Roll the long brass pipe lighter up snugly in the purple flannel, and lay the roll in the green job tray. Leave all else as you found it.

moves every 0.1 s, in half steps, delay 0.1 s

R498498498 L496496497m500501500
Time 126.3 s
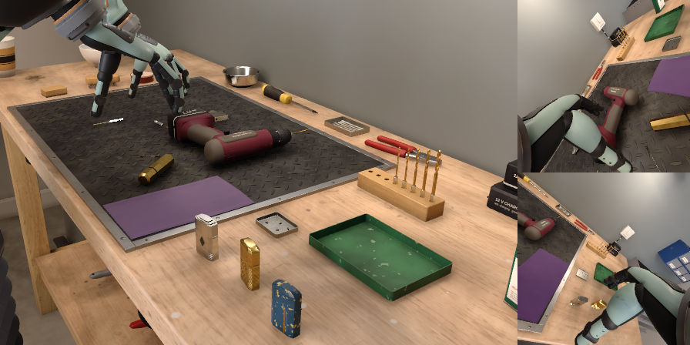C525 R462551417500600500598500522081t513490603i518589604m503590605e461501340 L452571504500600500402500478081t513510603i518411604m503411605e363531533

Rt500506501i500494501m500494500 L498504489500508500500t500494501i500506501m500506500
Rt500511501i500489501m500488500 L500518480500522500500t500489501i500511501m500512500
Rt500511501i500488501m500488500 L499526473500530500500t500488501i500512501m500512500
Rt500512500i500489500m500488500 L499528471500532498500t500488500i500511500m500512500
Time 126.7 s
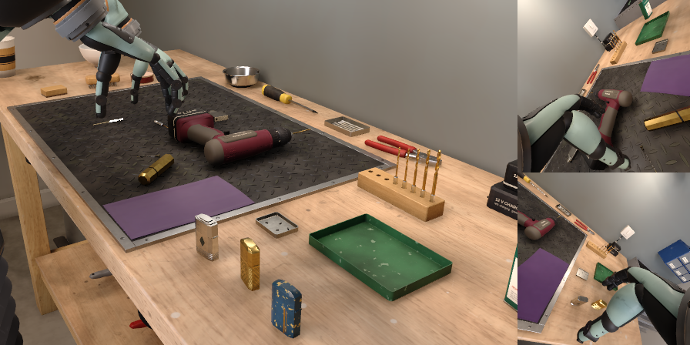C525 R462551417500600500598501522071t513497605i518580606m503581605e461501340 L453574501500600500401500489071t513503605i518420606m503419605e363533533

Rt500511500i500489500m500488500 L499528471500532498500t500499500i500501500m500501500
Rt500512500i500490500m500488500 L499526469500530500500t500487500i500508500m500504500
Rt500512500i500489500m500488500 L498528465500530500500t500497500i500502500m500503500
Rt500511500i500488500m500488500 L499530457500530500500t500496500i500503500m500505500
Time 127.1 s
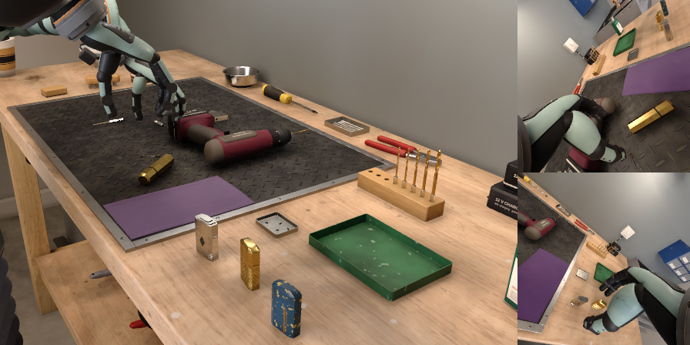C525 R462551417500600500598501522044t513511605i518567606m503567605e461501340 L453581495500600500401500513053t513492605i518428606m503426605e365542534

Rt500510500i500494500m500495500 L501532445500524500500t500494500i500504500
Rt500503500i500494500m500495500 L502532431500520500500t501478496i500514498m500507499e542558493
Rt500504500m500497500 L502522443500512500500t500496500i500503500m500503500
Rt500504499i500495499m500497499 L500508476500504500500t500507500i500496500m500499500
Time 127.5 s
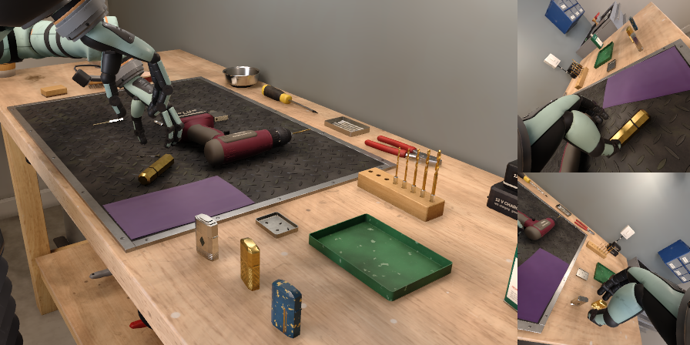C525 R462551417500600500598501522025t513520605i518558606m503558605e461501340 L453589483500600500405500530033t513480604i518437605m504432605e371553533

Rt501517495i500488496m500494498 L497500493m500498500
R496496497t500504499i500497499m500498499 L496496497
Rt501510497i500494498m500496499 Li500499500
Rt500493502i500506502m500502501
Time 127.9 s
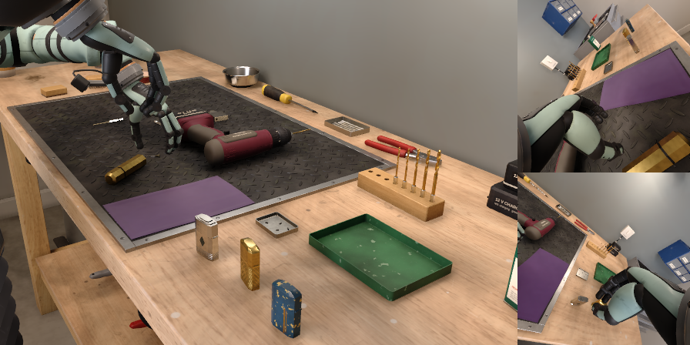C525 R462551417500600500598500522010t513530602i518550604m504554604e461500340 L453590481500600500405500531047t513490605i518430605m504431605e373555533

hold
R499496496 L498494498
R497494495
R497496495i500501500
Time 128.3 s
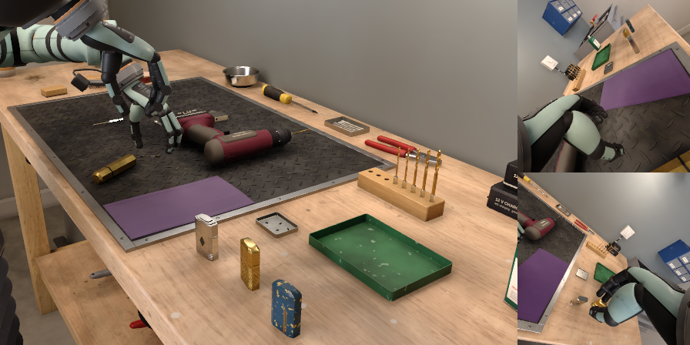C525 R462551417499600500598501522018t513524604i518555605m503555605e461500340 L453590481500600500405500531048t513491605i518430605m504431605e373555533

hold
hold
L474498497500506500500
L448500497500512500500
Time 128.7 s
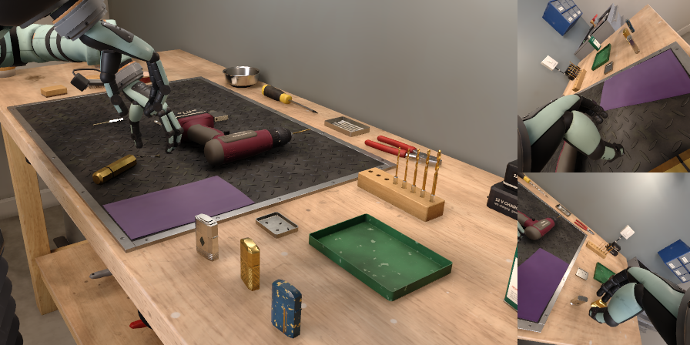C525 R462551416499600500598501522019t513524604i518555605m503555605e461500340 L453589481500600500405500532048t513491605i518430605m504431605e373554533

L438500495500514500500
L438500495500514500500e443476500
L440500497500514500500e442482496
L445502499500512502500e446488495
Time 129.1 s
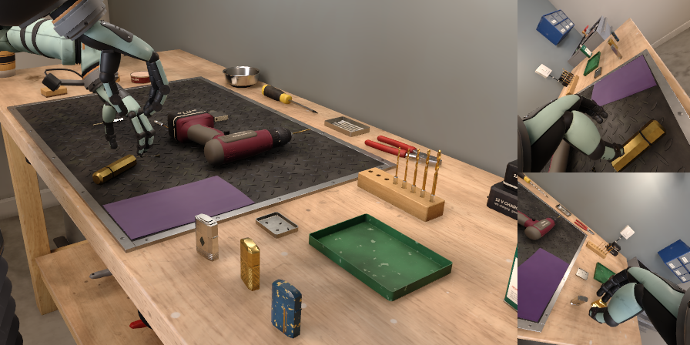C525 R462551416500600500598501522019t513524604i518555605m503555605e461500340 L440590481501600500409501541048t513491605i518430605m504431605e360548533

L468500498
L488498498500502500500
hold
hold
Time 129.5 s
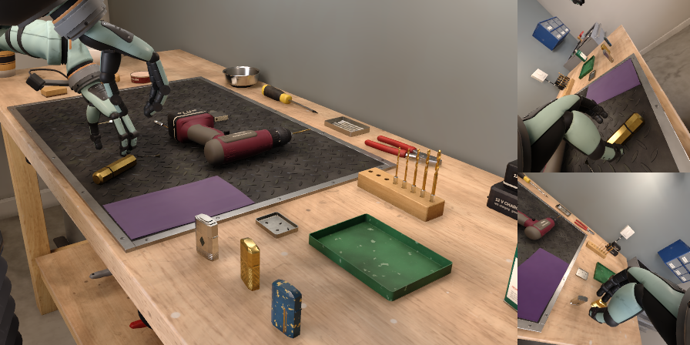C525 R462551416499600500598501522019t513524604i518555605m503555605e461500340 L434591481501600500411501546048t513491605i518430605m504431605e352547532

L498516498502502502500t500497500i500502500m500502500
L496534497t500494500i500503500m500501500
L498536498t501481497i500511498m500506499
L498530498t500496500i500503500m500501500
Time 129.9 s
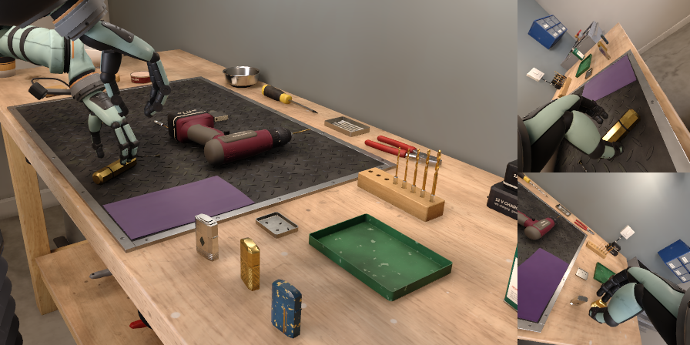C525 R462551416500600500598501522019t513524604i518555605m503555605e461500340 L434596481499600500411499546042t513487605i518433605m504432605e353549532

L498516498t500504500i500499500
Lt499509501m500499501
hold
hold
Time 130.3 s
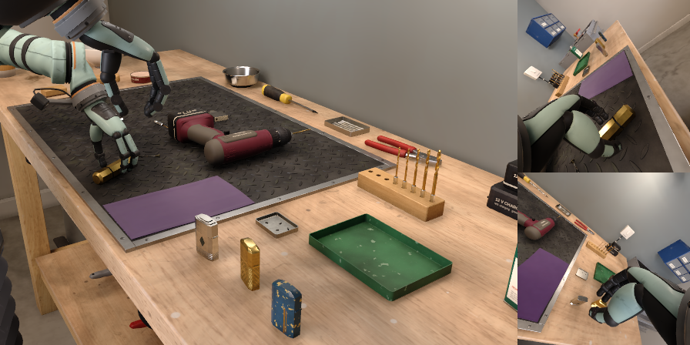C525 R462551416500600500598501522019t513524604i518555605m503555605e461500340 L434599481499600500411499546041t513487604i518434605m504433605e352553532

hold
L498502500
L498506500
L498506498
L498506498
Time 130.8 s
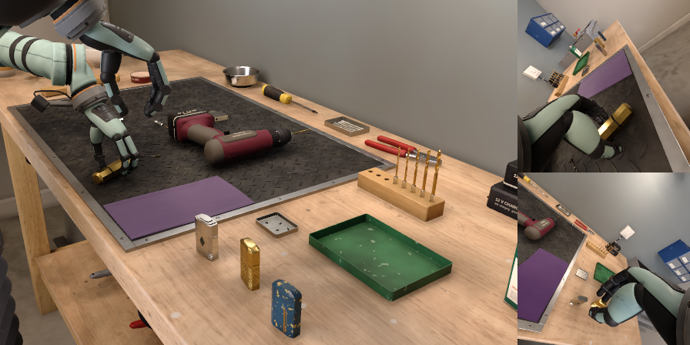C525 R462551417500600500598501522019t513524604i518555605m503555605e461500340 L434601481499600500411499546042t513488604i518434605m504434605e352553532

L498506498
L498506498
L496506497
L498496500
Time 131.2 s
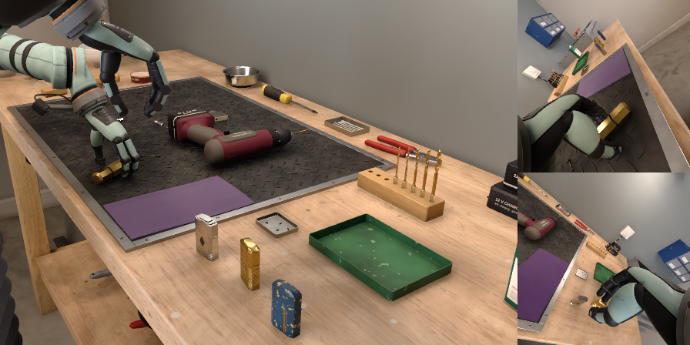C525 R462551416500600500598500522019t513524604i518555605m503555605e461500340 L434602481500600500411500546041t512488604i518434605m503434605e352555532

L498496500m500499500
hold
hold
hold
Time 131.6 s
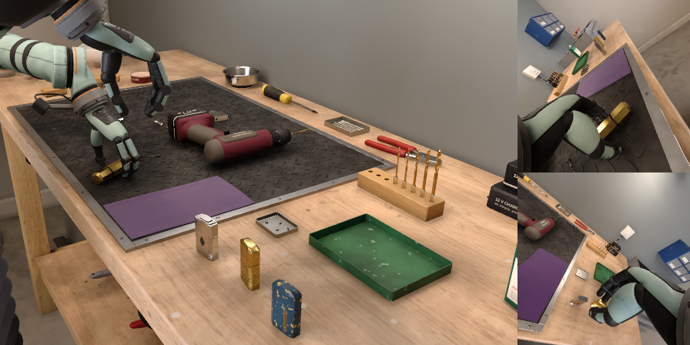C525 R462551417499600500598501522019t513524604i518555605m503555605e461500340 L434602481500600500411499546042t512488604i518434605m503433605e352554532

hold
L498492498
L498488498
hold
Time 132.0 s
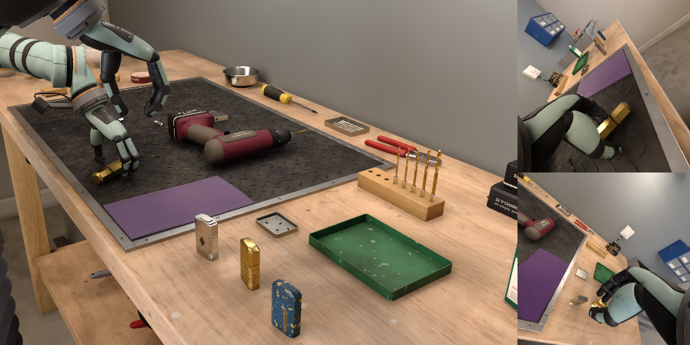C525 R462551417500600500598501522019t513524604i518555605m503555605e461500340 L434601481499600500411499546042t512488604i518434605m503433605e352554532

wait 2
Lt500494500i500505500m500505500
Lt500488500i500511500m500511500
Lt500488500i500512500m500512500
hold
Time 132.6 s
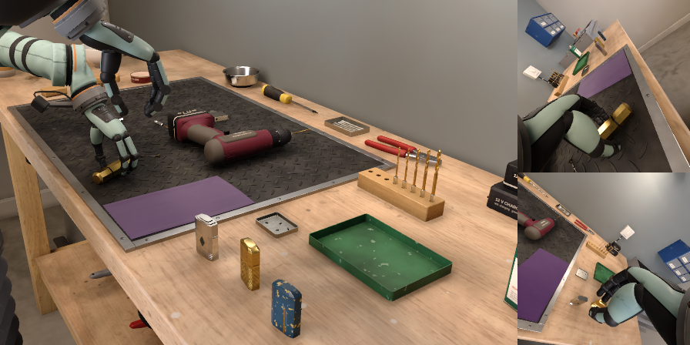C525 R462551417500600500598501522019t513524604i518555605m503555605e461500340 L434601481499600500411499546033t512483605i518438605m503438605e352553532

Lt501498499i500501499m500499499
Lt501493497i500503498m500499499
Lt502487496i500506498m500501499
Li500507498
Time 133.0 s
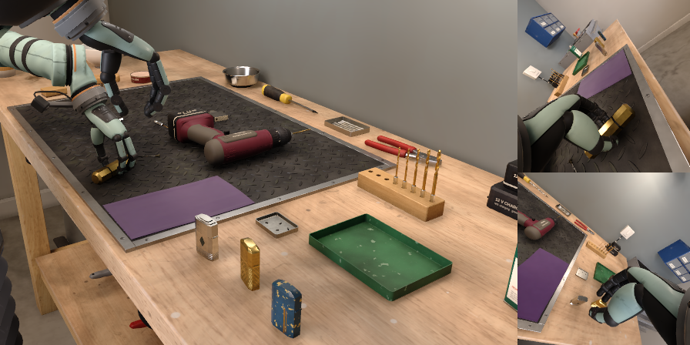C525 R462551416500600500598501522019t513524604i518555605m503555605e461500340 L434601481499600500411499546022t513477604i518443605m503442605e352553532

R504504476 L499476496t501488497i499510498m500505499
R519518440 L501442492500498500500
R527526413500498500500 L509418481500496500500i499511497m500506498
R529528404 L520410469500490500500t501487496
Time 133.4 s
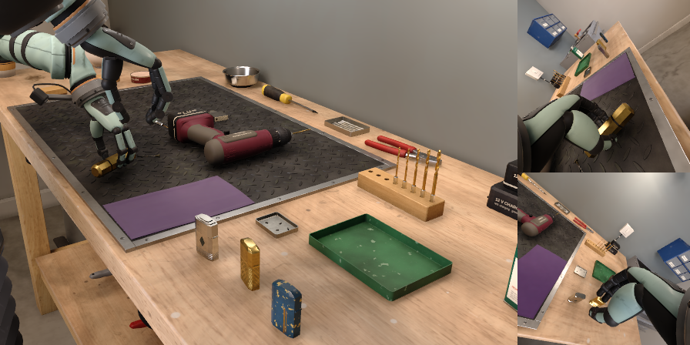C525 R464553411500600500598500522019t513524604i518555605m503555605e461502333 L434595481500600500411500546019t513476604i517444605m503443605e353548533

R528528410500498500500 L529424460500486500500
R524524421 L537454452500486500500e588528505
R523522427 L544474445498486500500e612566497
R526526423498498500500 L557486433498486498500e635560483
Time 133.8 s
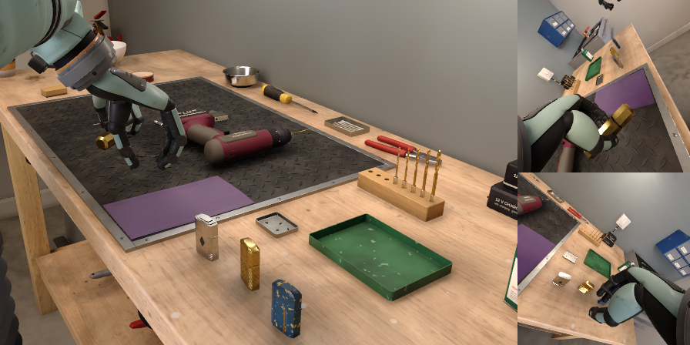C525 R470560391500600500597500524019t513524604i518555605m503555605e457508312 L440580472499600500407499537019t513476604i517444605m503444604e367541534

R527528415 L563490420500486498500e648550465
R528528410500498500500 L564494412500486498500e647538447
R528528408 L567494410500484498500e635522436
R526528407500498500500 L566496412500484498500e623512426
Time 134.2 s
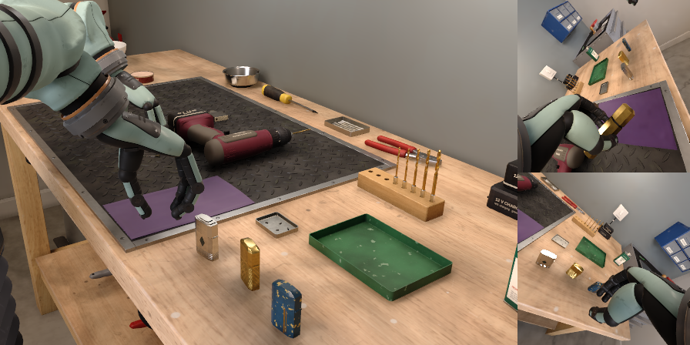C525 R477566373500600500597500525019t513524604i518555605m503555605e446514293 L454579456499600500404499527019t513476604i517444605m503444604e398552527

R526528411 L566496414498484498500e608506419
R527528413 L564496416498484498500e594504415
R526524419500498498500 L565496418498484498500
R515514450 L565498418498484498500
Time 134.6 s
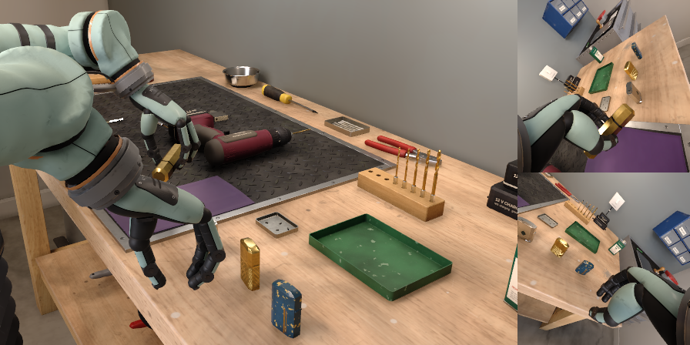C525 R484573353499600500596500526019t513524604i518555605m503555605e430517280 L469579437499600501401499515019t513476604i517444605m503444604e423553509

R503502484 L565498418498484498500
L565498418498484498500t500486496
L562496424496484497500
L537496454
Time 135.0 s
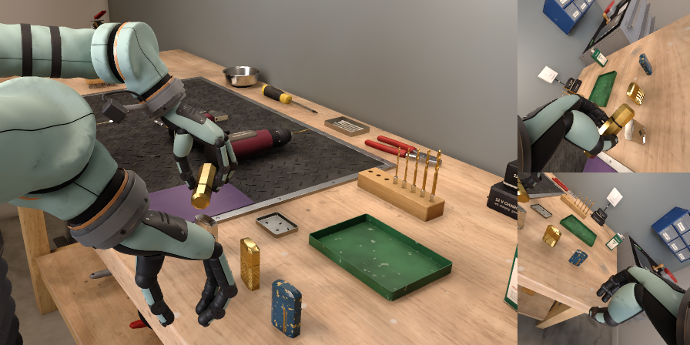C525 R486576346500600500596500527019t513524604i518555605m503555605e425518277 L484580418499600501400499502019t513476604i517444605m503444604e438550488

hold
hold
hold
hold
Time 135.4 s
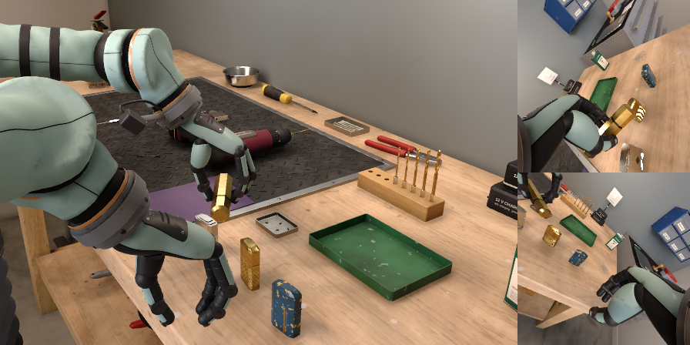C525 R486576346500600500596500527019t513524604i518555605m503555605e425518277 L489579412500600500400500498019t512476604i517445605m503444604e440550481

hold
R498498502
R497496506
L497496504
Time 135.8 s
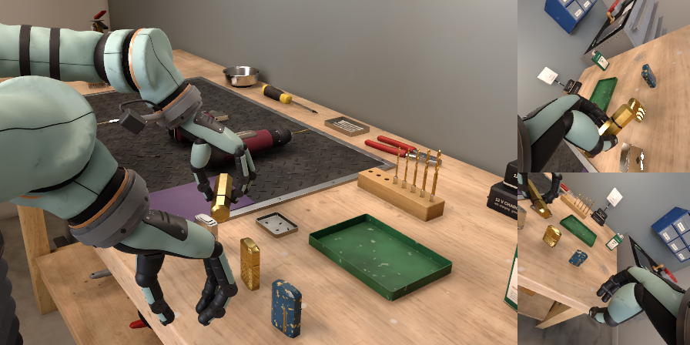C525 R486576346500600500596500527019t513524604i518555605m503555605e425518277 L489580412500600500400500498019t512476604i517445605m503444604e440550481

hold
hold
hold
B499500503
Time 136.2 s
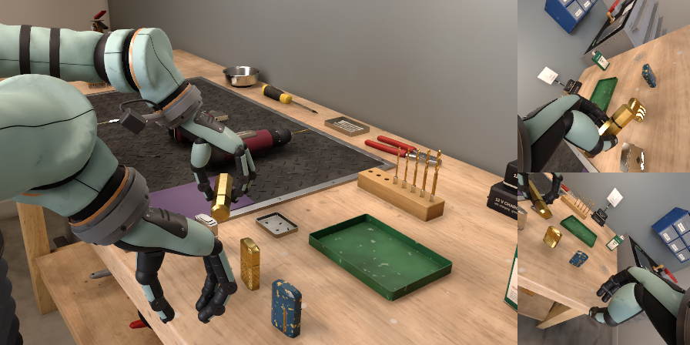C525 R486576347500600500596500527019t513524604i518555605m503555605e425518277 L489580412500600500400500498019t512476604i517445605m503444604e440550481

B497499513
B495497526
B492495539
B489494551
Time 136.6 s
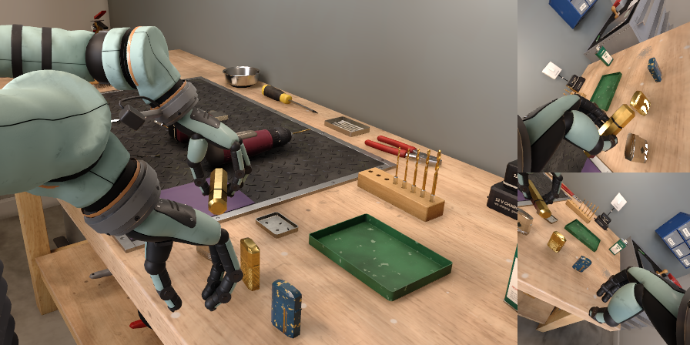C525 R487576353500600500595500533019t513524604i518555605m503555605e429518279 L487580418500600500400500493019t512476604i517445605m503444604e436550484

B488493560
L496496501 B487492567
B485492571
B485492572
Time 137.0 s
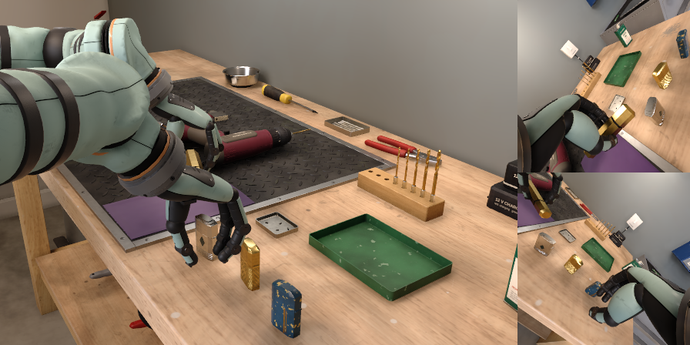C525 R488576373500600500587500550019t513524604i518555605m503555605e445518288 L476580437500600500404500474019t512476604i517445605m503444604e414550491

B486492570
B487492565
B488493558
B490495549
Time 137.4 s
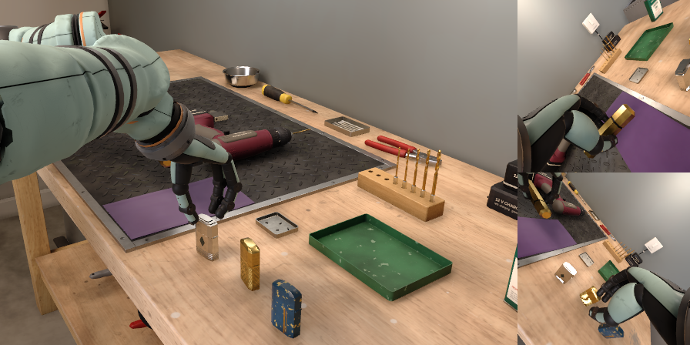C525 R485575394500600500574500567019t513524604i518555605m503555605e461518303 L459580455500600500411500454019t512476604i517445605m503444604e388550495

B492496538
B494497525
B497499512
hold
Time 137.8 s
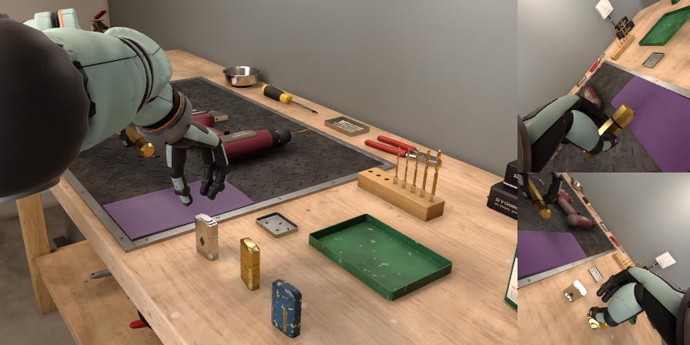C525 R482576405500600500567500574019t513524604i518555605m503555605e468518313 L450580462500600500416500445019t512476604i517445605m503444604e372550494

R498498500
hold
hold
hold
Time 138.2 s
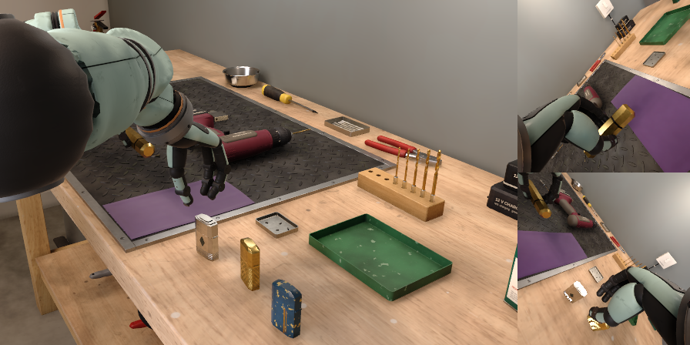C525 R482576405500600500567500575019t513524604i518555605m503555605e468518314 L450580462500600500417500445019t512476604i517445605m503444604e371550494

L525518472
L556542449
L563552442
L556552449
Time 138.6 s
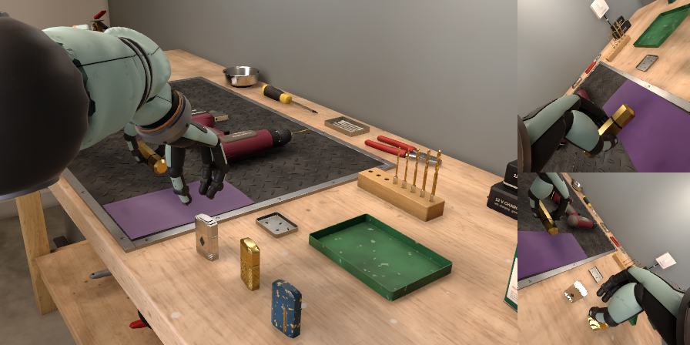C525 R482576405500600500567500574019t513524604i518555605m503555605e468518314 L458586455500600500417500445019t512476604i517445605m503444604e377552488

L535548465
L513544482
L503536494
L498528500
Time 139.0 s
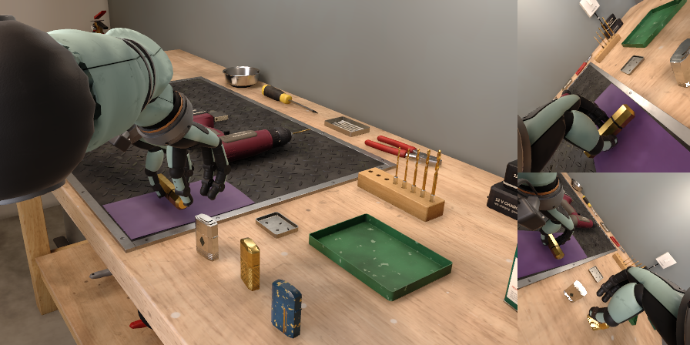C525 R482576405500600500567500575019t513524604i518555605m503555605e468518314 L465597449500600500417500445019t512476604i517445605m503444604e384558479

L498514500
L498500498
hold
Lt502487497i500509498m501506498
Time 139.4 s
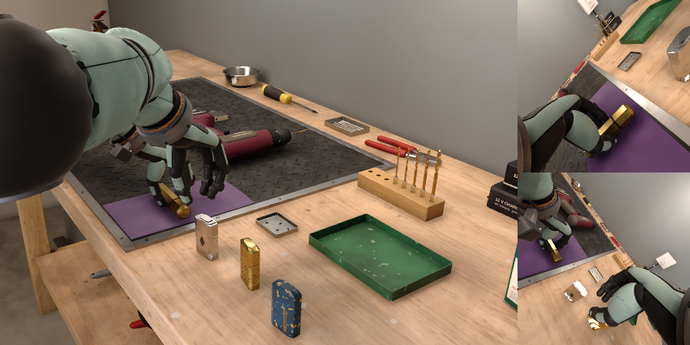C525 R482576405500600500567500575019t513524604i518555605m503555605e468518314 L466600448500600500417500445019t512476604i517445605m503444604e384560478

hold
hold
L496496501
hold
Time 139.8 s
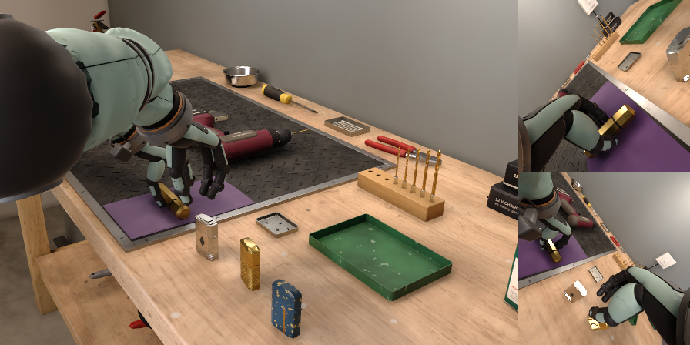C525 R482576405500600500567500575019t513524604i518555605m503555605e468518314 L466600449500600500416500445019t512477604i518445605m504444604e384560478

hold
L496496499t501489497i500506498m500504498
Lt500496499i500502499m500501499
Lt500501500i500499500m500499500
Lt500501500i500499500m500499500
Lt500502500i500498500m500498500
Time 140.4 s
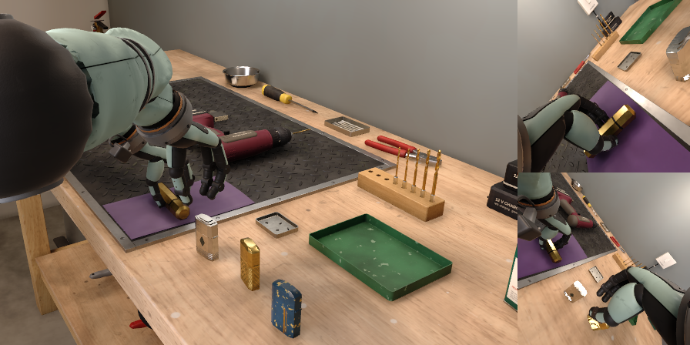C525 R482576405500600500567500575019t513524604i518555605m503555605e468518314 L465600449500600500416500445021t512478604i518444605m504444604e383560478

Lt500502500i500498500m500498500
Lt500506500i500494500m500494500
Lm500495501
hold
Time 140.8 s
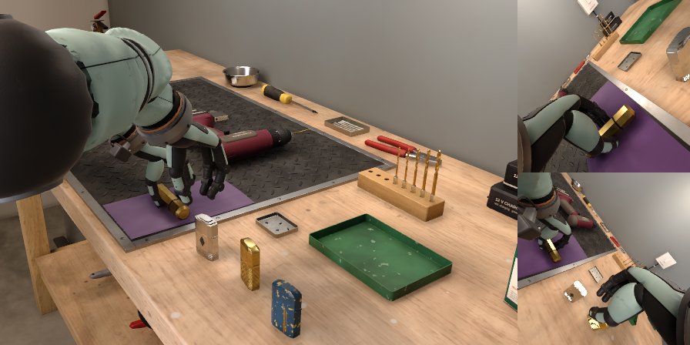C525 R482576405500600500567500575019t513524604i518555605m503555605e468518314 L465600449500600500417500445027t512481604i518441605m504441604e383560478

Lt501502500i500498500
R495498503 L496492501m500499500
R481508515500506500500 L491468505
R467518527500510500500 L482442511502500498500
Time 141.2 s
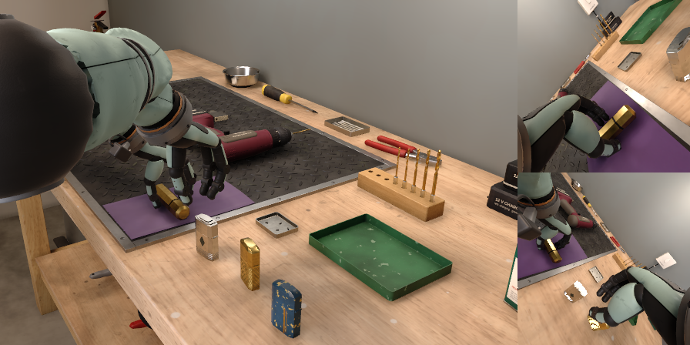C525 R482576405500600500567500575019t513524604i518555605m503555605e469518314 L465600449500600500416500445035t513484604i518437605m504437605e383560479

R459522535500510500500 L463436526506506489500
R457522539500512500500 L444444539511512482500
R449522546500512500500 L432458551512514478500
R444524555500514500500 L427472558512512478500
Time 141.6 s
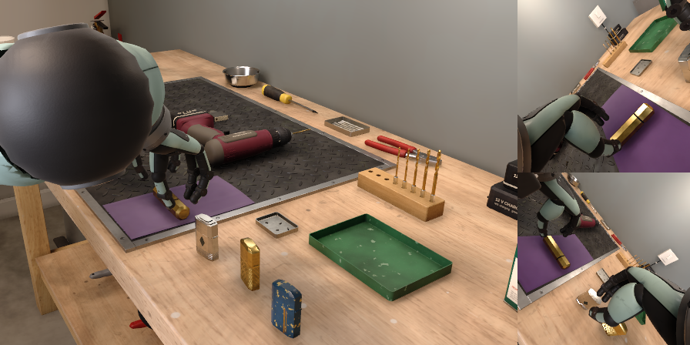C525 R474581412500600500573500569019t513524604i518555605m503555605e475521325 L458588454508600505414510449035t513485604i518437605m504436605e377556488

R436524564500514500500 L422484563512512480500
R433524569500514500500 L421492567510512479500
R433526569500514498500 L423496568510512477500e377510551
R436528566500512498500e494514629 L423498568510512477500e369502542
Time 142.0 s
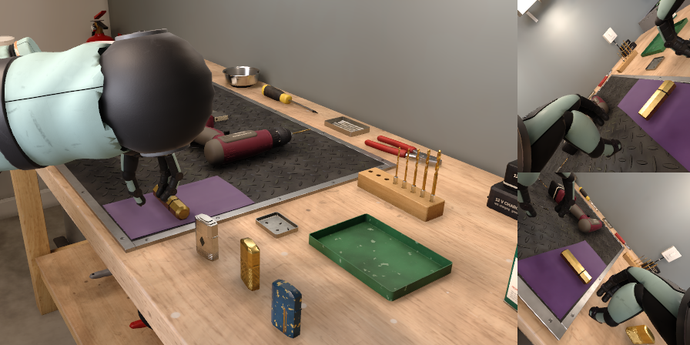C525 R461587426499600500580500560019t513524604i518555605m503555605e482526350 L443584468526596511413528459035t513485604i518437605m504436605e355559502

R450534554503508496500e483504609 L423496568510512477500
R467538539503502494500e482500580 L428496562510512479500
R482524519503500496500e488500543 L455496535
L486498508502502498500
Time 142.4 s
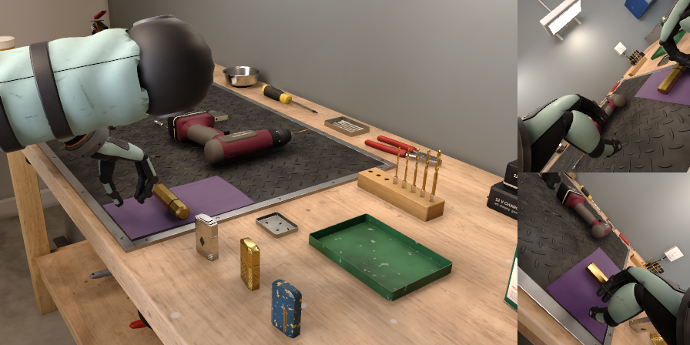C525 R450595439503600501583497555019t513524604i518555605m503555605e479527375 L427583484544589515417546470036t513485604i518437605m504436605e325559509

hold
L503500496500500500500
hold
hold
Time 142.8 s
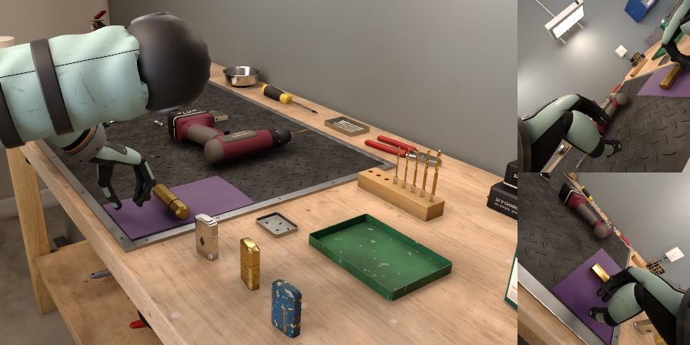C525 R450597439503600502584497555019t513524604i518555605m503555605e478527376 L425583485545588515417547471036t513485604i518437605m504436605e321558509

L498496498
hold
hold
hold
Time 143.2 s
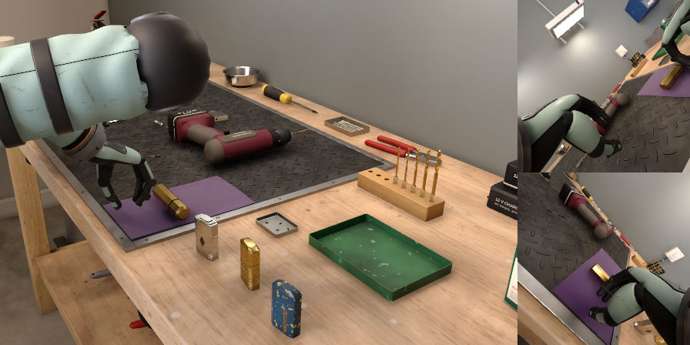C525 R450596440503600502583497555019t513524604i518555605m503555605e478527376 L425583485545588515417547471036t513485604i518437605m504436605e321558509

hold
R498496498
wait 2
Lt505513500i500491500m500492501
Lt505511501i499492500m500491501
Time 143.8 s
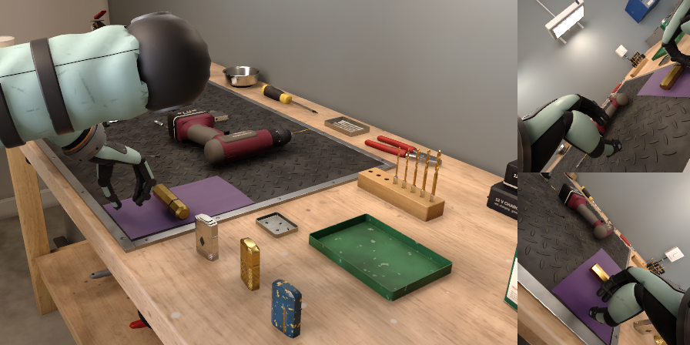C525 R450596439503600502583497555019t513524604i518555605m503555605e478527376 L425583485545588515417547471036t513485605i518436605m504436605e322558509

Lt505514500i500491500m500491501
Lt505513499i501491500m500491501
Lt505513498i502491499m500491500
Lt505512498i501491499m500491500
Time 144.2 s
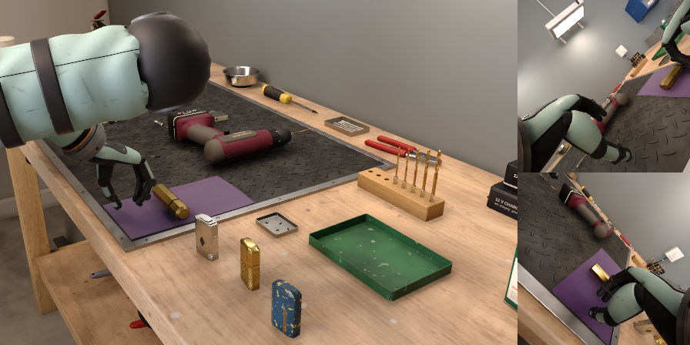C525 R450596439503600502583497555019t513524604i518555605m503555605e478527376 L425583485545588515417547471065t520502605i518424605m504424607e322558509

Lt505510497i501491498m500491499
Lt505510496i501491498m500491499
Lt505511495i501491498m500491499
Lt502509496i501492497m500491498
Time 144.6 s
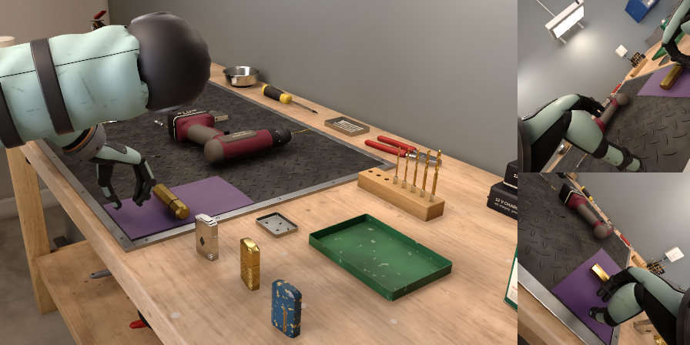C525 R450596439503600502583497555019t513524604i518555605m503555605e478527376 L425583485545588515417547471081t526515601i520413603m504413606e322558509

Lt502507497i501492497m500491498
Lt505504497i500492496m500491497
Lt505503497i500492496m500491497
Lt506504497i500492496m500491497
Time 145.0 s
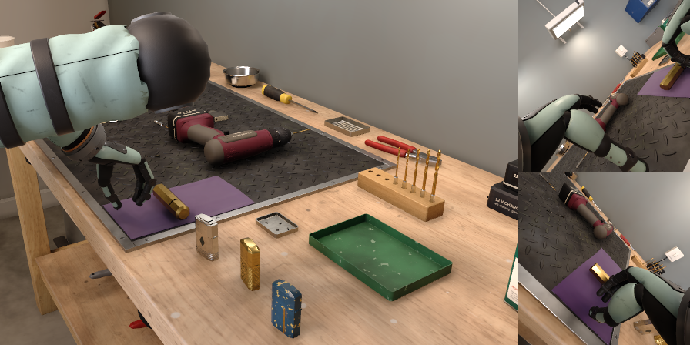C525 R450596439503600502583497555019t513524604i518555605m503555605e478527376 L425583485545588515417547471081t531521598i520403599m503402603e322558509

L501498496t505502498i501492496m500491497
Lt504501499i501492496m500491496
Lt506503497i501493495m500492496
Lt507503496m500492495
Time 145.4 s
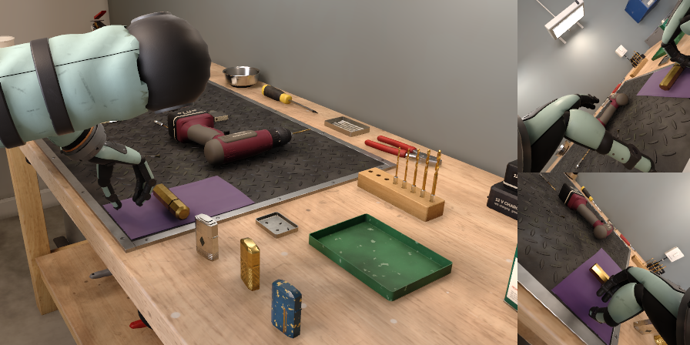C525 R450596439503600502583497555019t513524604i518555605m503555605e478527376 L425583485545588515417547471081t537521597i521392594m503390599e322558509

Lt507504496i500497498m500492495
Lt506503496m500493495
Lt505502497m500494496e505484505
L501496496t506502496i500497497m500496497e510452510
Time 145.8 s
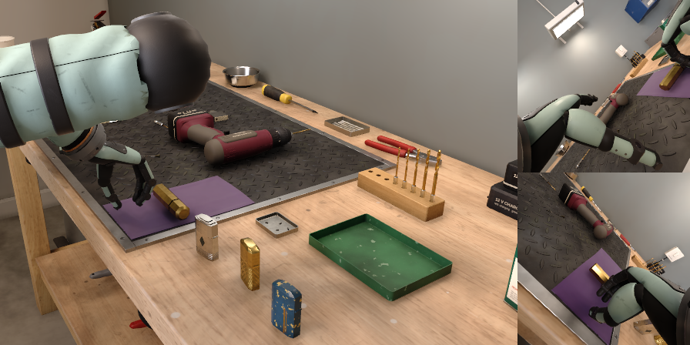C525 R450596439503600502583497555019t513524604i518555605m503555605e478527376 L425583485545588515417547471081t546522594i521389591m503381593e322558509

Lm500497498e512430512
L498496498t505500497i501497497m500497498e513424508
Li501496496e515426505
Li501496496m500497498e520428500
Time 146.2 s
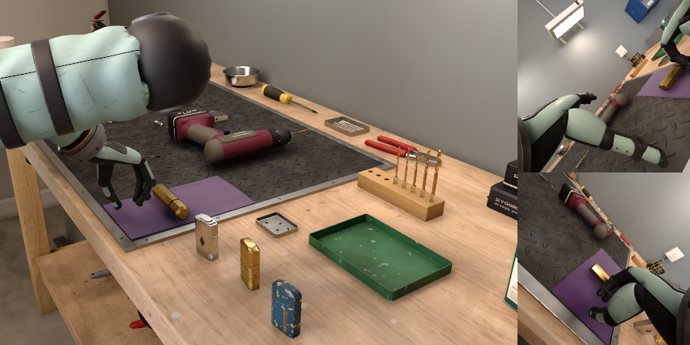C525 R450596439503600502583497555019t513524604i518555605m503555605e479527376 L426583484545588515417548471081t552523590i522386588m503376590e324545511

Lt502500500i500496496e523432496
Li500497496m500497498e519444495
Lt502500499i500497496m500497497
Lt504502496
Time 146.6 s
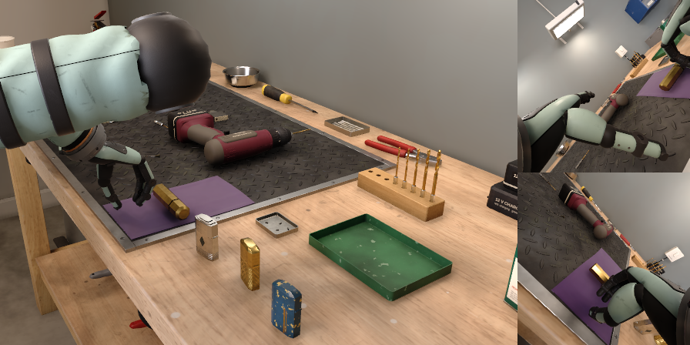C525 R450596439503600502583497555019t513524604i518555605m503555605e479527376 L426583484545588515417548471081t554520591i522381584m503373588e328531511

Lt505502496
Lt503500498
Lt502500499
R494504497503500496500e494486513 Lt504500497
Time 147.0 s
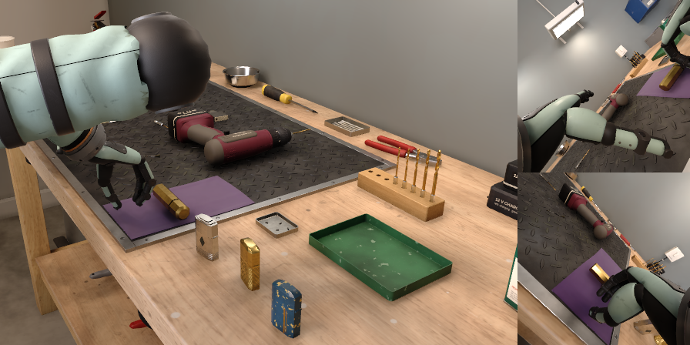C525 R450596439503600502583497555019t513524604i518555605m503555605e479527376 L425583484545588515417547471081t559521587i522380581m503371586e328530511

R491514494505500493500e482462531
R495518495505500495500e478464533 L498496500t504499497
R498516498e489482518
R500510498500500498500e496496510 Lt502500499
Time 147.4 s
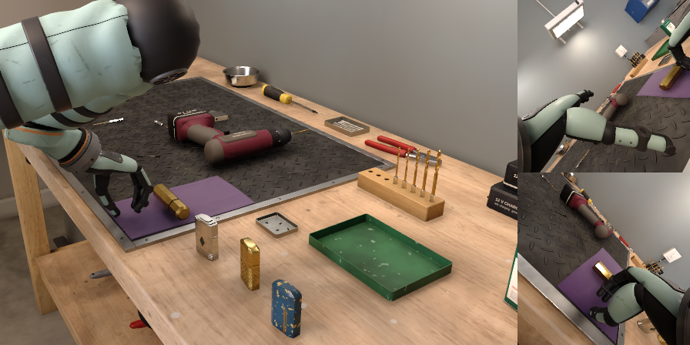C525 R449600439506600505583492555019t513524604i518555605m503555605e476521381 L425583485545588515417547471081t563521584i522380581m503371586e328530511

R500508498e496500510 Lt502500499
R504502501
R506498503 Lt503499498
R509500506 Lt503499498
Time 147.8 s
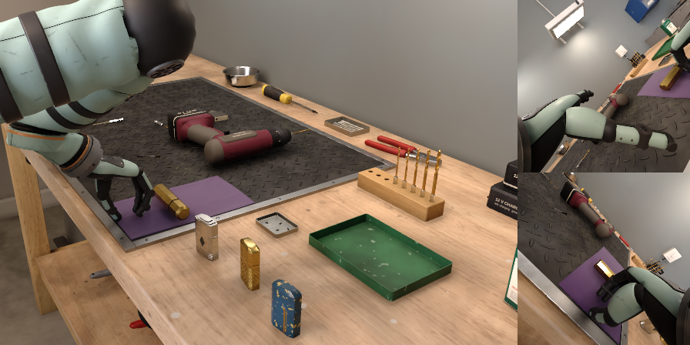C525 R450601439507600505583492555021t513522604i518555605m503555605e474520383 L425583485545588515417547471081t566521583i522380581m503371586e328530511

R515500507t500501500
R517498507 L500498498t502500499
R517498509500500500500t500503500
R513500508t500504500 Lt502500498
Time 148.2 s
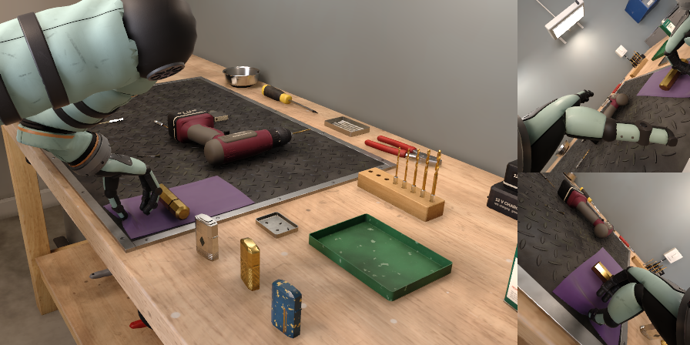C525 R453601441507600504583492555022t513521605i518555605m503555605e475520382 L425583485545588515417547471081t569518582i522380581m503371586e328530511

R508498503 Lt504501495
Rt500505499 Lt505501495
Rt500504499 Lt502500498
Rt500504499 Lt502500498
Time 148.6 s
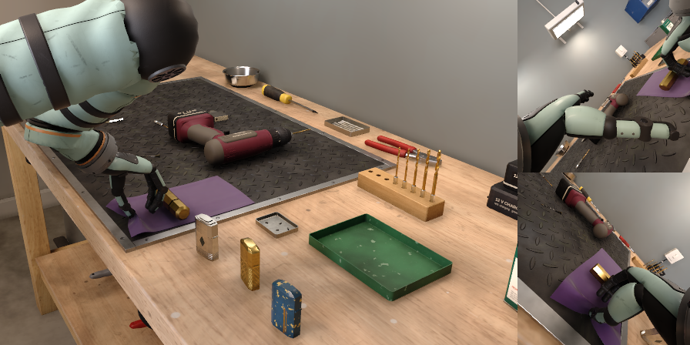C525 R454601442507600504583492555020t513523605i518555605m503555605e475520381 L425583485545588515417547471081t574517578i522380581m503371586e328530511

Lt503501496
Lt503500497
Rt500501500
Rt500499500 Lt503499497
R498498498t500503500i500496500m500496500 Lt504499496
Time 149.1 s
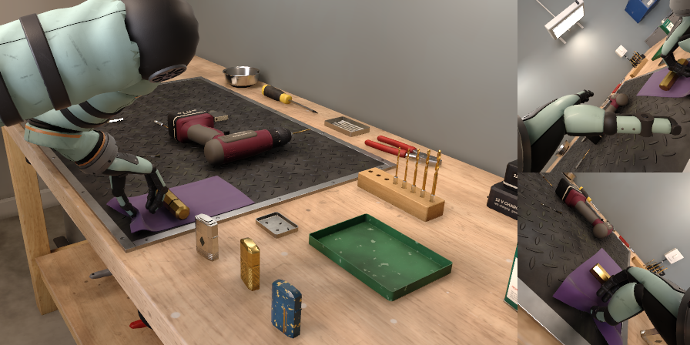C525 R454601442507600504583492555017t513526604i518555605m503555605e475520381 L425583485545588515417547471081t577517575i522380581m503371586e328530511

R496498497t500504500i500495500 Lt504499496
R495498495i500495500m500495500 Lt503499497
R495498495t500504500i500495500m500495500 Lt504499496
R495500495t500504500i500495500m500495500 Lt504499495
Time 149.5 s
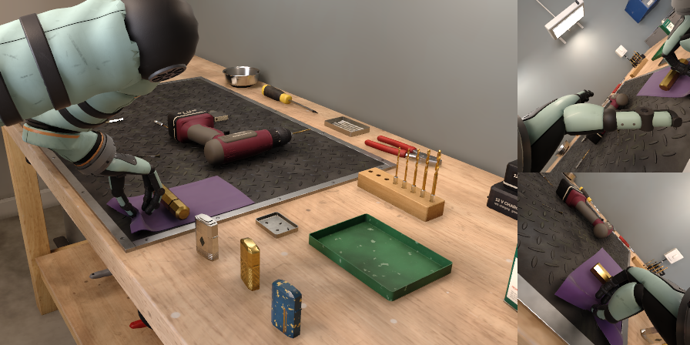C525 R453602442507600504583492555010t513529604i518551605m503551605e475520381 L425583485545588515417547471081t581515571i522380581m503371586e328530511

R493500495i500495500m500495500 Lt504499495
R493498495t500503500i500494500m500495500 Lt504500494
R497498495t500503501i500494500m500495500 Lt504499495
R497498495i500494499m500495500 Lt504499494
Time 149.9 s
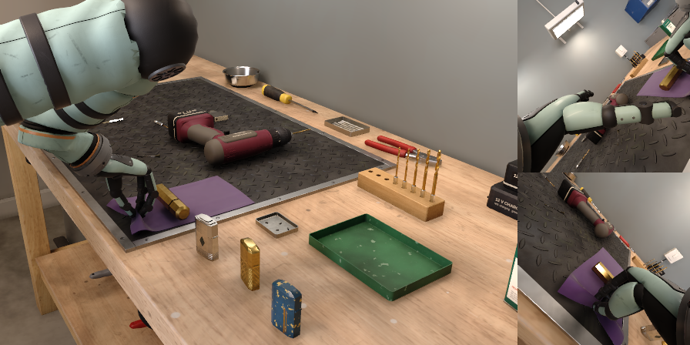C525 R452602441507600504583492555000t513533604i518545606m503545605e475520382 L425583485545588515417547471081t587512565i522380581m503371586e328530511

Rt500504500i500493498m500495500 Lt504499493
R502496500497500504500t500506500i500496499m500494500 Lt504500492
R513484506494500509500t500507499i499494498m500497498 Lt503499494
R522474512489500514500t502516494i498488495m501493496 Lt502499496
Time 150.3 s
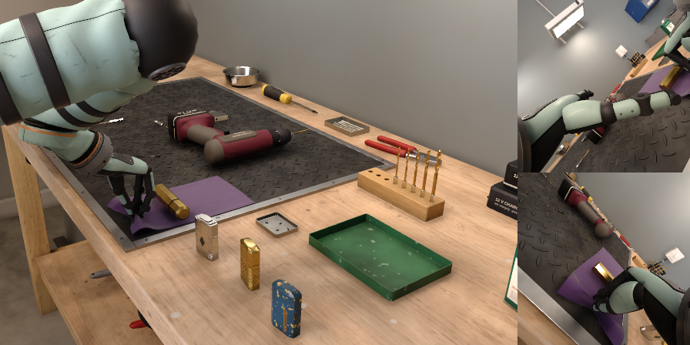C525 R453601441505600503583494555000t512534606i519543606m503542607e475520381 L425583485545588515417547471081t592510558i522380581m503371586e328530511

R526468515486500520500t503528488i497481491m501489494 Lt502499497
R526468515483500525500t504533484i496478488m501487493
R525472517483500527500 Lt502499497
R525478517483500527500 Lt502500494
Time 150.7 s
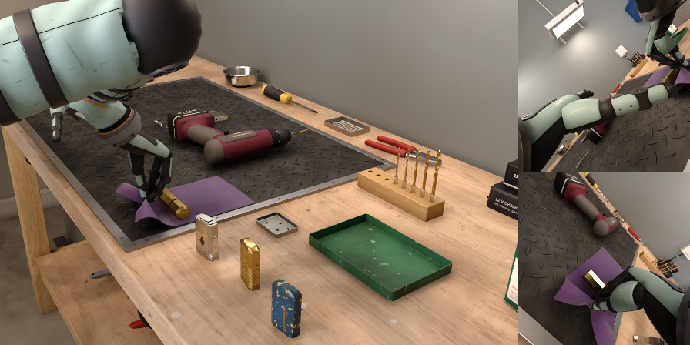C525 R458595445488599491582515555000t513535606i519543606m505542607e477518376 L425583484545588515417547471081t594506555i522380581m503371586e328530511

R524488514483500527500 Lt503500492
R524496514483500525500
R524498514483500525500 Lt502499495
R524500514483500527500 Lt502499494
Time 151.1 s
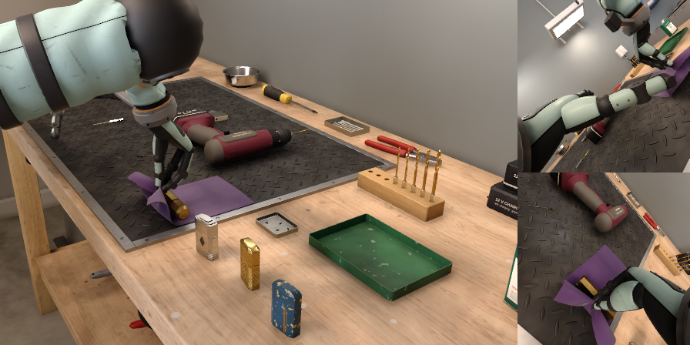C525 R463593448468592478577539551000t512535606i519543606m504542607e477519376 L426583485545588515417547471081t598504548i522380581m503371586e328530511

R524504514481500527500 Lt502498493
R524508514481500525500 Lt502498493
R524514516483500525500
R520514514486500522500
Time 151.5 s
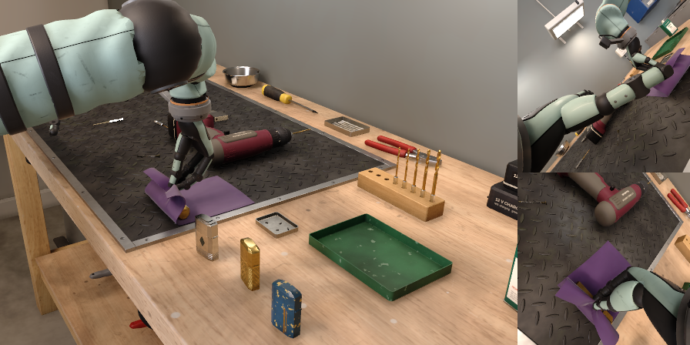C525 R468594452449579466566561544000t512536605i519543606m504542607e476524382 L426583485545588515417547471081t600502541i522380581m503371586e328530511

R511506504492500511500t504531485 Lt501499498
R502498498
Lt501499497
Lt501499494
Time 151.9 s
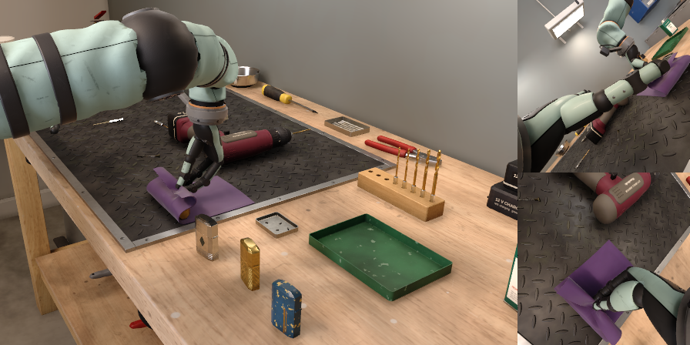C525 R470596453443573462561568540000t512536606i519543606m504542607e474527388 L426583485545588515417547471081t601499539i522380581m503371586e328530511

Lt501499493
Lt501498493
Rt503525489i497483492m500492495 Lt501499496
Rt501504497i499500498m499506498
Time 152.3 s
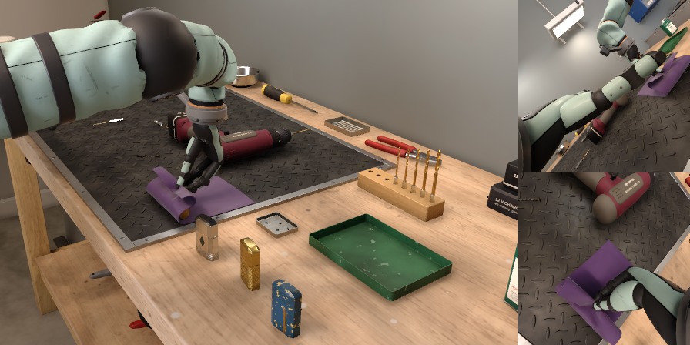C525 R470596453444573462561568540000t512536606i519543606m504542607e474527388 L425583485545588515417547471081t602498532i522380581m503371586e328530511

Rt500484499i500516500m500521500 Lt500499497
Rt500478499i499516499m501523500
Rt501477499i499520499m501517499
Rt500488500i499511500m500506499 Lt500500498
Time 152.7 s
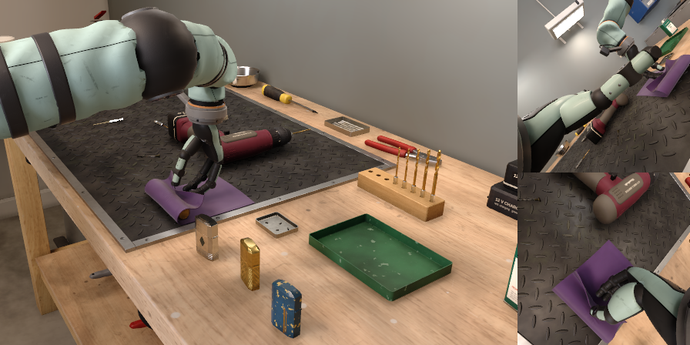C525 R470596453444573462561568540025t512522605i518556605m503561606e474527388 L425583485545588515417547471081t603495529i522380581m503371586e328530511

Rt500496500i500505500 Lt501500498
hold
Rt500501500i500499500 Lt500501499
R498498498 Lt499504500
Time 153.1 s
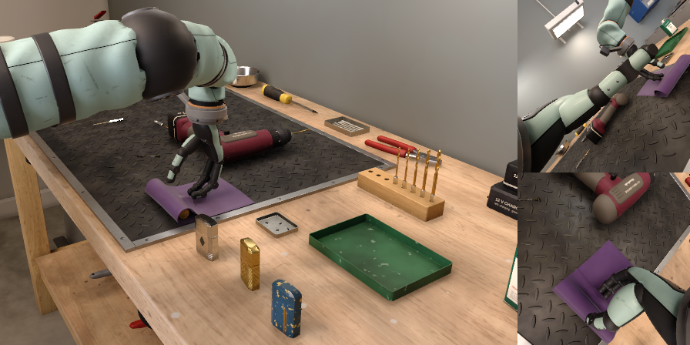C525 R470596453444573462561568540038t512514604i518564605m503564605e474527388 L425583485545588515417547471081t604492528i522380581m503371586e328530511

hold
R500498498
R502498500 Lt500500499
R502498500
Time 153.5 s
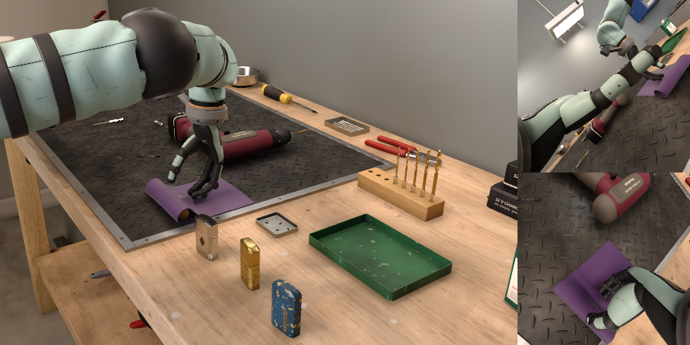C525 R470596453444573462561568540037t513515604i518564605m503564605e474527388 L425583485545588515417547471081t603496528i522380581m503371586e328530511

R502498500
R504496501
hold
hold
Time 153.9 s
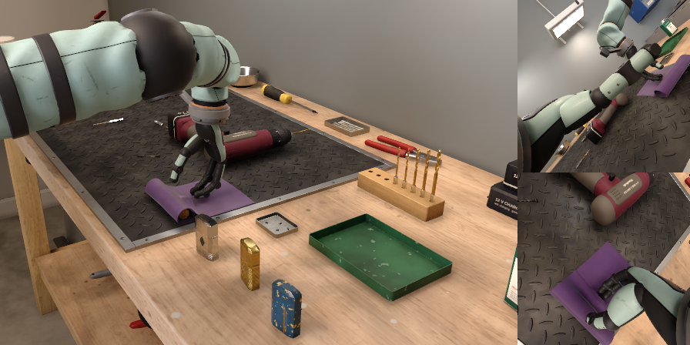C525 R471596454444573462561568540037t513515604i518564605m503564605e473528388 L425583485545588515417547471081t603496527i522380581m503371586e328530511

R508494503505500495500
R515492507510500488500
R508488503514500478500
R497484495517500473500
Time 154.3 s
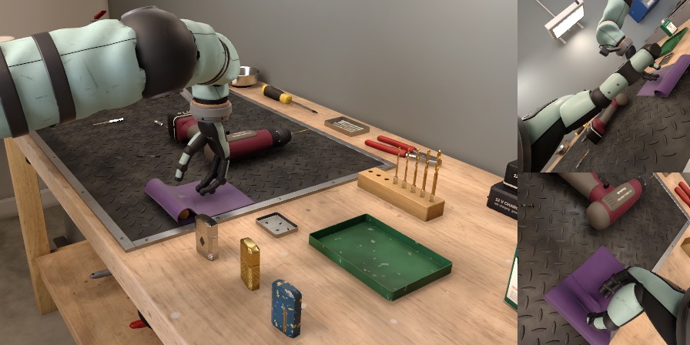C525 R474595455449579466566562544037t513515604i518564605m503564605e474527388 L426583485545588515417547471081t603496527i522380581m503371586e328530511

R488484490519500471500
R484484489521500471500
R478488484519500471500
R471492481519500471500
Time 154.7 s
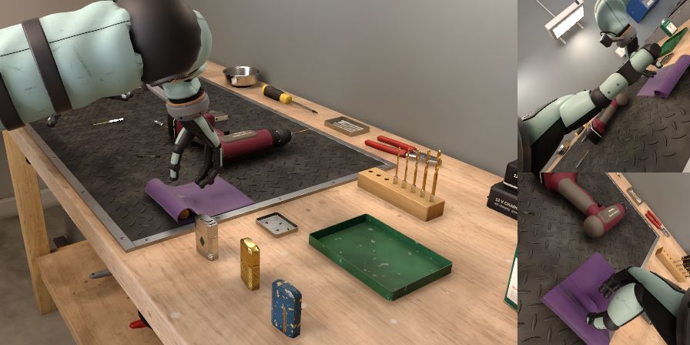C525 R472593454468593479577538551037t513515604i518564605m503564605e476521380 L425583484545588515417547471081t603496527i522380581m503371586e328530511

R469496478519500473500
R471500481516500476500
R478512486508500487500
R487524492503500496500
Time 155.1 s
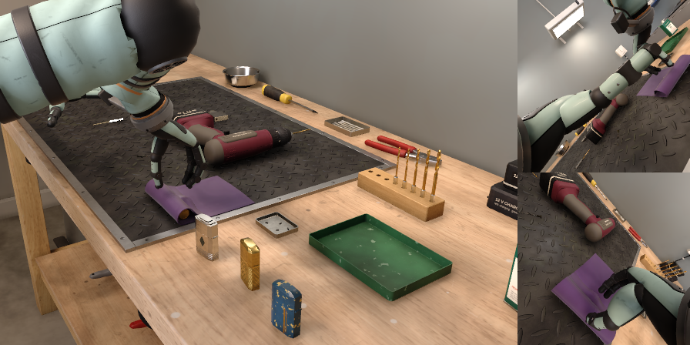C525 R466593450487599492582515555037t513515604i518564605m503564605e476517376 L425583484545588515417547471081t603496527i522380581m503371586e328530511

R495532495
R498530498
R500516498
hold
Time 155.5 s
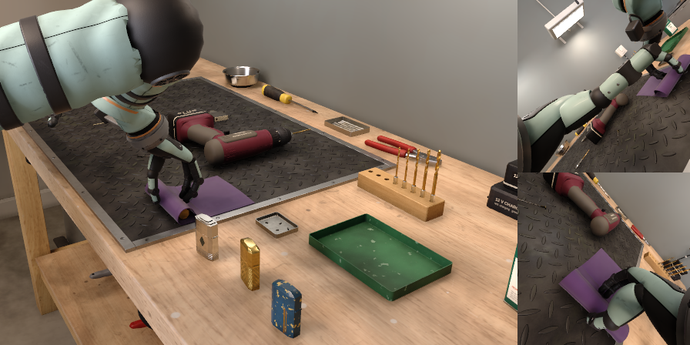C525 R465600450488599492582515555037t513515604i518564605m503564605e477520377 L426583485545588515417547471081t603496527i522380581m503371586e328530511

R498498498
hold
Rt500503500i500498500m500497500
Rt500508500i500492500m500491500
Rt500510500i500491500m500490500
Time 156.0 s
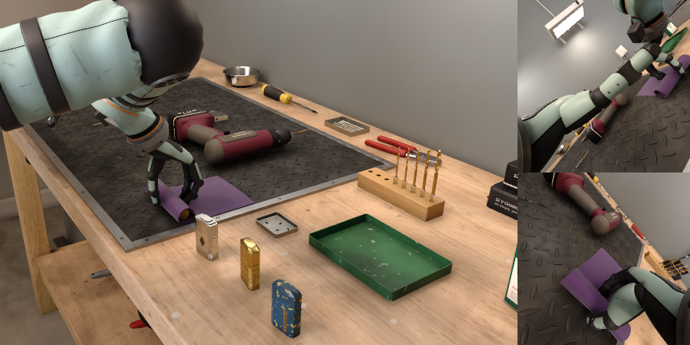C525 R465601450488599492582515555036t513515604i518563605m503564605e477521377 L425583485545588515417547471081t603496527i522380581m503371586e328530511

Rt500506499i500497499m500498499
Rt501514497i500492498m500496499
Rt502522493i500487496m500493497
R500496498498500502500i500486496
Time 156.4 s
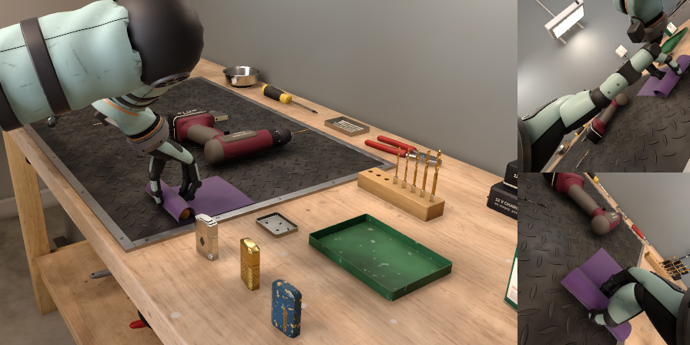C525 R465601450488599492582515555024t513521604i518558605m503558605e477521377 L425583485545588515417547471081t603496527i522380581m503371586e328530511

R504490501492500513500
R510482504484500524500i499486496
R511480506481500529500
R511482508480500531500
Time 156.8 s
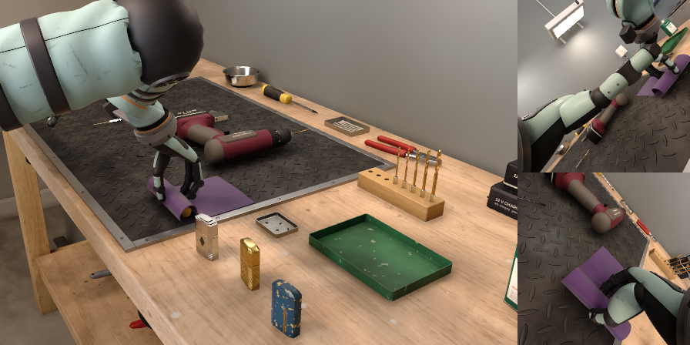C525 R466599450478596485580526553024t513522604i518558605m503558605e477520378 L425583485545588515417547471081t603496527i522380581m503371586e328530511

R511484506480500531500
R511486506481500529500
R511488506481500529500
R511492506481500529500
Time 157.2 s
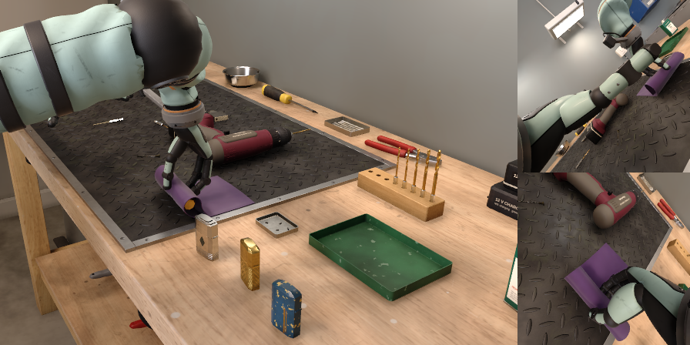C525 R468596452456585471571552547023t513522604i517558605m503557605e476522381 L426583485545588515417547471081t603496527i522380581m503371586e328530511

R516498511486500520500
R520506514494500509500
R519510509505500493500
R513510504514500478500
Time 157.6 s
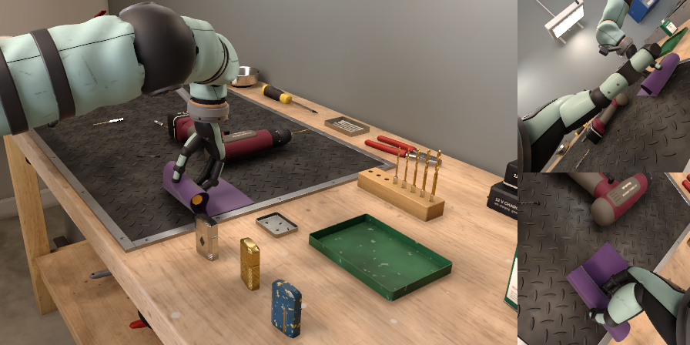C525 R472596454443574463561568541023t513522604i517558605m503557605e473527389 L426583485545588515417547471081t603496527i522380581m503371586e328530511

R508506501519500471500
R502506500520500469500
R498506498520500469500
R493504495519500471500
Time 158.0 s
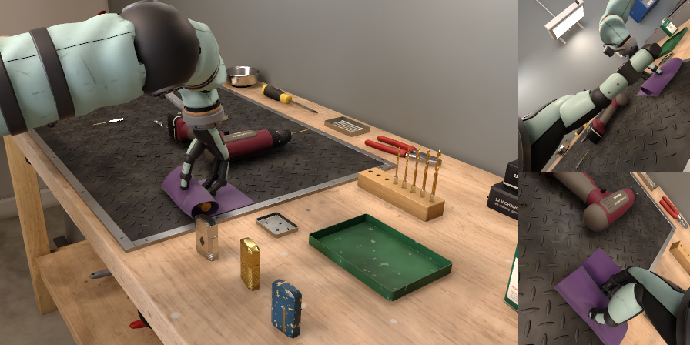C525 R474599456459587473573549548023t513522604i517558605m503557605e475525384 L425583484545588515417547471081t603496527i522380581m503371586e328530511

R484504489517500475500
R478502486513500482500
R471500481508500489500
R468500476505500495500t502521493
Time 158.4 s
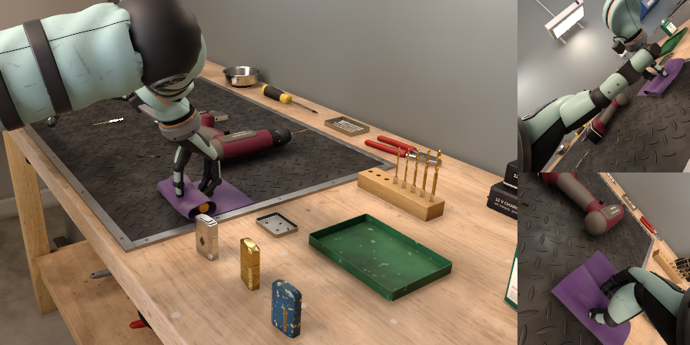C525 R472600454477596485580528553023t513522604i517558605m503557605e476522380 L425583485545588515417547471081t603496527i522380581m503371586e328530511

R469500478
R475498481
R486498487
hold
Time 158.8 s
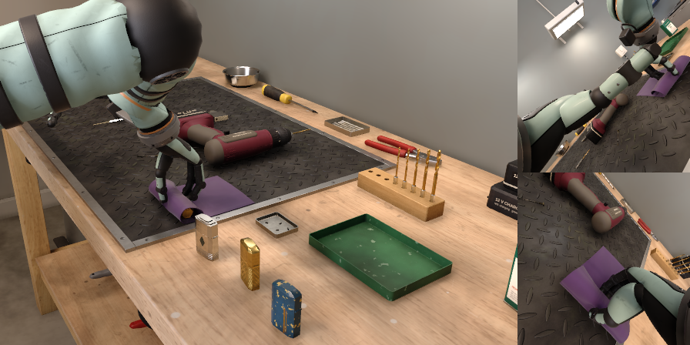C525 R466600450480597487581524554023t513522604i517558605m503557605e476520378 L425583485545588515417547471081t603496527i522380581m503371586e328530511

hold
hold
Rt502519494i500487496m501494498
Rt501509498i500494499m501499500
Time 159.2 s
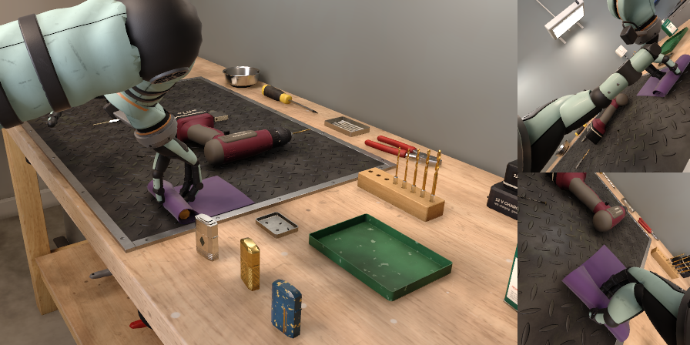C525 R465600450479597487581525554023t513522604i517558605m503557605e476520378 L425583485545588515417547471081t603496527i522380581m503371586e328530511

Rt500498500i500502500m500504500
Rt500494500i500505500m500506500
Rt500493500i500505500m500506500
Rm500503500
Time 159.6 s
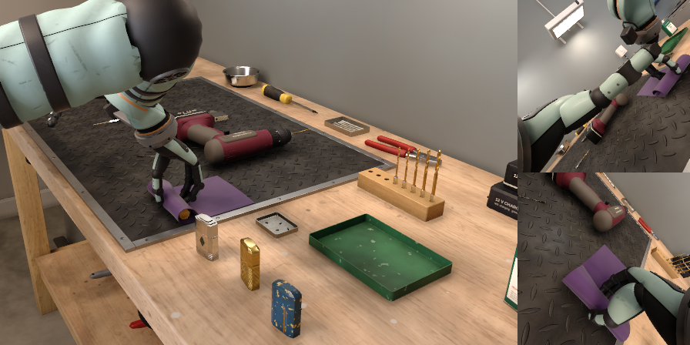C525 R465600450479597487581525554030t513519604i518561605m503561605e476520378 L426583485545588515417547471081t603496527i522380581m503371586e328530511

Rt500498500
hold
R501484496 L504502489500498500500
R503456492i500502500 L511512471500496500500
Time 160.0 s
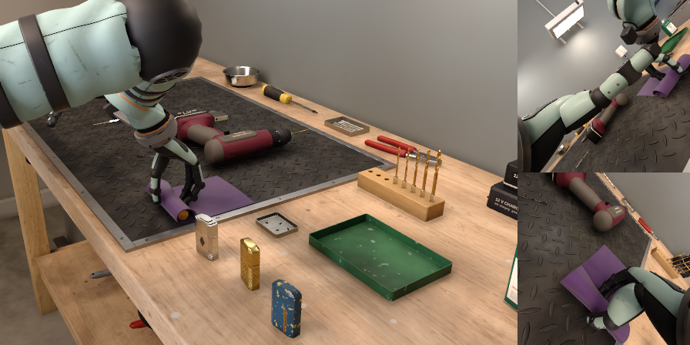C525 R465600450479597487581525554035t513515604i518563605m503563605e476520378 L426583484545588515417547471081t603496527i522380581m503371586e328530511

R513440482501496496500i500501500 L515518460500494500500
R526440466503492492500i500499500 L518518456500494500500e556528494
R537448452508488491500i500499500 L523520451500494500500e565528489
R545456439510484490500 L528522442500492500500e576540483
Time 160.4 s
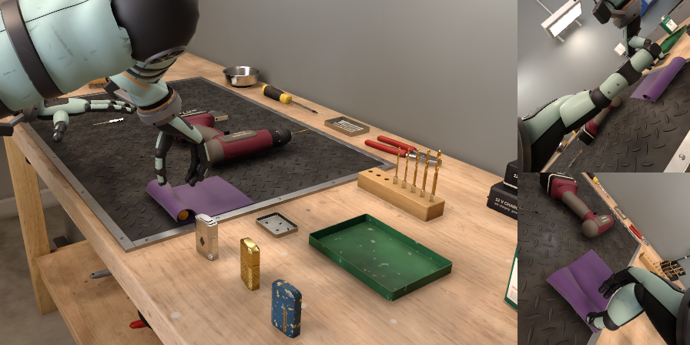C525 R470588445484598488579520558036t513515604i518563605m503563605e477513371 L429588476544588517418547467081t603496527i522380581m503371586e338535510

R551468432510484488500 L534526433498488500500e586552473
R555478428510484488500 L541528426498486498500e594560460
R555486428510482488500 L544528421498486498500e595564448
R555492428511482486500 L543528418496486497500e588566438
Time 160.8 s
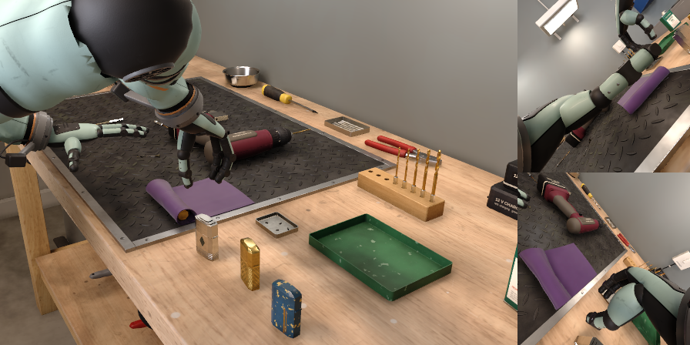C525 R482583430494600495572508569035t513515604i518563605m503563605e478511348 L438594461543588520422547459081t603496527i522380581m503371586e357546504

R540494444508488489500 L542530422496486497500e575564432
R517494475 L539530428498486498500e563560428
R501496496500498498500 L533532439498490498500e550548434
L527538452e536534447
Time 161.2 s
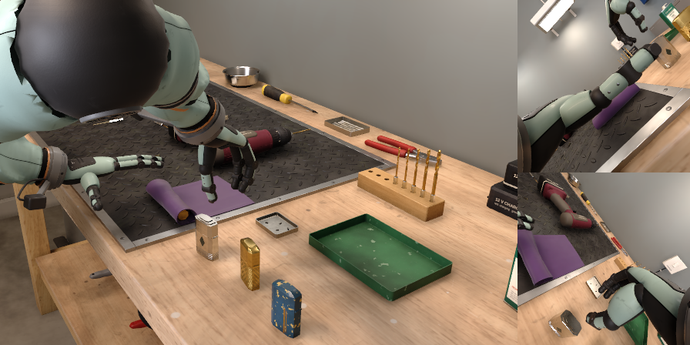C525 R490582420500600500567500574035t513515604i518563605m503563605e476513333 L448602444541588523427547450081t603496527i522380581m503371586e374561489

L518530469e522520465
L504512487
hold
L496496499
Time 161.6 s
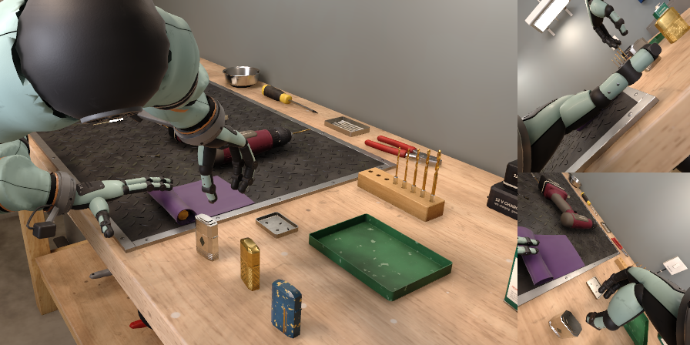C525 R490582421500600500567500574035t513515604i518563605m503563605e476514333 L451607439541588523428547449081t603496527i522380581m503371586e380566480

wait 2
L498496502
R498496502 L497496504
hold
R496496501
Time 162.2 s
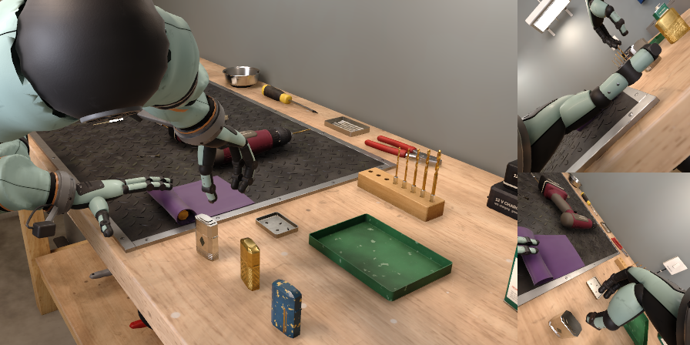C525 R490582421500600500567500574035t513515604i518563605m503563605e476514333 L451607439541588523428547449081t603496527i522380581m503371586e379566481

hold
hold
L496512499
L498528502
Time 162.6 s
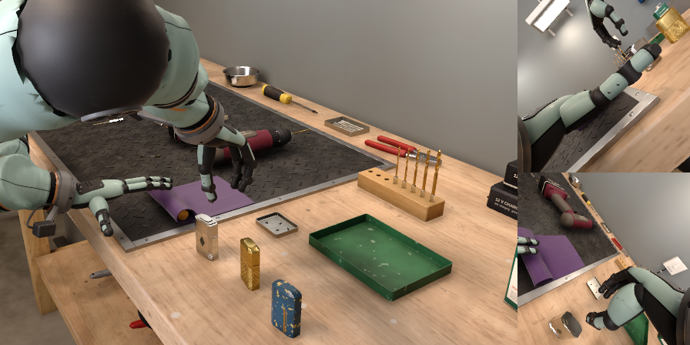C525 R490582421500600500567500574035t513515604i518563605m503563605e476514333 L451608439542588523428547449081t603496527i522380581m503371586e379566481

L505526505
L514516511e507492497
L527510519e511480498
L541508530e513476498
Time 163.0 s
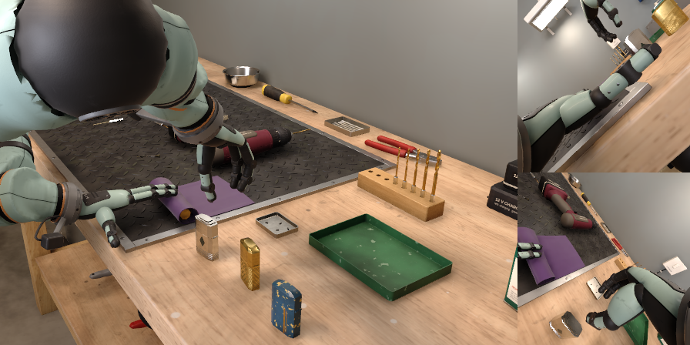C525 R490582421500600500567500574035t513515604i518563605m503563605e476514333 L454612441543587523428548450081t603496527i523376577m503369582e380567480

L547506533e513476496
L545506532m500503504e513478494
L545504532e512480492
L545504532i500504505e512484490
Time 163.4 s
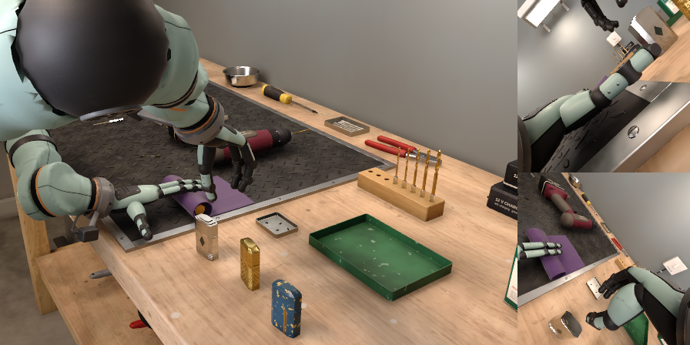C525 R490582421500600500567500574035t513515604i518563605m503563605e476513333 L465613448542587524428548450081t603496527i523377577m504369582e382562479

L545504534i500503504e514486488
L545504534e515490486
L547504535e515492482
L547504533i499502503e516494478
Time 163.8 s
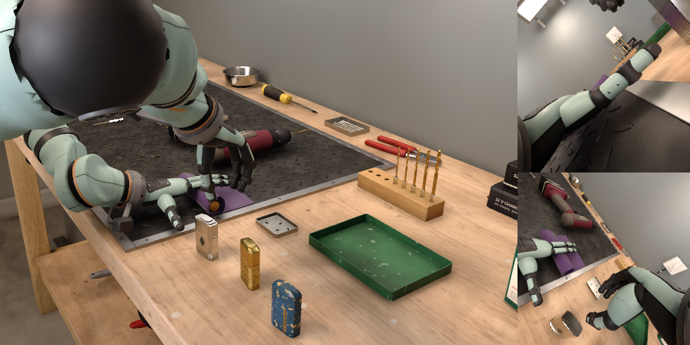C525 R490582421500600500567500574035t513515604i518563605m503563605e476513333 L475613455542588523428548450081t603496527i523378579m504370584e385558477

L547508535i499502502e517498475
L545504534e517500473
L547506535e518504467
L547504533e519506461
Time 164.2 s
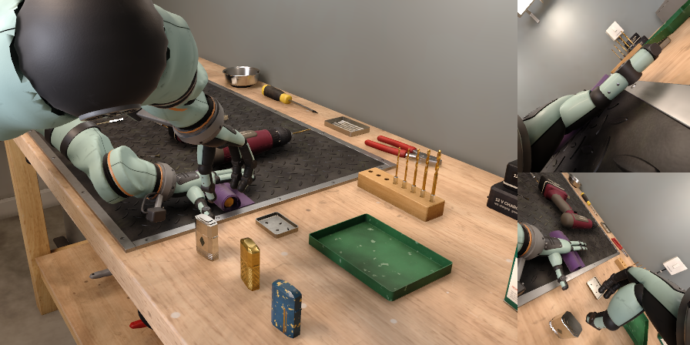C525 R490582421500600500567500574035t513515604i518563605m503563605e476513333 L486613462542588523428547449081t603496527i522380582m504371585e388557472

L547508535e520512453
L545508532e518520446
L527506521e509520463
Lt500500501
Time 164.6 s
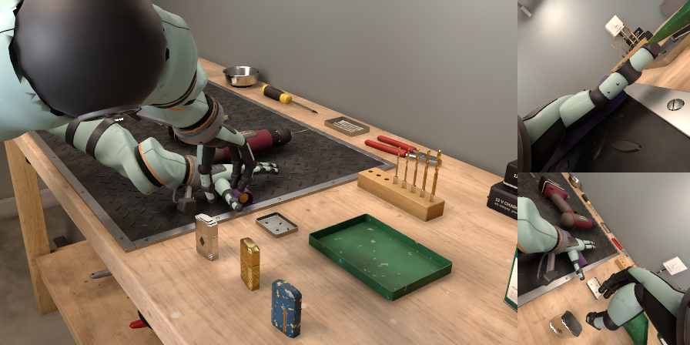C525 R490582421500600500567500574035t513515604i518563605m503563605e476513333 L496613468541589522427546449081t603496526i522380581m504371585e393558463

hold
hold
R502498514500502500500t500497500i500503500m500503500 L497482504t500500502
R505500529500504500500t500492500i500509500m500509500 L494460509
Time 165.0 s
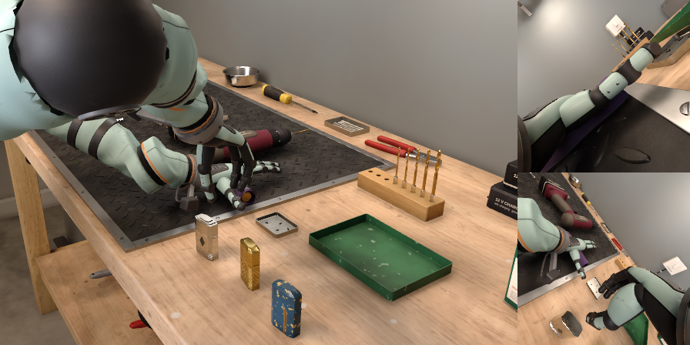C525 R490582421500600500567500574036t513515604i518563605m503563605e476513333 L496613468541588522428546449081t603496527i522380581m504371585e393558462

R506498534500506500500i500508500m500508500 L484446524
R502498535500506500500 L469440537
R496500544500508500500 L453442551e464456575
R490502557500512500500 L439448560500502500500e451454583
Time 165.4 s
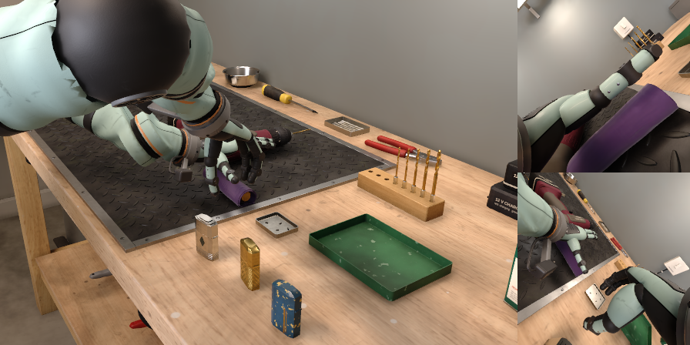C525 R492583429500600500570501571051t513508605i518571605m503571605e478513341 L492601475542588523428547449081t603496528i522380581m504371585e389552472

R483506576500516498500 L425460558500508500500e436460586
R478510590502518498500 L414470550502514502500e424464584
R476512591502520500500 L407476545502516502500e417466577
R475514585500520500500 L405476542502516502500e411468568
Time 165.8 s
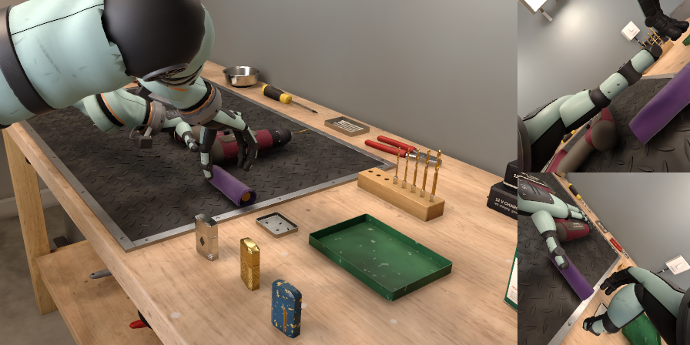C525 R488585447499600500579501562051t513507604i518571605m503572605e479514359 L475594487543588521424548455081t603496528i522380581m504371585e375542492

R479518573500512498500 L403476542504514503500e409468557
R483522560 L403478542504514503500e404468548
R490514533 L404480540502516502500e402470540
L412480537502516502500
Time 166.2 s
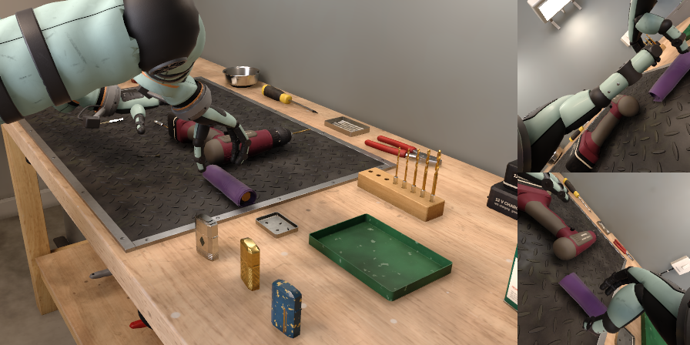C525 R484590462500600499583501555052t513507605i518571605m503572605e476518379 L455589497545588518419548466081t603496528i522380581m504371585e354535505

R498498498 L446486521
L481494505
hold
hold
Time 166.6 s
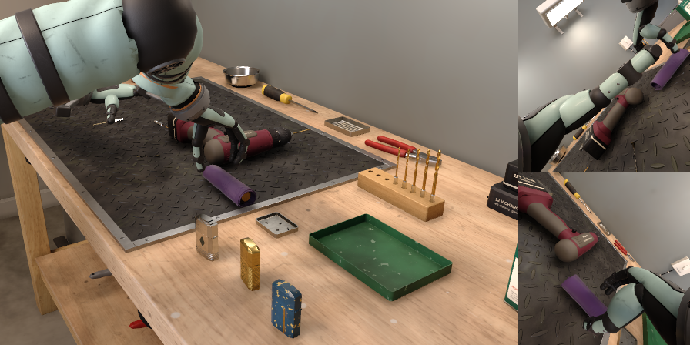C525 R484590463500600500583500556052t513507605i518571605m503572605e475518380 L445587501545588516417548470081t603496528i522380581m504371585e341531509

hold
hold
hold
R499496496 L499496496
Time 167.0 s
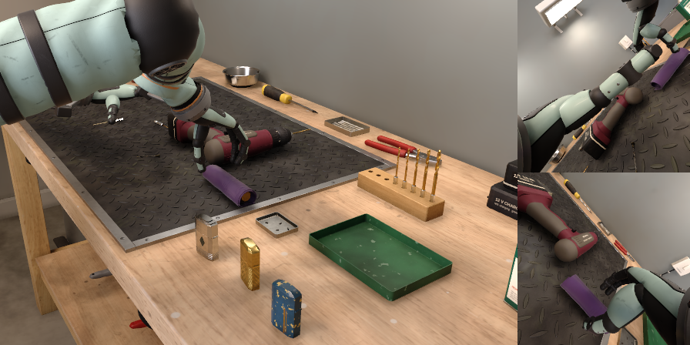C525 R484590463500600500583500556052t513507605i518571605m503572605e475518380 L445587501545588516417547470081t603496528i522380581m504371585e341531509

R499496496
hold
hold
R510514504500504500500
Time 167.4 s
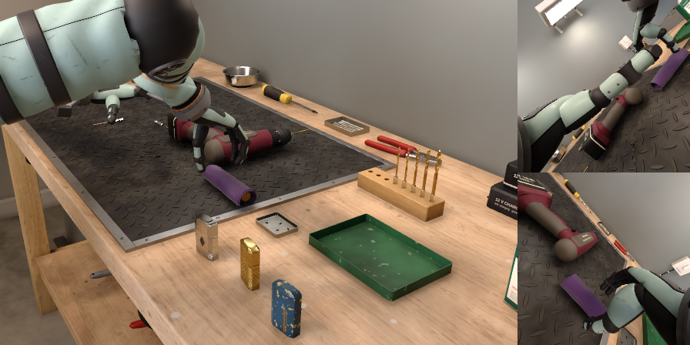C525 R484590462500600500583500556052t513507605i518571605m503572605e475518380 L445587500545588516417547470081t603496528i522380581m504371585e341531509

R519530509500506500500
R519532507
R511528504
R504526499
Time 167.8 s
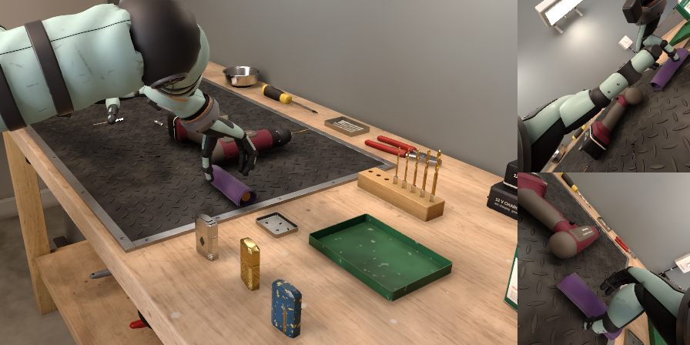C525 R488596464500600499584501553052t513507604i518571605m503572605e475522382 L445587500545588516417547470081t603496528i522380581m504371585e341531509

R500520498
R498510498
hold
R498498498
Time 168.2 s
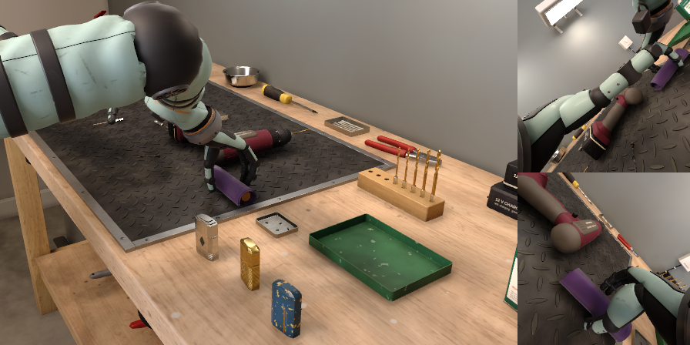C525 R488600464500600500585500553052t513507604i518571605m503572605e476525383 L445587500545588516417547470081t603496528i522380581m504371585e341531509

hold
Rt500504500i500497500m500497500
Rt500509500i500491500m500492500
Rt500513500i500488500m500488500
Rt500512500i500488500m500488500
Rt500511500i500488500m500488500
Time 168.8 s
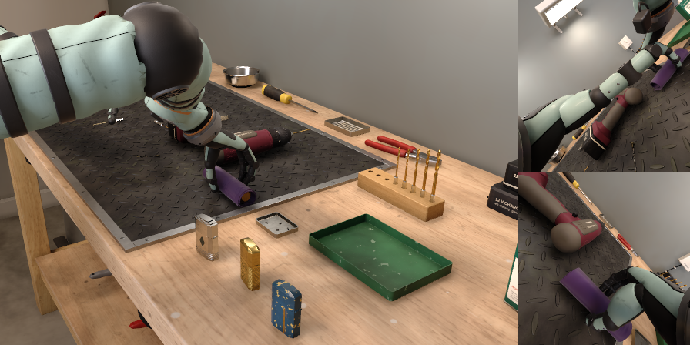C525 R488600464500600500585500553037t513515605i518564605m503564605e476525383 L445587500545588516417547470081t603496528i522380581m504371585e341531509

Rt500501500i500498500m500499500
Rt501510498i500493498m500497499
Rt501518495i499488497m500494498
R500492498t502520494i499486496m500492498
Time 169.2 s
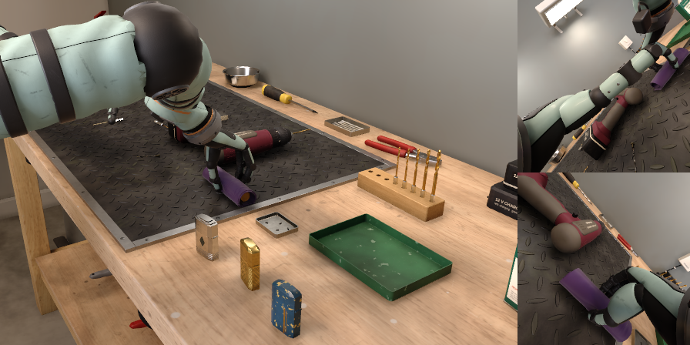C525 R488600464500600500585500553025t513520605i518557606m503558605e476525383 L445587500545588516417547470081t603496528i522380581m504371585e341531509

R507466493
R517440483503500496500
R538436466505500493500
R559444454506500491500
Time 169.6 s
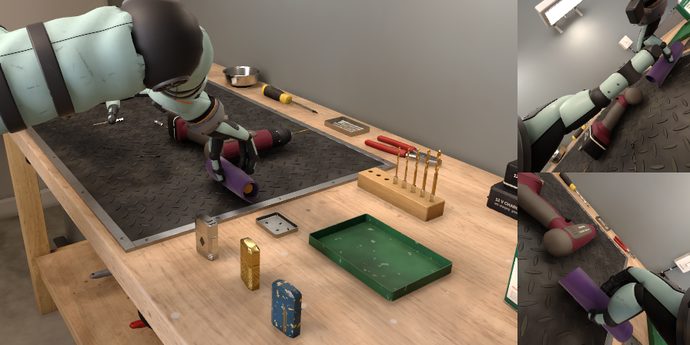C525 R490594463501600501584499554024t513520605i517557606m503557606e476521380 L445587500545588516417547470081t603496528i522380581m504371585e341531509

R573460446506500489500t501520494
R579476441506500489500
R582488437506498489500
R584494438506498489500
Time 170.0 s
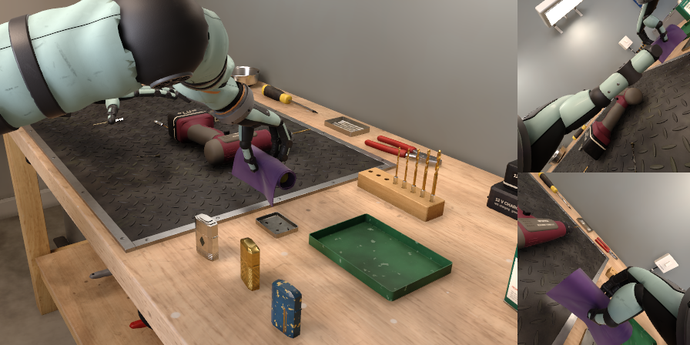C525 R506585452509599505584490553024t513520605i517557606m503557606e479518366 L445587500545588516417547470081t603496528i522380581m504371585e341531509

R582498437506498491500
R582498437508498491500
R582498437508496489500
R580500439506498491500
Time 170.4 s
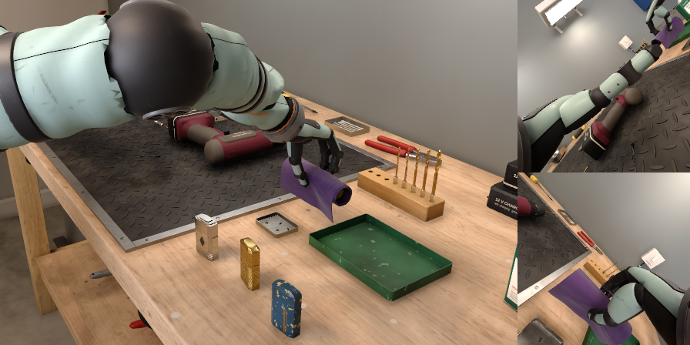C525 R526585438516598511582481554024t513520605i517557606m503557606e481521352 L445587500545588516417547470081t603496528i522380581m504371585e341531509

R573506446503500494500
R565512453501500496500
R561514456
R554514459500500498500
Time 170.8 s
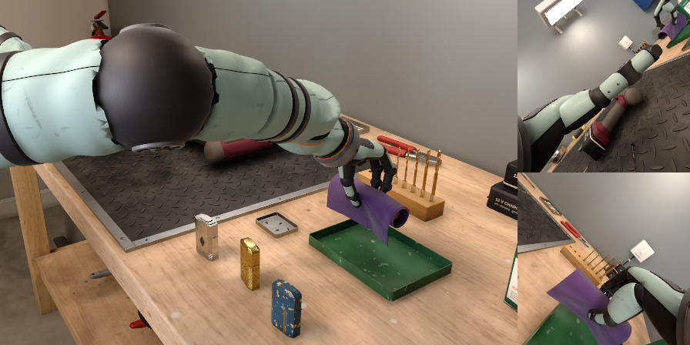C525 R543587426520597514580476555024t513520605i517557606m503557606e481525346 L445587500545588516417547470081t603496528i522380581m504371585e341531509

R531506475
R507498493
hold
hold
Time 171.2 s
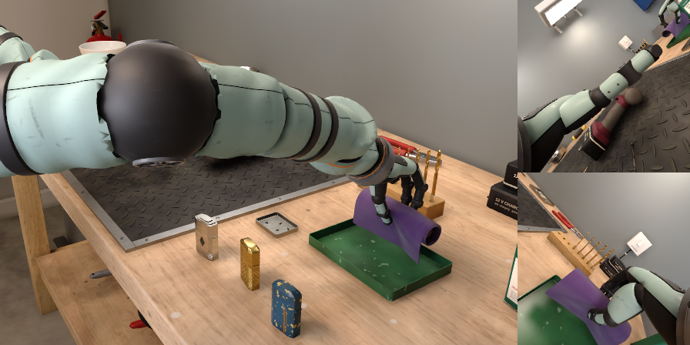C525 R551590420520597514580476555024t513520605i517557606m503557606e482527345 L445587500545588516417547470081t603496528i522380581m504371585e341531509

hold
hold
hold
R496496501
hold
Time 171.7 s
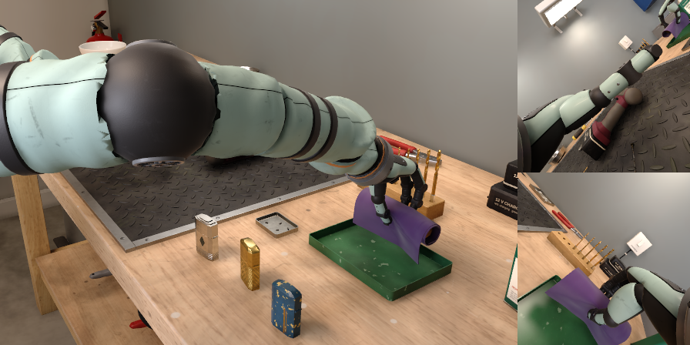C525 R551590420520597514580475555024t513520605i517557606m503557606e482527345 L445587500545588516417547470081t603496528i522380581m504371585e341531509

hold
hold
R489514494503500496500
R481530491505500495500
R480528488
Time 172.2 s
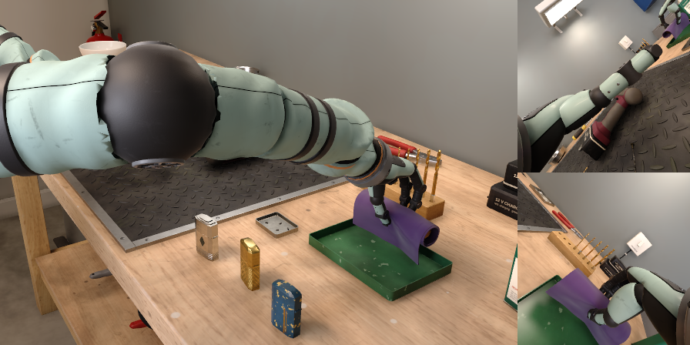C525 R550592420521597514580474555024t513520605i517557606m503557606e482528345 L445587500545588516417547470081t603496528i522380581m504371585e341531509

R478522486
R476518486497500506500
R476514486492498511500
R481510491487498514500
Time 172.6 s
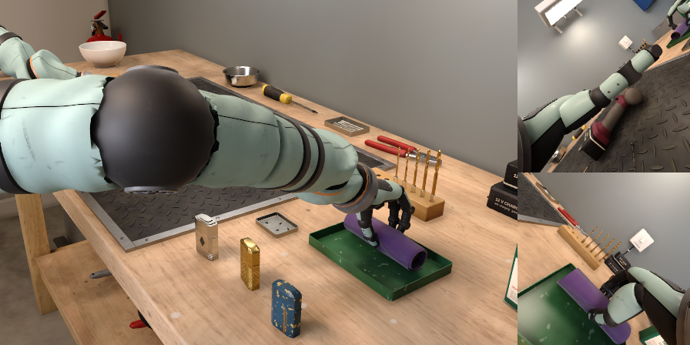C525 R546598417521597515580474554024t513520605i517557606m503557606e482530341 L445587500545588516417547470081t603496528i522380581m504371585e341531509

R485508493484500520500
R491504494484502524500e502484537
R492502497484500524500e503490541
R494500499489500514500
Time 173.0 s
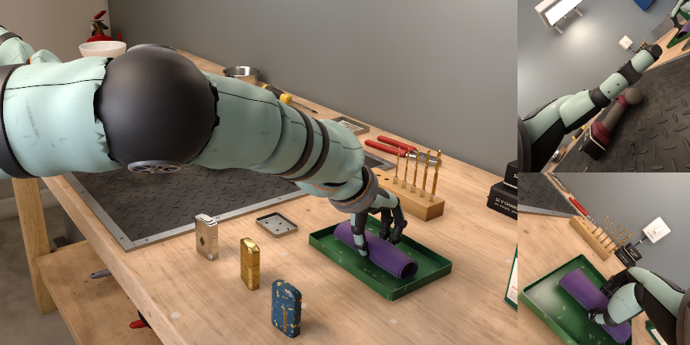C525 R543601415507600504582492556024t513520605i517557606m503557606e482527345 L445587500545588516417547470081t603496528i522380581m504371585e341531509

hold
hold
hold
R496498499t501513497i500492498m501497499
Rt500501499i500502499m501505499
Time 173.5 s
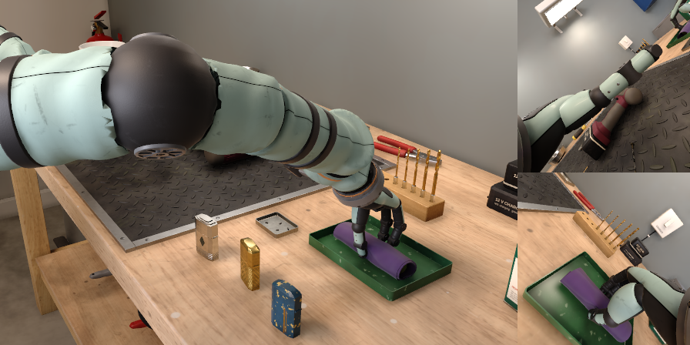C525 R543601415500600500582500557024t513520605i517557606m503557606e482526348 L445587500545588516417547470081t603496528i522380581m504371585e341531509

Rt500492500i500510500m500510500
Rt500490500i500510500m500510500
Rt500490500i500509500
Rt500495500i500503500
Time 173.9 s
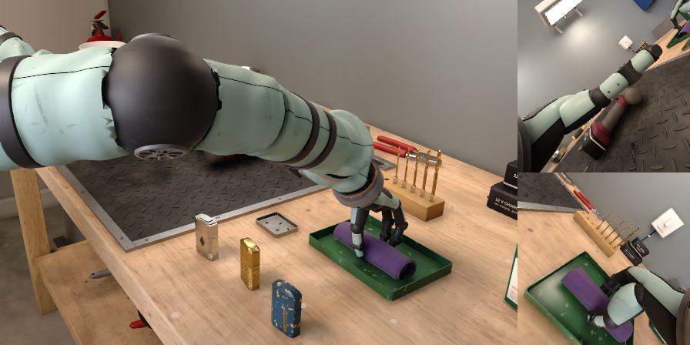C525 R542602415500600500583500557037t513515605i517565606m503565605e482526348 L445587500545588516417547470081t603496528i522380581m504371585e341531509

Rt500499500
R496490499
R494468497
R491442494
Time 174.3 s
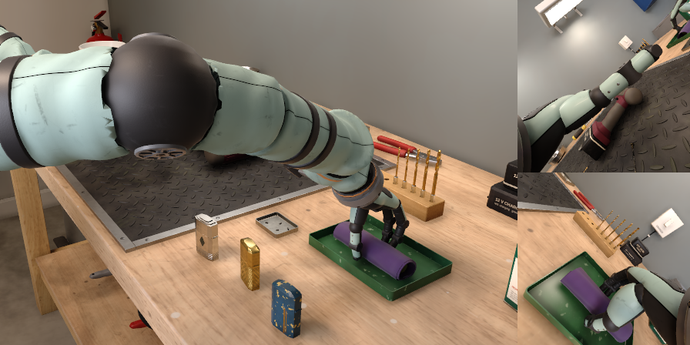C525 R542601415500600500582500557045t513511605i517568606m504568605e482526348 L445587500545588516417547470081t603496528i522380581m504371585e341531509

R481430491503500496500
R473426483505500493500
R465424478508500489500m500499500
R464430475508500489500
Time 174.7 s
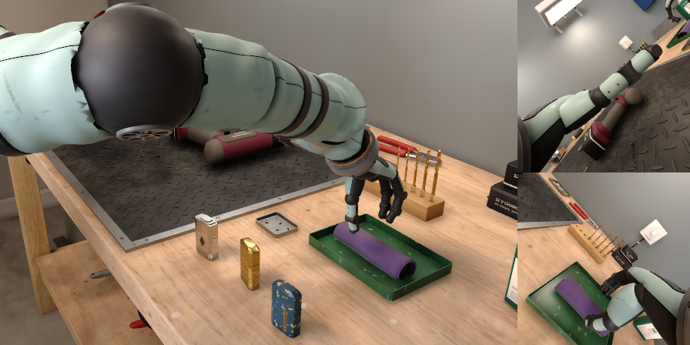C525 R539587413503600502582496556044t513511605i517568606m504568605e479519340 L445587500545588516417547470081t603496528i522380581m504371585e341531509

R475456483
hold
R498498502500500500500
hold
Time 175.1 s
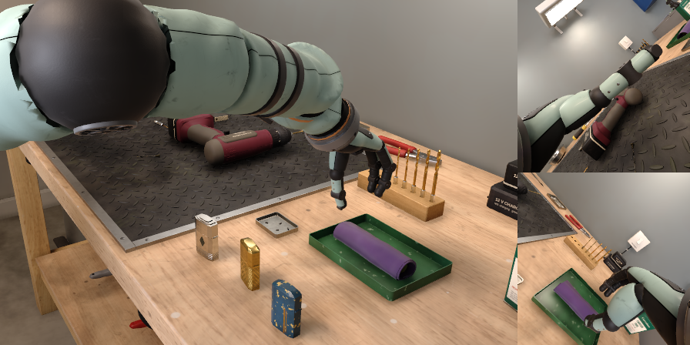C525 R535578410508600506582490556044t513511605i517568606m504567605e476516332 L445587500545588516417548470081t603496528i522380581m504371585e341531509

hold
hold
hold
R498494498
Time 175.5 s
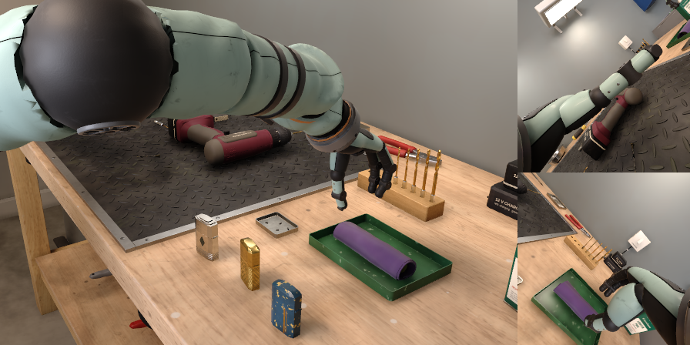C525 R535578410508599506582490556044t513511605i517568606m504567605e476516332 L445587500545588516417547470081t603496528i522380581m504371585e341531509

hold
hold
R496496499
hold
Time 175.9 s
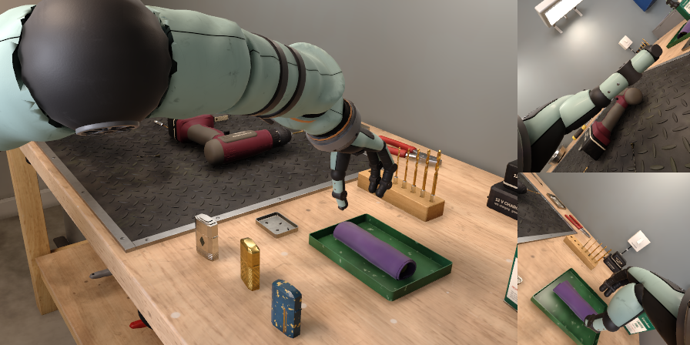C525 R535578410508600506582490556044t513511605i517568606m504567605e476516332 L445587500545588516417547470081t603496528i522380581m504371585e341531509

hold
hold
hold
hold
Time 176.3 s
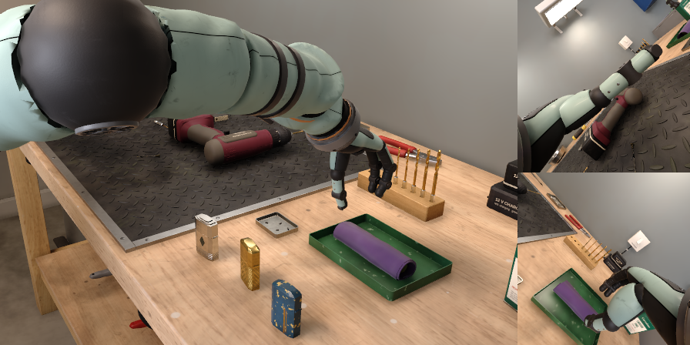C525 R535578410508599506582490556044t513511605i517568606m504567605e476516332 L445587500545588516417547470081t603496528i522380581m504371585e341531509

hold
hold
hold
hold
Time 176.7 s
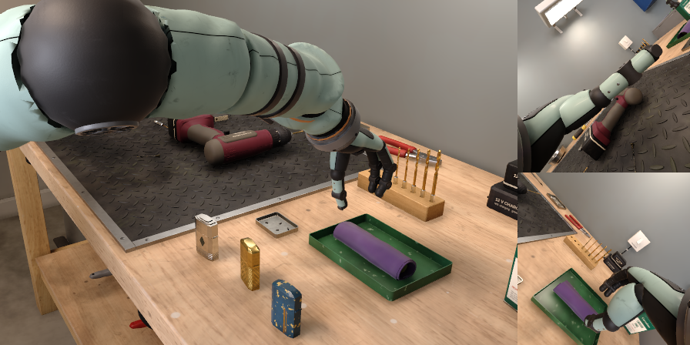C525 R535578410508599506582490556044t513511605i517568606m504567605e476516332 L445587500545588516417547470081t603496528i522380581m504371585e341531509

done
